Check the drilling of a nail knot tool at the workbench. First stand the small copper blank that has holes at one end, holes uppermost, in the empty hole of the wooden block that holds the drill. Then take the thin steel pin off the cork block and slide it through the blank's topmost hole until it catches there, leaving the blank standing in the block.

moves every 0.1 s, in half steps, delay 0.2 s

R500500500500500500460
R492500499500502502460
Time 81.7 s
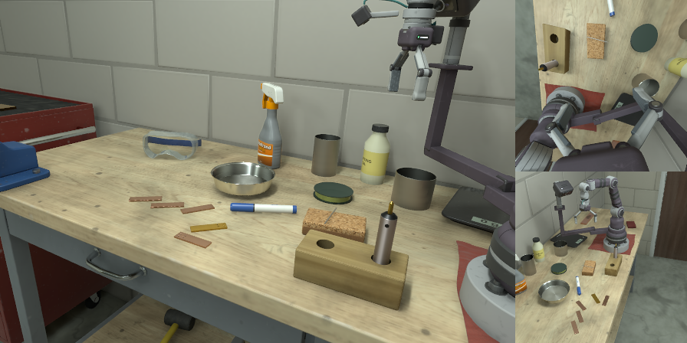C520 R562518397500600500498500600092e589473357

R481500495503502504460
R456508491503506508500
R429518486506510513460
R402536482507516517460
R383554477508518521460
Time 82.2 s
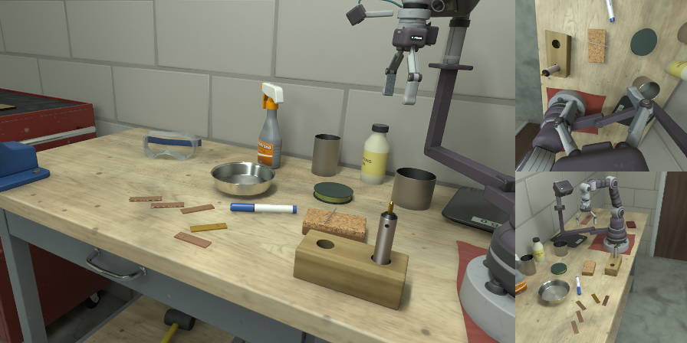C520 R556519396497600502501498600071e587473358

R372568475508520523467
R368576474508520525500
R368580474508522525500
R368582474509522527500
R368584474507520527500
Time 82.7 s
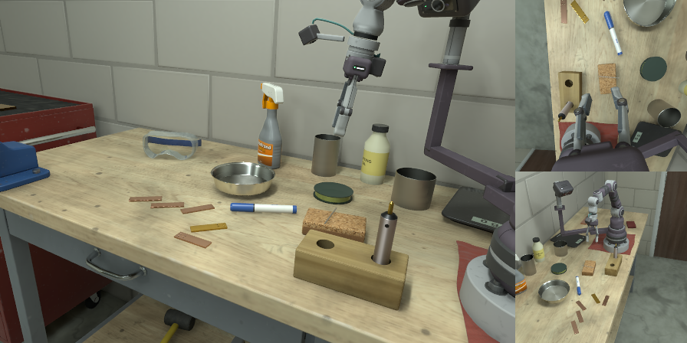C520 R531532391483598509516493599029e578477360

R366584474507520527500
R366584474505520528500
R366584474505520528500
R372584475505520528500
R378584476505518530500
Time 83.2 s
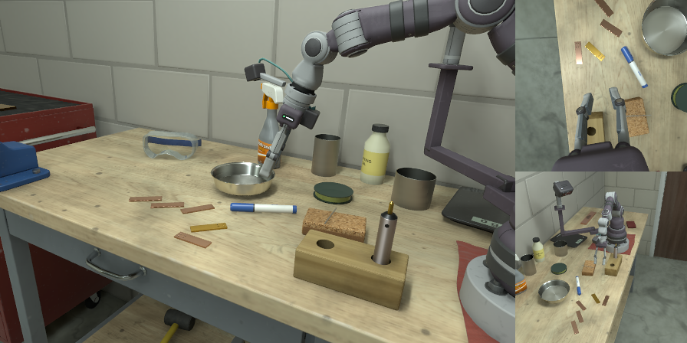C520 R504549386467593517531494595029e562490362

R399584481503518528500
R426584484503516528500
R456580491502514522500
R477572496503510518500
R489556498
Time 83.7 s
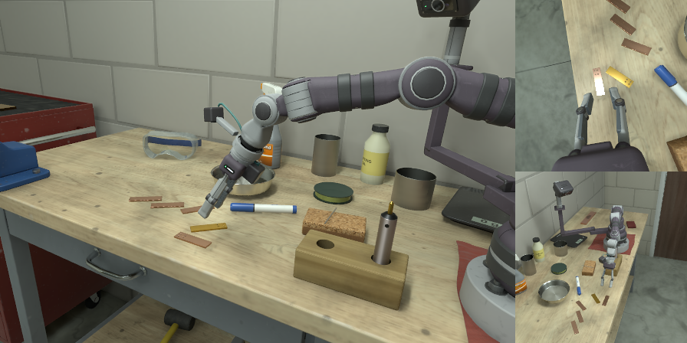C520 R485566382454585524543498590029e551513358

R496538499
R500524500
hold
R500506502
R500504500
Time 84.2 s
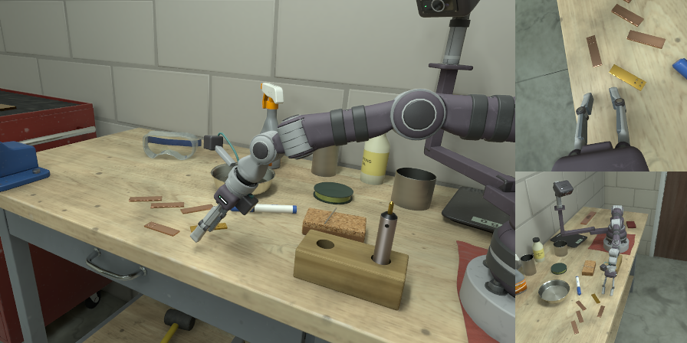C520 R484574382450583526545500589029e550518358

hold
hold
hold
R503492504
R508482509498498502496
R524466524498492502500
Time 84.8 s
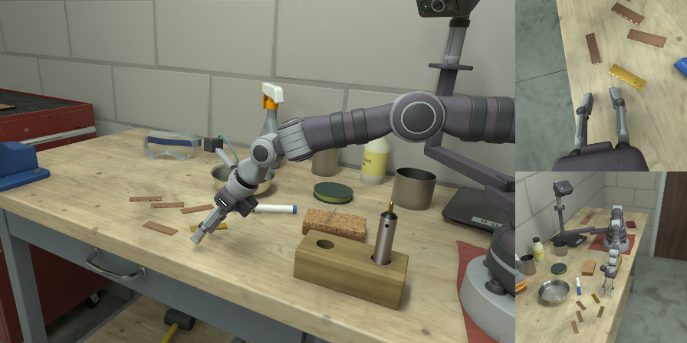C520 R484574382450583526545499589029e550519358

R545452539499484504500
R574452563501472508500
R599462579502464512500
R615478592502460514500
R622490597500460514500
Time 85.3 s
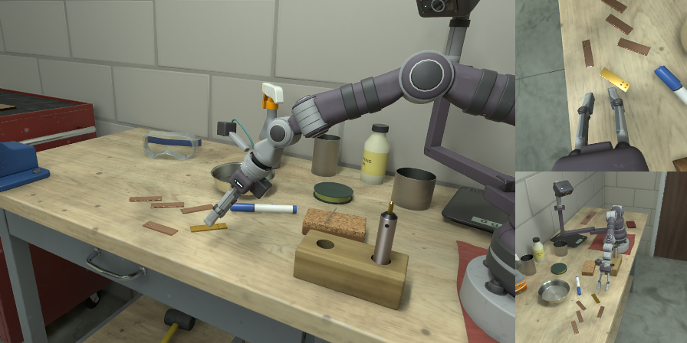C520 R492567390445581520535501594025e558502368

R620498597503460516500
R616502596503460516500
R599510582504466513500
R578518564504474511500e546548545
R549528538503484508500e521548529
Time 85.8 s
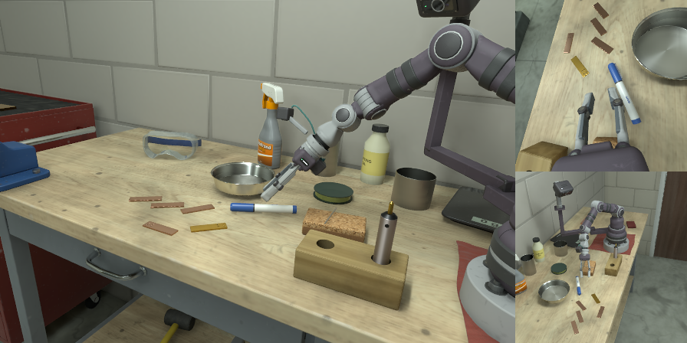C520 R515565410434575504508501600025e575501384

R526534520e503544516
R511532506e495534507
R502526502500498500500e492524503
R500516500e494516501
Re494510499
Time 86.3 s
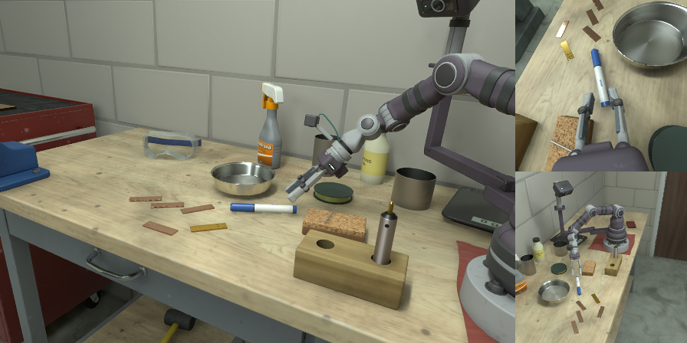C520 R524570416430572499498500600025e577509388

R500504500
hold
hold
hold
R500504500
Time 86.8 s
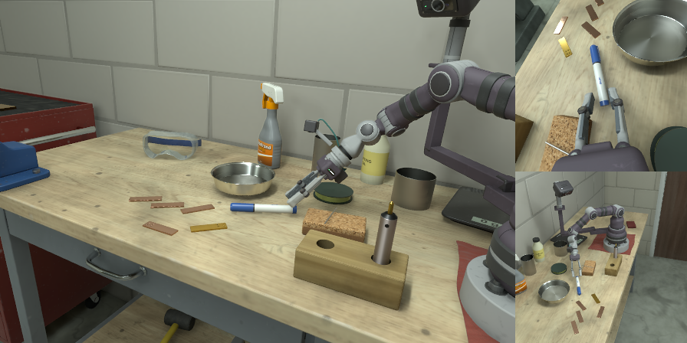C520 R524572416430572498498500600025e576510388

R500510500
R500518500
R500524500
R500526500
R500522500
hold
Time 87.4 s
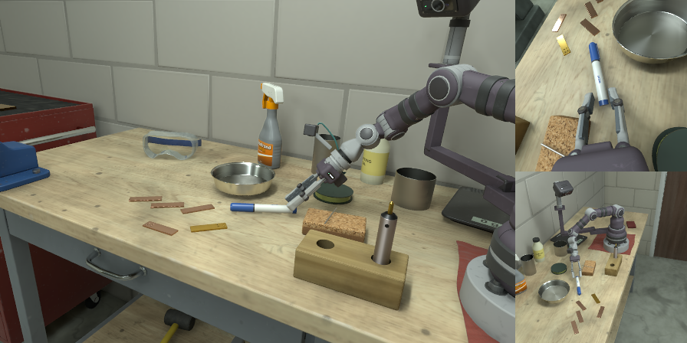C520 R524575416430572498498500600025e576513388

R500506500
hold
hold
R500500500500500500488
hold
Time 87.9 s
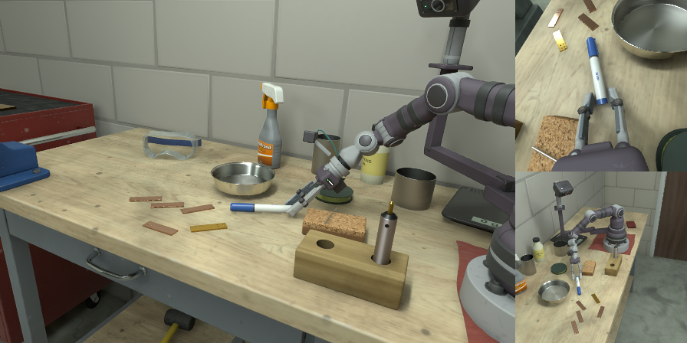C520 R524577416430572498498500600025e576515388

hold
hold
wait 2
R500500500500500500495
hold
hold
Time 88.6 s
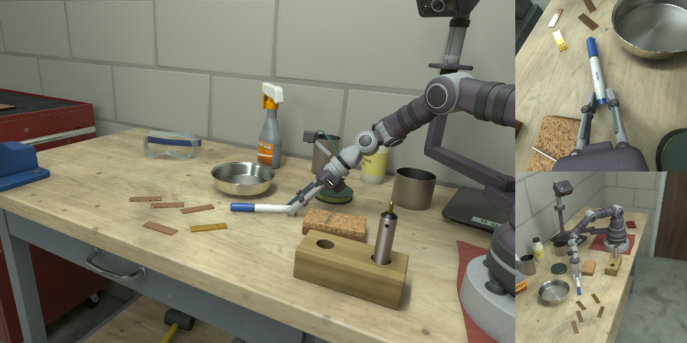C520 R524577416430572498498500600016e576515388

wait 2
R500492500
R500478500
R494458499504498501500e488464490
R485440496513494502500
R466438490533488504500
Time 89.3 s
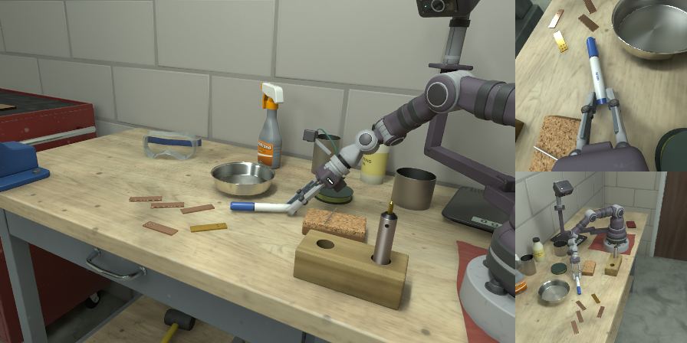C520 R524575416431572499498500600016e576512388

R444444481554480507500
R420458473578472507500
R406468469594468504500
R395474465603466499500
R393476466608468492500
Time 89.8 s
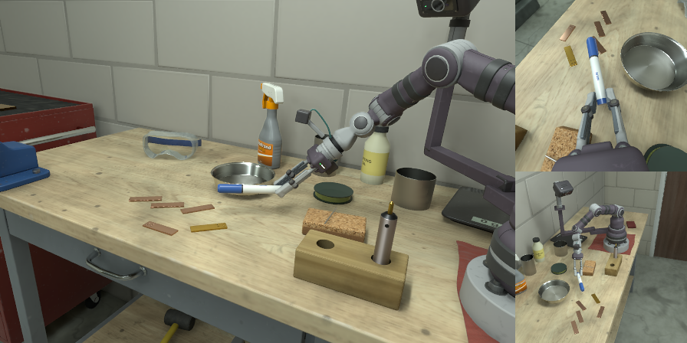C520 R514565413427568513486468594016e566502378

R390478464611470485500
R390478464610474481500
R393480466606478478500
R399482469595484476500
R420492473576490479500
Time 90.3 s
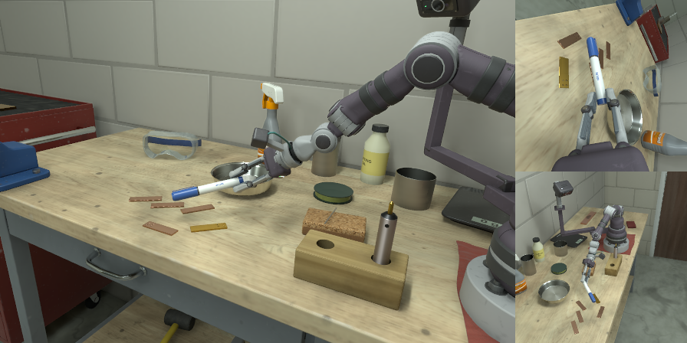C520 R492560406427552543465416542016e553506360

R446502479552494485500
R469516487531498491500
R486524492
R495524497
R500518500
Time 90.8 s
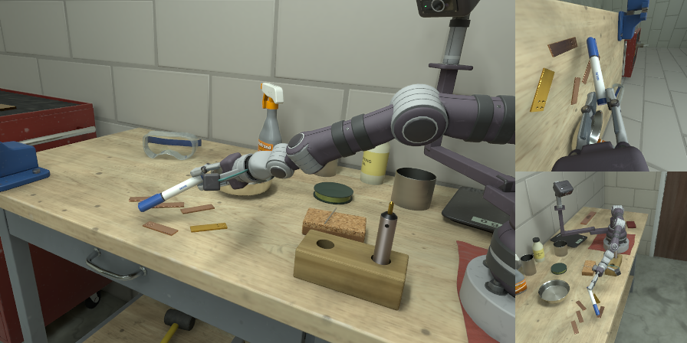C520 R479560402429539559453412501016e550521354

R500512500
hold
R500502500
hold
hold
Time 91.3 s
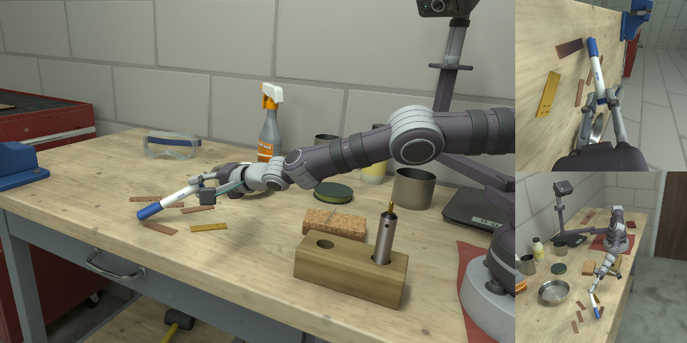C520 R478563402429538559452412500016e550524354

R500502500
R500504502
R500508502
R502510502
R506508499
R513504496
R526502487
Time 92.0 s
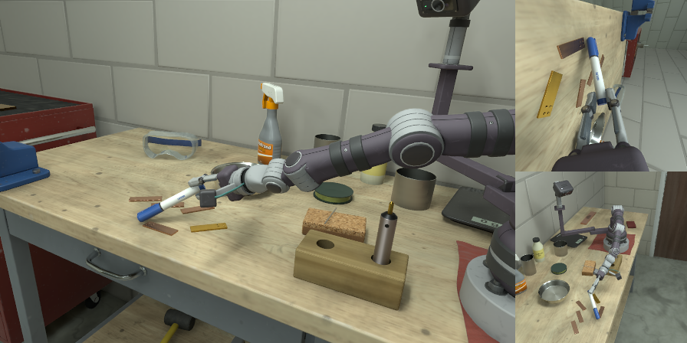C520 R479564402429538559452412500016e550525355

R537500481
R545500478
R549500475
R551500475
R551500475
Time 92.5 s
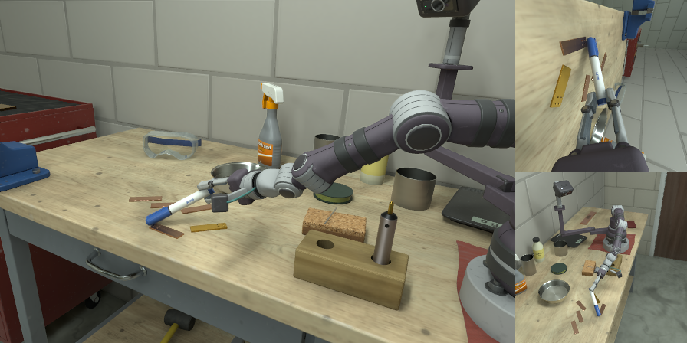C520 R485565399429538559452412500016e549516350

R547500476
R543502478
R534502484
R525502490
R513500494
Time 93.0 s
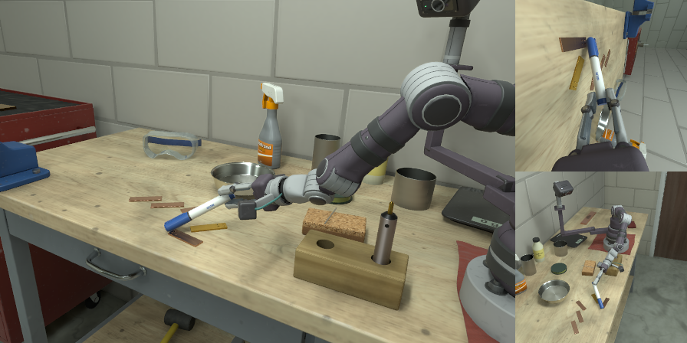C520 R494565394429538559452412500016e549510345

hold
hold
hold
R500494500
R502490502498500500500
R507482507489500504500
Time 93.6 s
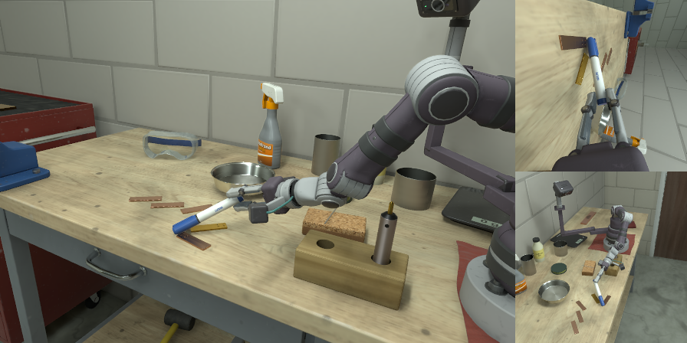C520 R497565393429538559452412500016e550509344

R516480513473502511500
R533486529446506517500
R550494542421512524500
R564500554397520528500
R571502559383526528500
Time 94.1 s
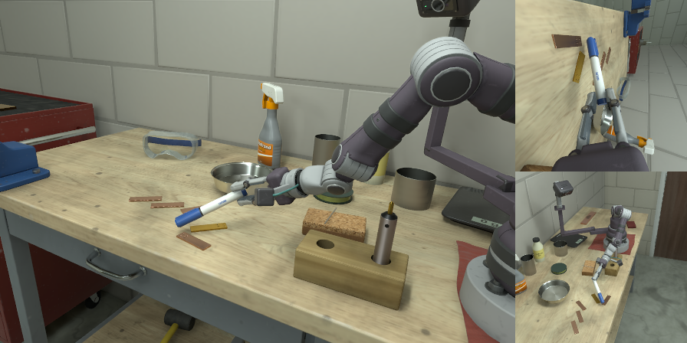C520 R500562396428545553457411517016e552502351

R573502561376532523500
R573502559373534518500
R571504557380536508500
R566508554389534501500
R556512543414528496500
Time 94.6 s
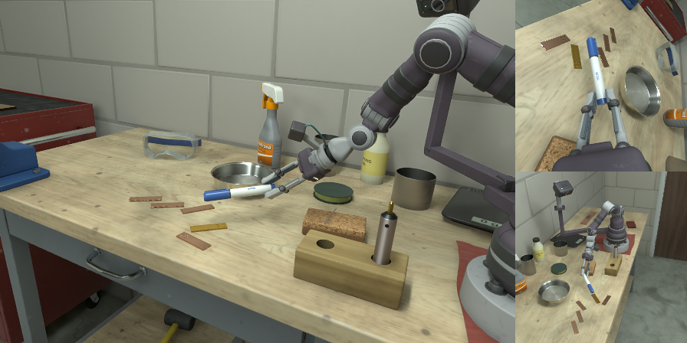C520 R514563409427565522482451585016e564499374

R542522531440522494500
R525538518466514494500
R512552510483506497500
R505558503
R500554500
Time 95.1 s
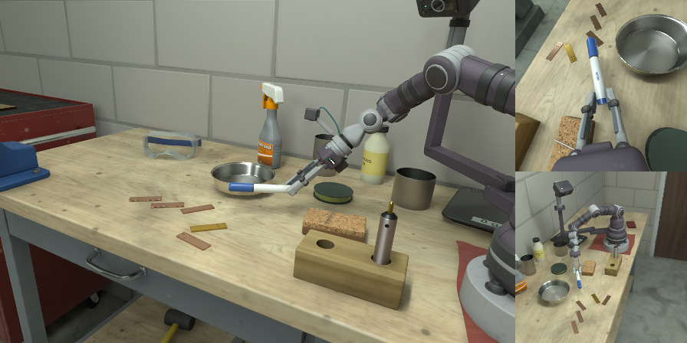C520 R524568416430572499497499600016e573509386

R500540500
R500526500
R500514500
R500506500500500500510
R500504500500500500509
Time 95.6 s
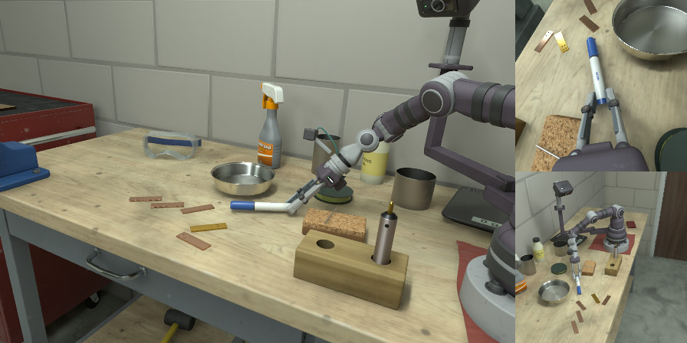C520 R524577416430572498497500600016e574516387

hold
hold
hold
hold
R500490500
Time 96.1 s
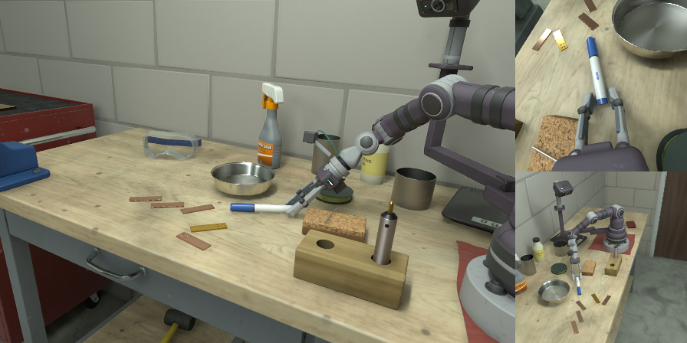C520 R524577416430572498497500600025e574516387

R500478500
R498458498500502500500
R490446491500504498500
R472446476499512496500
R450456456497524492504
R423474430496536489500
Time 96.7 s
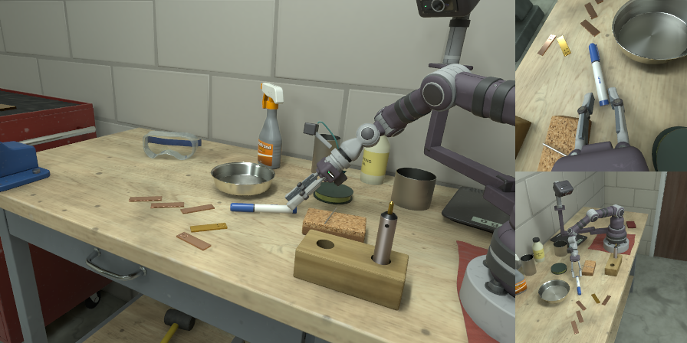C520 R522570415431572500500500600025e572509385

R401486409496546487500
R389494397496552487500
R384498392498556486500
R382500392498556490500
R387502398501556492500
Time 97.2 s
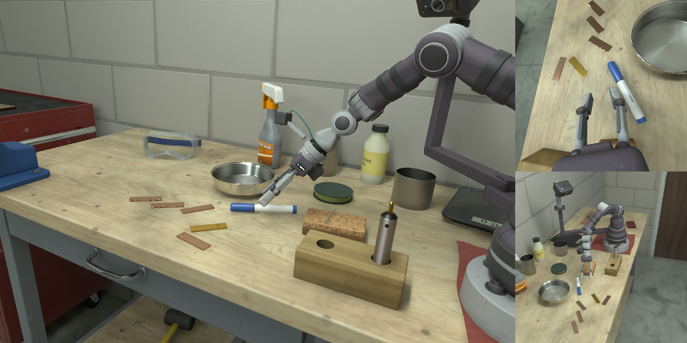C520 R505567400439578515527502596029e558499366

R404514413501548496500
R427528431500538498500
R456538457500524500500
R480542477
R492534491
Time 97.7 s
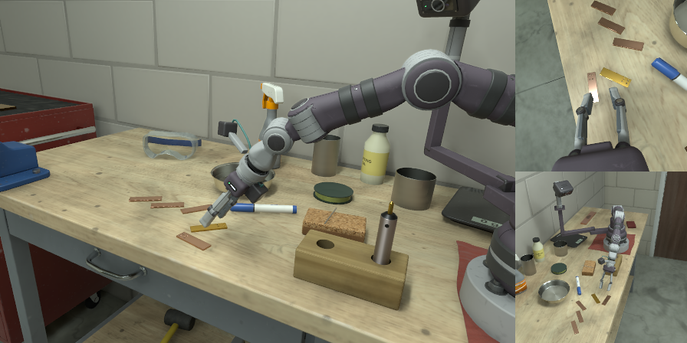C520 R485569382452581534557500582029e550514353

R498524498500502500500
hold
R498506500
hold
R500502500
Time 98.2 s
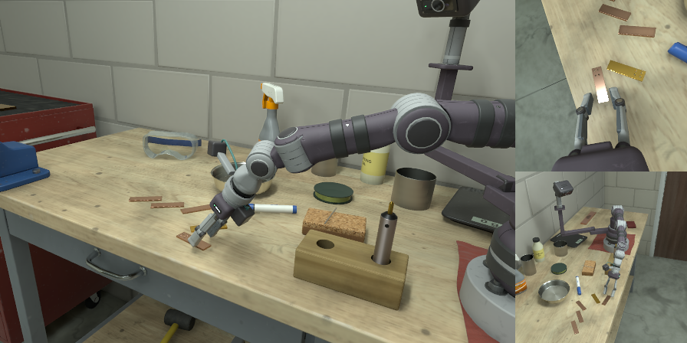C520 R484575380453581536560500580029e549520352

hold
hold
hold
hold
R500502500
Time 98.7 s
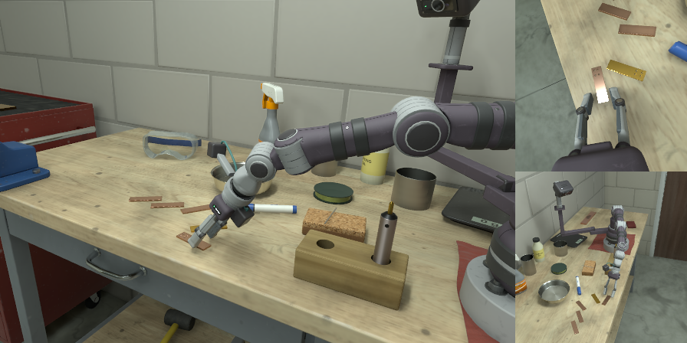C520 R484575380453581536560500580029e549521352

R500506500
R500510502
R500512502
R500510502
R500508500
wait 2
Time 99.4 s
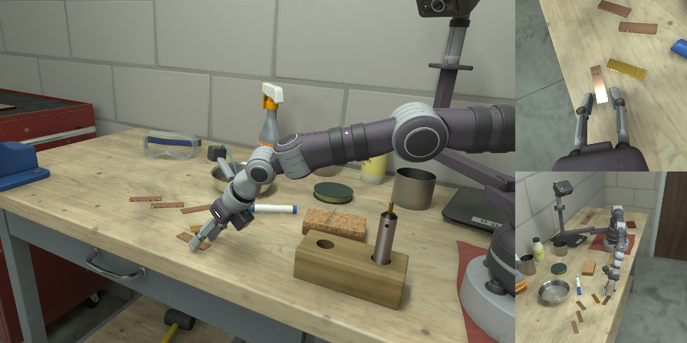C520 R484577380453581535560500580029e549523353

R500502500
R500502500500500500471
hold
hold
hold
hold
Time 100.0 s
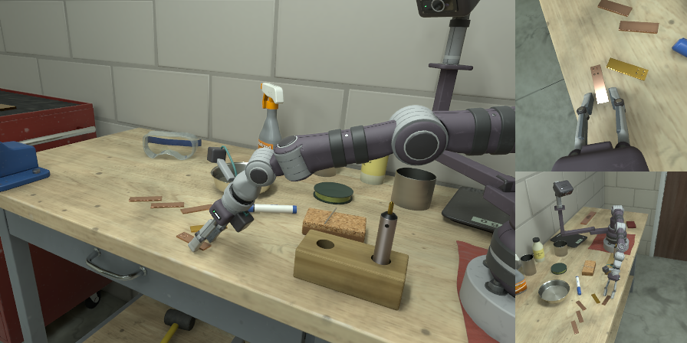C520 R484577380453581535560500580022e549523353

hold
hold
hold
R500498500
R502492500500502500500
R510484498496512499500
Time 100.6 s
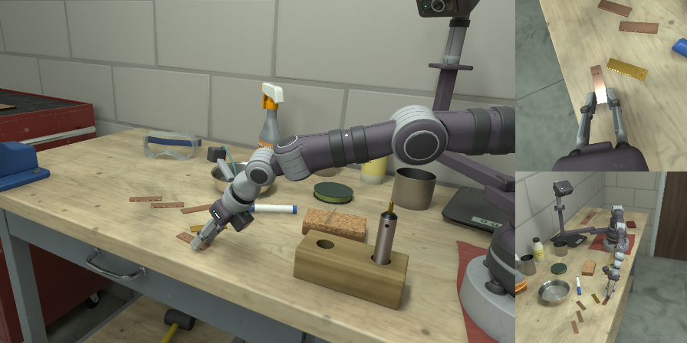C520 R484577380453581535560500580018e549523353

R522476496493526497500
R545480492489554494500
R567486487486582490500
R586492483488606490500
R598496481494622491500
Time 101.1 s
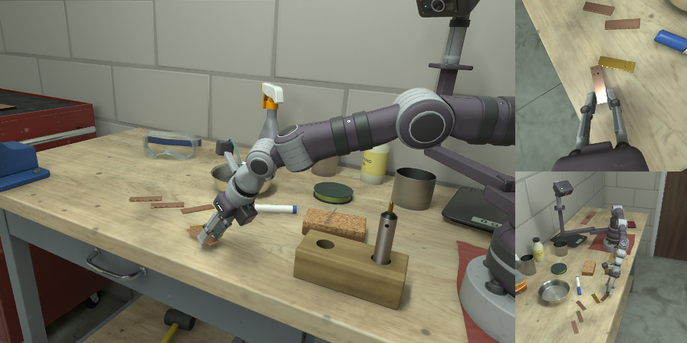C520 R489574379465584541578502562018e549517350

R604500480503628493500
R602504479511626496500
R588510481516608499500
R569516486518584499500
R545518492514552498500
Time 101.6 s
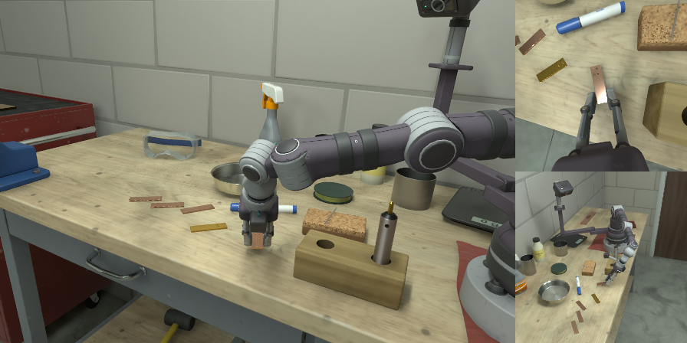C520 R509574376510584553599499484018e549525344

R526518496508528499500
hold
R504508499
hold
R500504500500500500510e498494502
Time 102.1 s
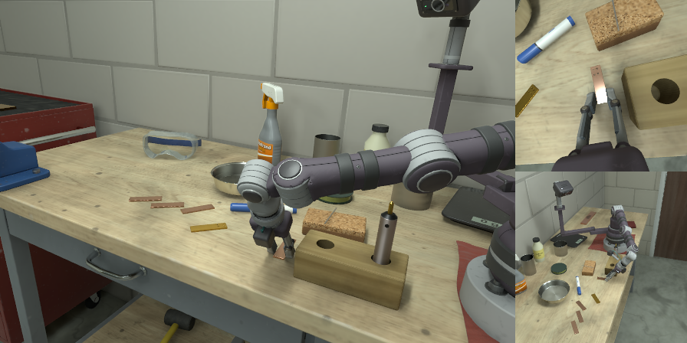C520 R515577375523581554592500461018e550529345

Re498494500
hold
R500502500
hold
hold
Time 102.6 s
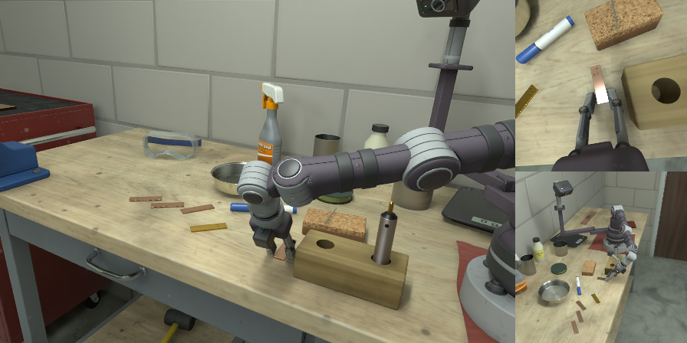C520 R514577375523581554592500461028e550528345

hold
hold
R499502504494500503500e498482498
R501500508485500507500
R507500515471500511500
R512498520458500517500
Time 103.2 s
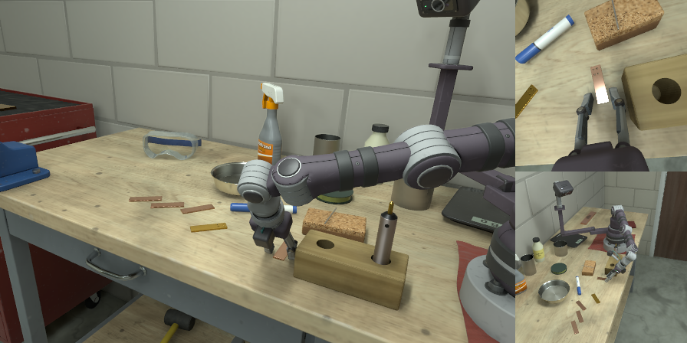C520 R514577375522583551592500461029e549526344

R514496524447498521500
R513494526440498527500
R511494527434498530500
R511492527434500530500
R511492529432500532500
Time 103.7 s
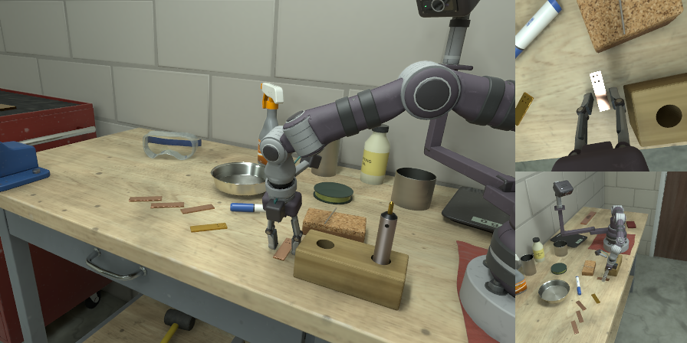C520 R517577380509598518592499461028e552508358

R511492531434500530500
R511494529434500530500
R511496527438500529500
R508496521447502525500
R507498515461502519500
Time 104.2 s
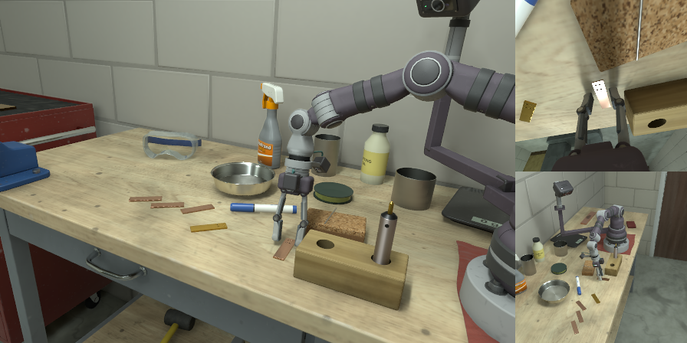C520 R519576386488595471592500461028e562511377

R504500510475500510500
hold
hold
R502502500498500500500
R500504500
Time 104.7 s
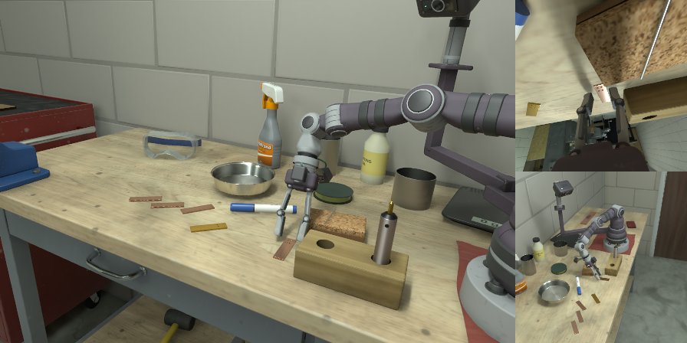C520 R520576388481587454592500461028e564520381

hold
R500502500
hold
hold
hold
R500502500
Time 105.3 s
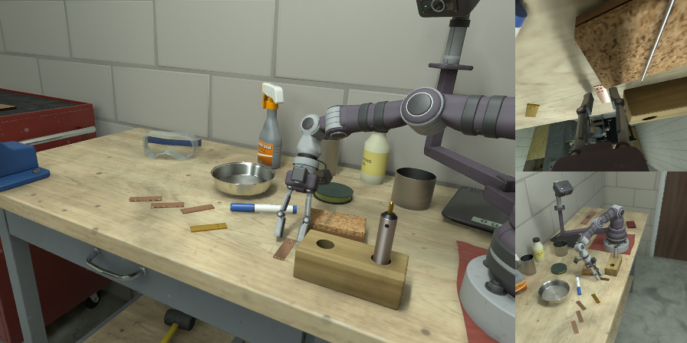C520 R520576388480587454592500461028e565521381

R500504500
hold
R502506500
hold
R502506500
hold
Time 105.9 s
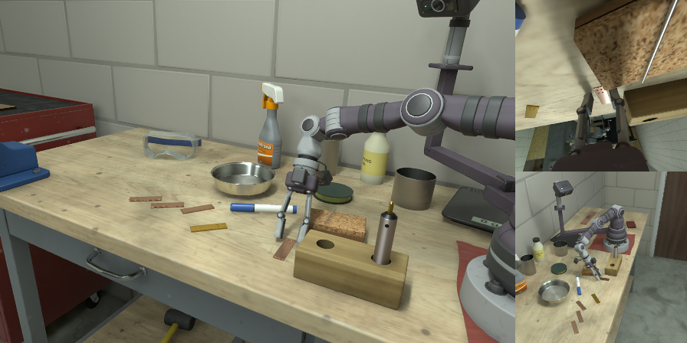C520 R520577388480587454592500461028e565521381

R500502498
hold
R500500498500500500472
hold
hold
hold
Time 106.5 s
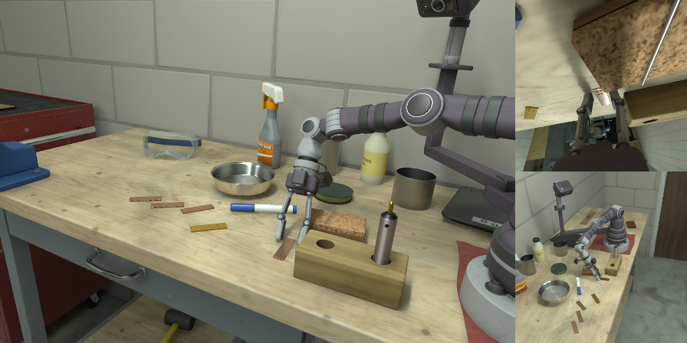C520 R520577387480587454592500461028e565521381

hold
hold
hold
hold
hold
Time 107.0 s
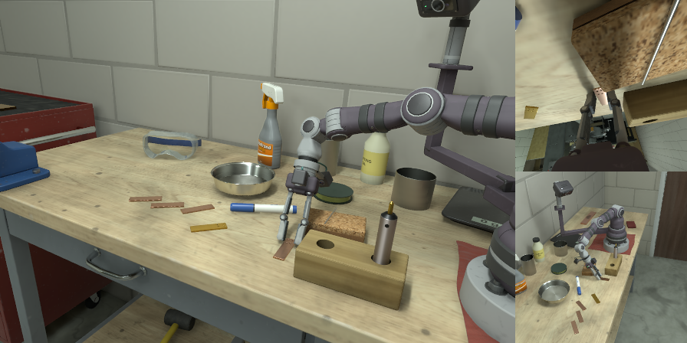C520 R520577387480587454592500461018e565521381

hold
R500492500
R500480500
R500456500500498502500
R500434500501492504500
R500414500504472511500
R502404498508450521500
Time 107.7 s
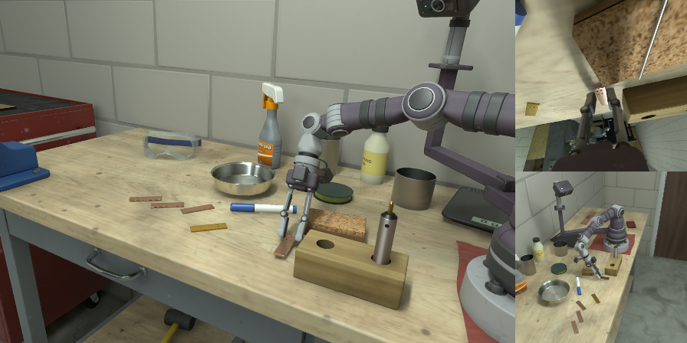C520 R520573388480587454592501461018e566516382

R505402491510422533500
R507408483509400543500
R512428478510384549500
R514450473509378553500
R515474471506376558500
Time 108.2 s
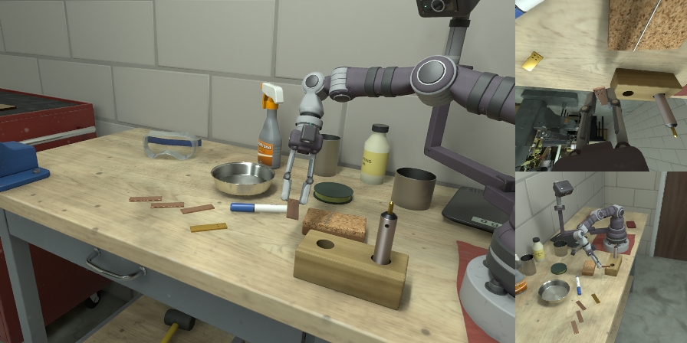C520 R521554386485586451598521506018e565510380

R515490469504376558500
R517498469500378561500
R517502469498378561500e498502498
R515502471494378562500e500498498
R515502471493380564500e500496498
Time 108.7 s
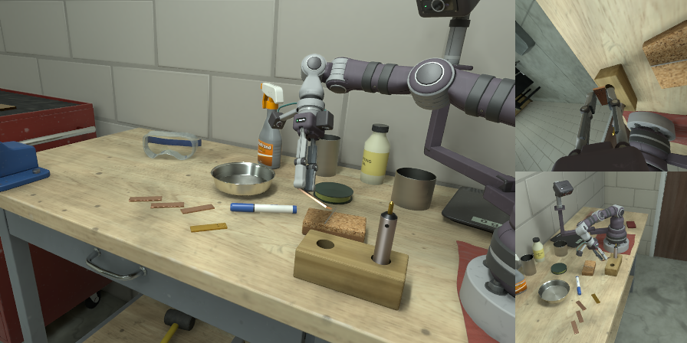C520 R524550380496584446544550574018e564512380

R515502469489380565500e498500498
R515502469487382567500e498500498
R515502469483382568500e498500498
R515502469479384568500e498498498
R515502469478384571500e498500498
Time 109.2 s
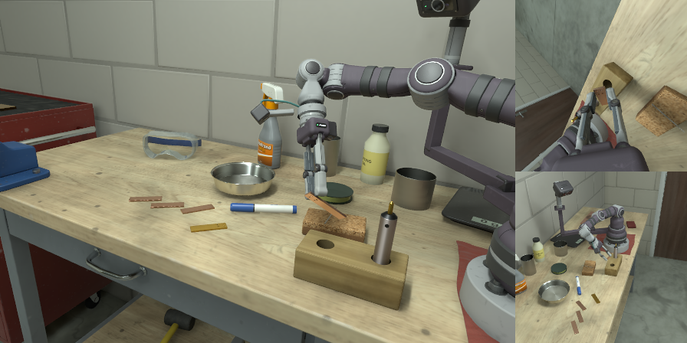C520 R527550374507581441452554569018e564511380

R515502471476386571500e498498498
R513502471473392569500e498498498
R514502473474402563500e498500498
R510502478478424550500e498500498
R508504486484446535500e498500498
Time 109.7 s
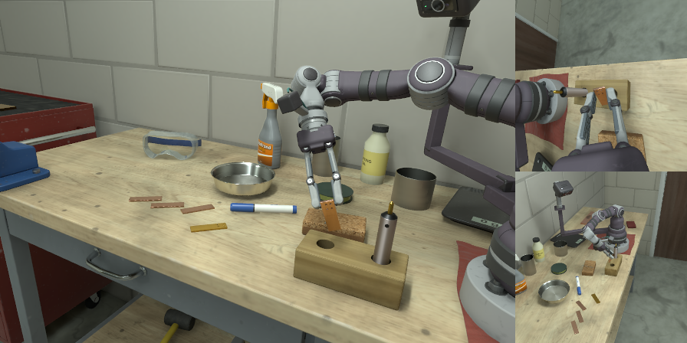C520 R530551368517576438402521500018e564511379

R503504493489470520500
hold
R500502498499494504500
hold
hold
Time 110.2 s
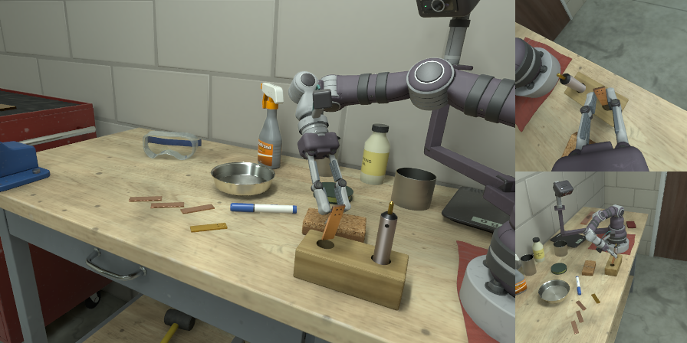C520 R531551365521574436405500469018e563511379

hold
R500506502
R500512502
R499526504
R497536507
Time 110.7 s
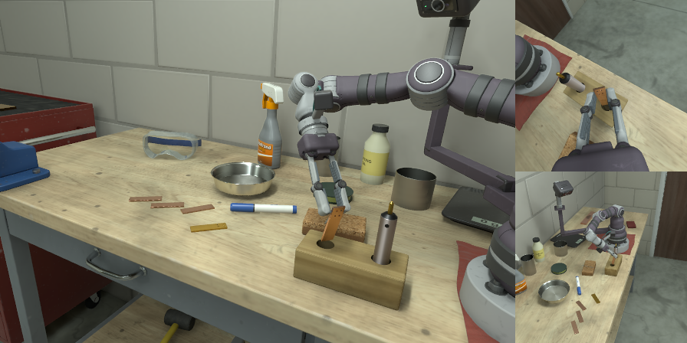C520 R531552365521575437405500468018e563512379

R497546507
R497548509
R497540507
R499530504
R499520504
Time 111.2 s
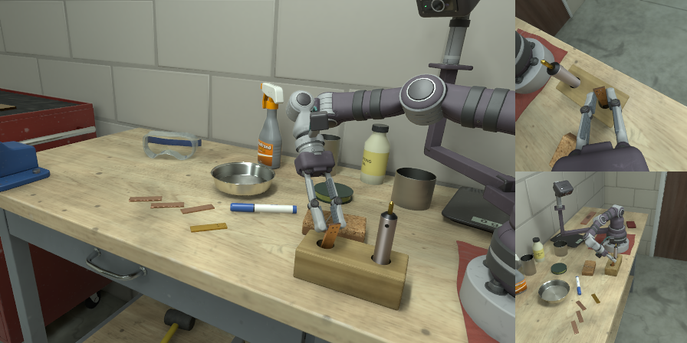C520 R530561367521574437405500468018e561518378

R498512502
Re500500498
R500504500500500500512
hold
hold
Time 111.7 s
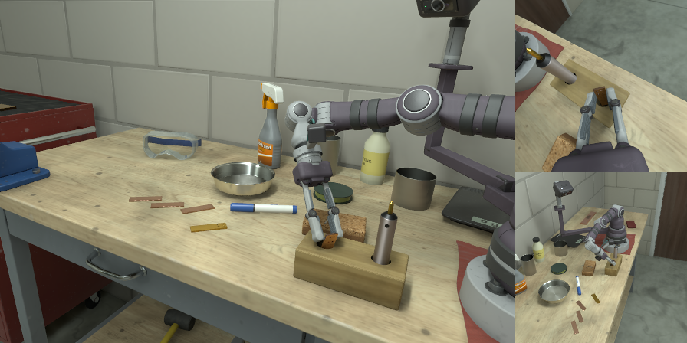C520 R530563367521575437405500468018e561520377

hold
hold
hold
R500492500
R500482502
R501464506502502500500
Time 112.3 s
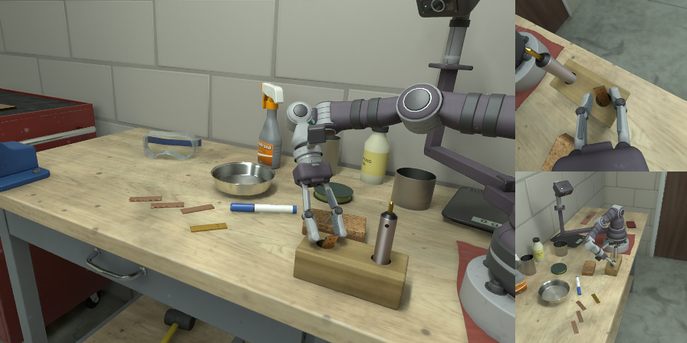C520 R530564367521575437405500468030e561519377

R502452514504504499479
R513452542513514496500
R525462577523526494500
R539476619535542492500
R550488652545554492500e544474531
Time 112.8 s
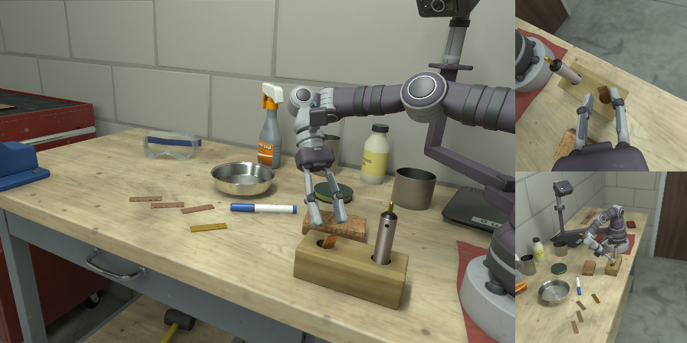C520 R531556371519577439404502472021e564513380

R555498665550564494500e546484531
R554510659552570495500
R542528627549570500500
R531544586545564502500
R518554546533552504500
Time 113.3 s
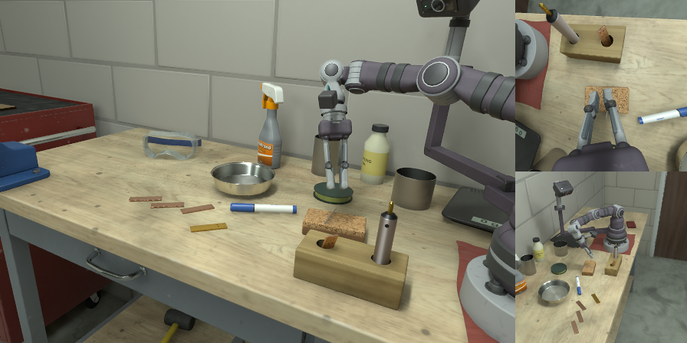C520 R541555400502592461401508514009e573509386

R511556518521540505500
R505546507511526504500
R503534504
R500522502
hold
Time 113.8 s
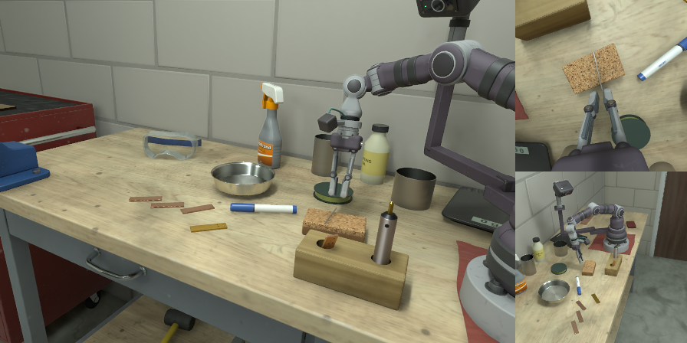C520 R544565409491598480410501545009e573503384

R500506500
R500504500
hold
hold
hold
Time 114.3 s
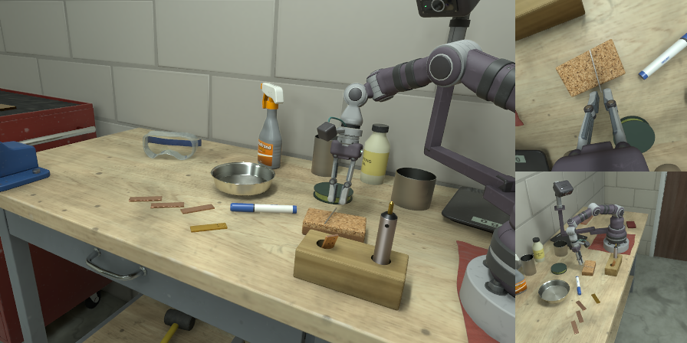C520 R544567409491598481411500546009e573504384

R500504500
R500510500
R500516500
R502520500
R502518500
R502514500
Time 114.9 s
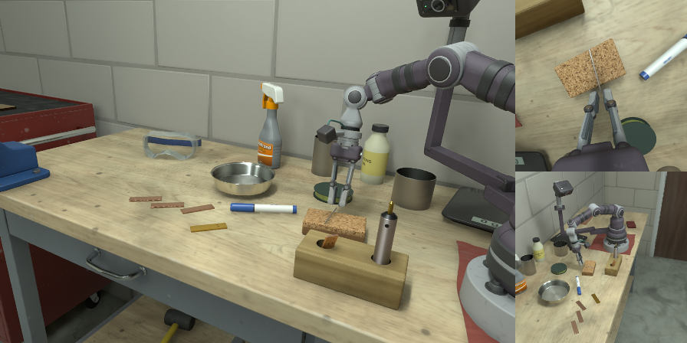C520 R544569409491598481411500546009e572505384

hold
hold
hold
R500500500500500500491
hold
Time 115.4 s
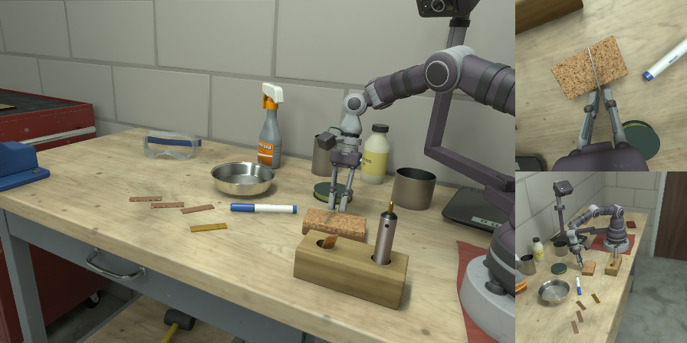C520 R544571409491598481411500546009e572506384

hold
hold
hold
hold
hold
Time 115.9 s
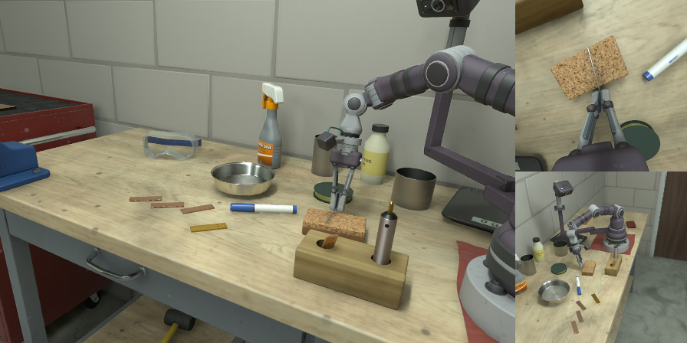C520 R544571409491598481411500546001e572506384

hold
R500492500
R500480500
R500460498
R497440496502496500500
R489424484506486501500
R477416470514472502500
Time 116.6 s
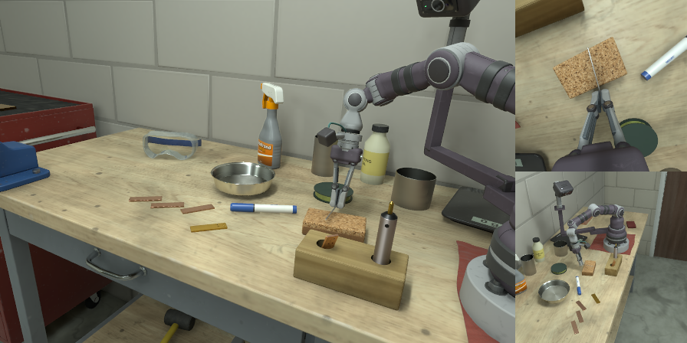C520 R544567409491598481411500546001e573503383

R460422444525452502500
R446434424533432502500
R436454408537420502500
R431474404538414498500
R438492413536422496500
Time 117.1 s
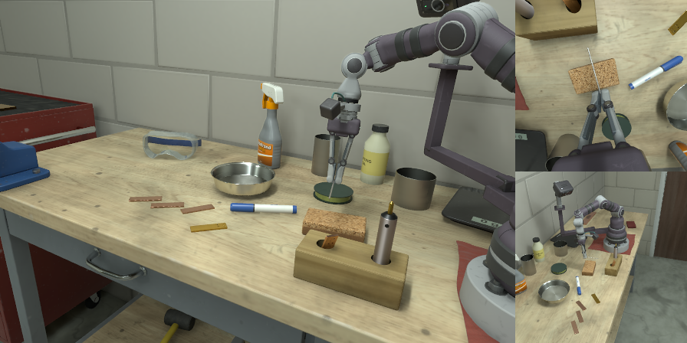C520 R537552399494600494402495517001e566489367

R449504428529436493500
R465514451519456495500
R481520471511474496500
R493522483
R500518488
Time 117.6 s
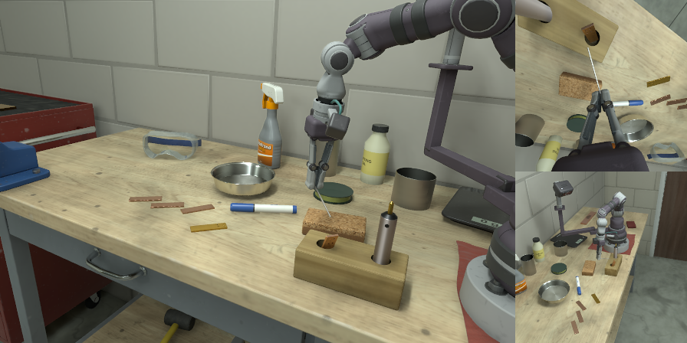C520 R527552384496599513404500471001e560488350

R502514487
R504510487
R502506489
R503504491
hold
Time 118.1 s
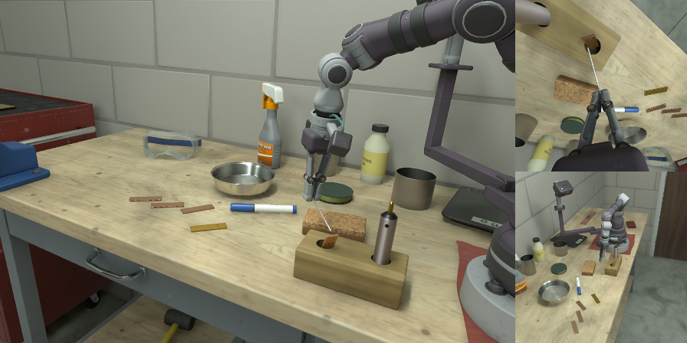C520 R526555382496599514405500468001e560488347

hold
hold
R500500498
hold
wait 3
R502502498
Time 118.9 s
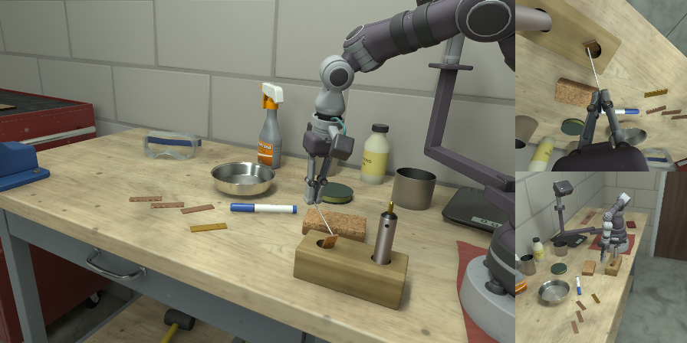C520 R527555381496599514405500468001e560488347

hold
R502502498
R502502498
R501500496
R500502498
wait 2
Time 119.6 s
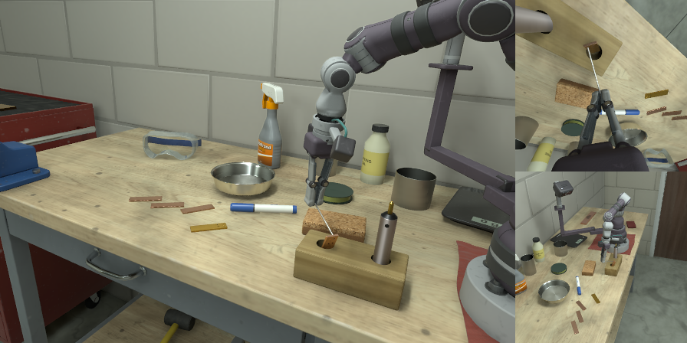C520 R527555380496599514405500468001e560488346

R500500498
hold
hold
hold
R500500498498502500500
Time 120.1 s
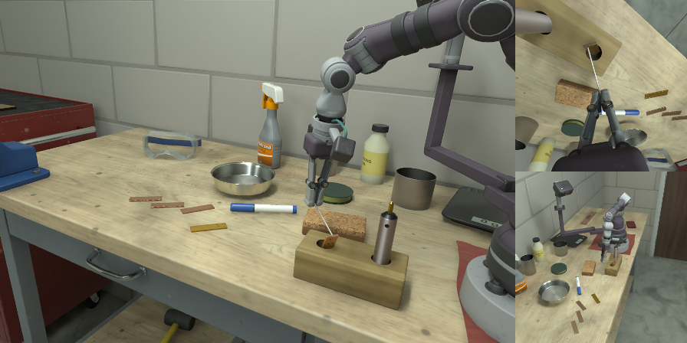C520 R527556380496599514405500468001e560488346

hold
R500502500
R500502500500500500500
R502500500
hold
hold
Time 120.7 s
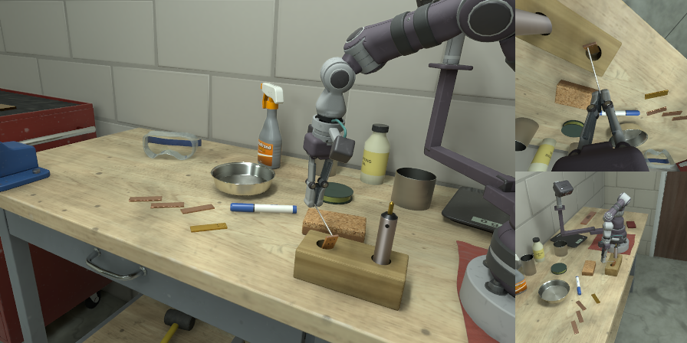C520 R527556380496599514405500468001e560488346

hold
R498500500
hold
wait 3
R500498500
hold
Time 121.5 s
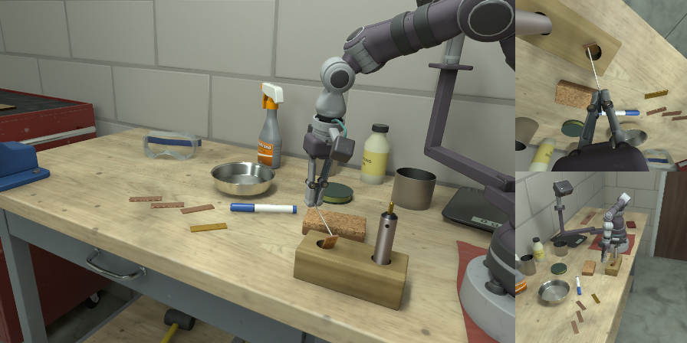C520 R527555380496599514405500468001e560488346

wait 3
R502500498
hold
R500502500
R500502500
hold
R500500498
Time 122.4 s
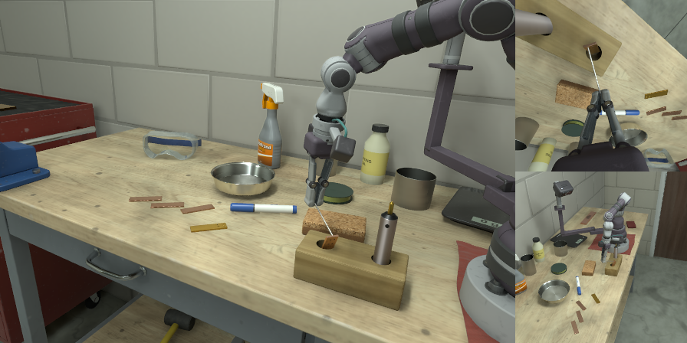C520 R527556379496599514405500468001e560488346

hold
hold
hold
R502502498500502500500
R503502495
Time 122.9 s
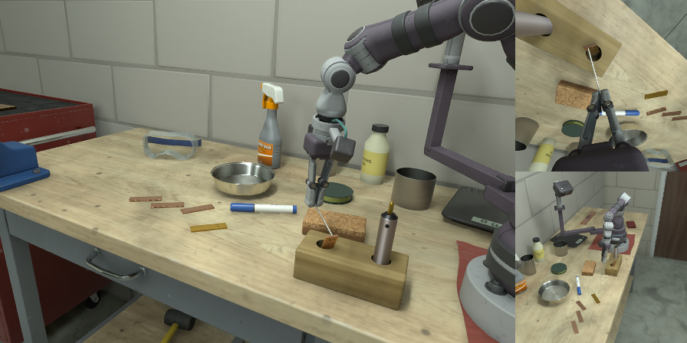C520 R527556379496599514405500468001e560488346

R505504493
R504504489500502500500
R506506487
R506506485
R504504487
hold
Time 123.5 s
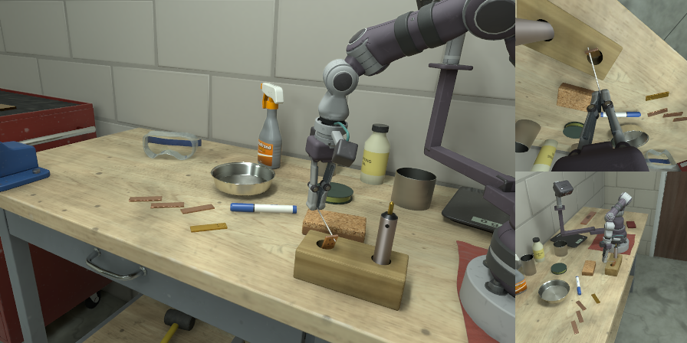C520 R528557377496599514405500469001e560488344

R501502496
hold
hold
hold
R500502500496500499500
R499502504491500497500
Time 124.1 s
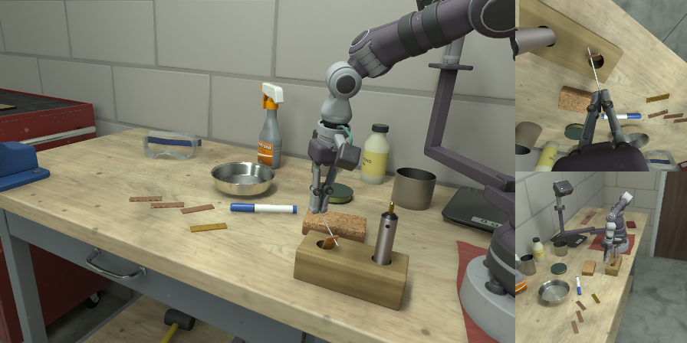C520 R528557376496599514405500470001e560487343

R496506511483500495500
R493510517474500492500
R492514522468500489500
R492516524463500488500
R494518523463498488500
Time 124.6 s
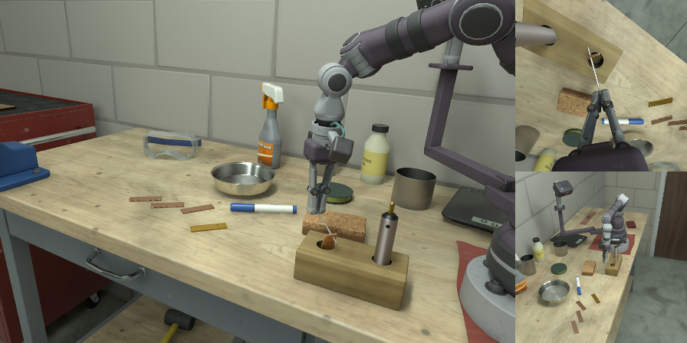C520 R527558378500600501405500470001e559491353

R494516523468500491500
R495512521475500494500
R496508515483502497500
R497504509490502500500
hold
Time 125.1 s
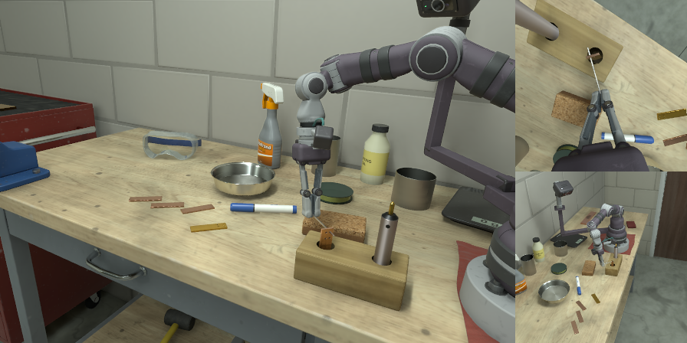C520 R526562382507598480405501469001e560503371

R498500502498500500500
hold
R500500500
hold
hold
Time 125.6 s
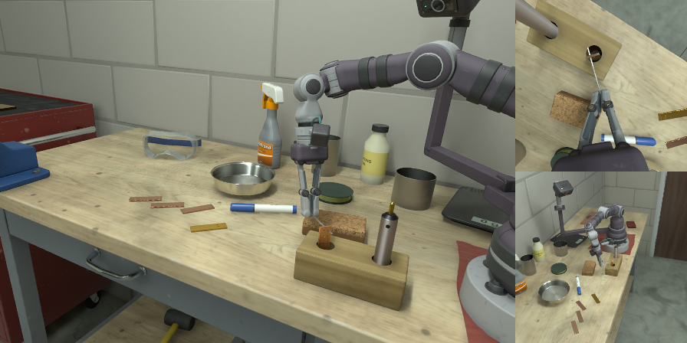C520 R526562383507597478405500469001e560504373

hold
R500502500500500500516
hold
hold
hold
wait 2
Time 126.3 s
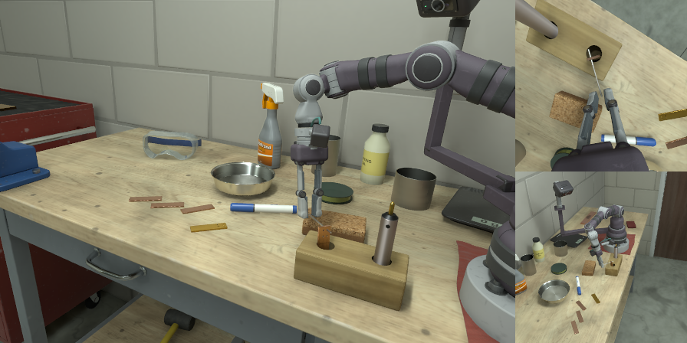C520 R526562383507597478405500469020e560504373

R500496500
R498488502
R499472504
R497454509
R496438511
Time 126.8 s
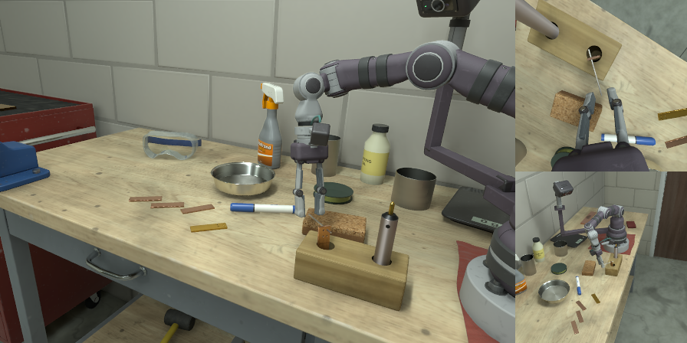C520 R526560383507597478405500469022e561504373

R494430513
R496436511
R499450508
R499468506
hold
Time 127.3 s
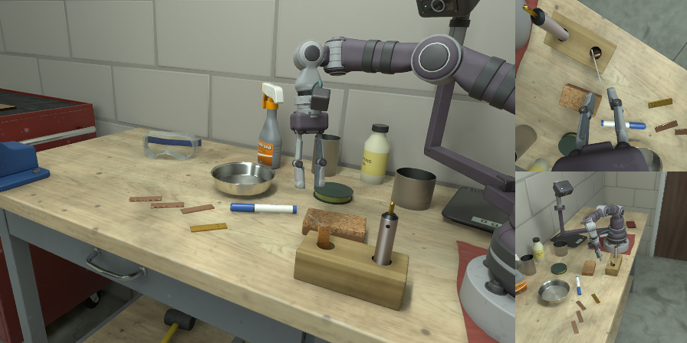C520 R525547385507597478405500469022e562503375

R500494500
hold
hold
hold
hold
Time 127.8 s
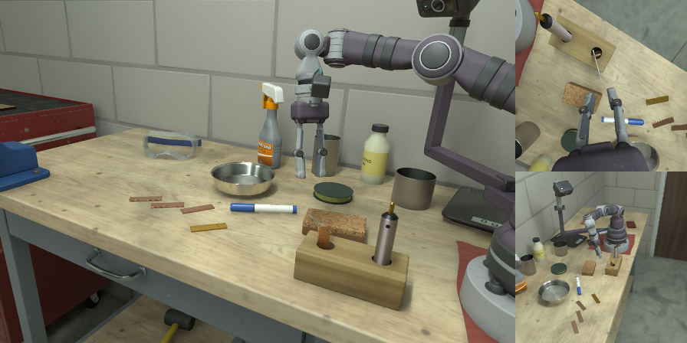C520 R525546385507597478405500469022e562503375

hold
hold
hold
hold
hold
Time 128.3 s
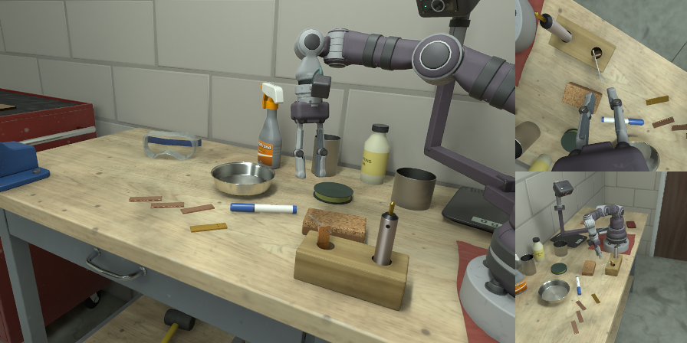C520 R525546385507597478405500469022e562503375

hold
hold
hold
hold
hold
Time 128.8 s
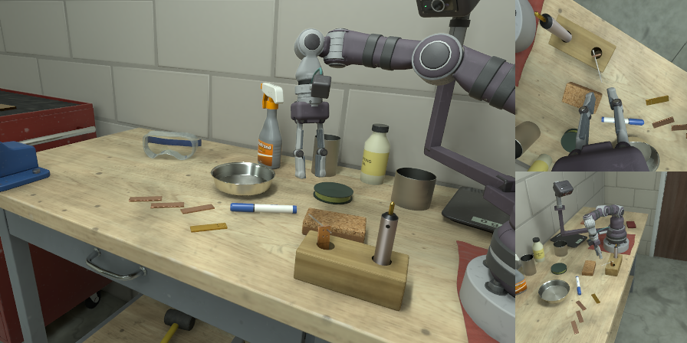C520 R525546385507597478405500469022e562503375

done
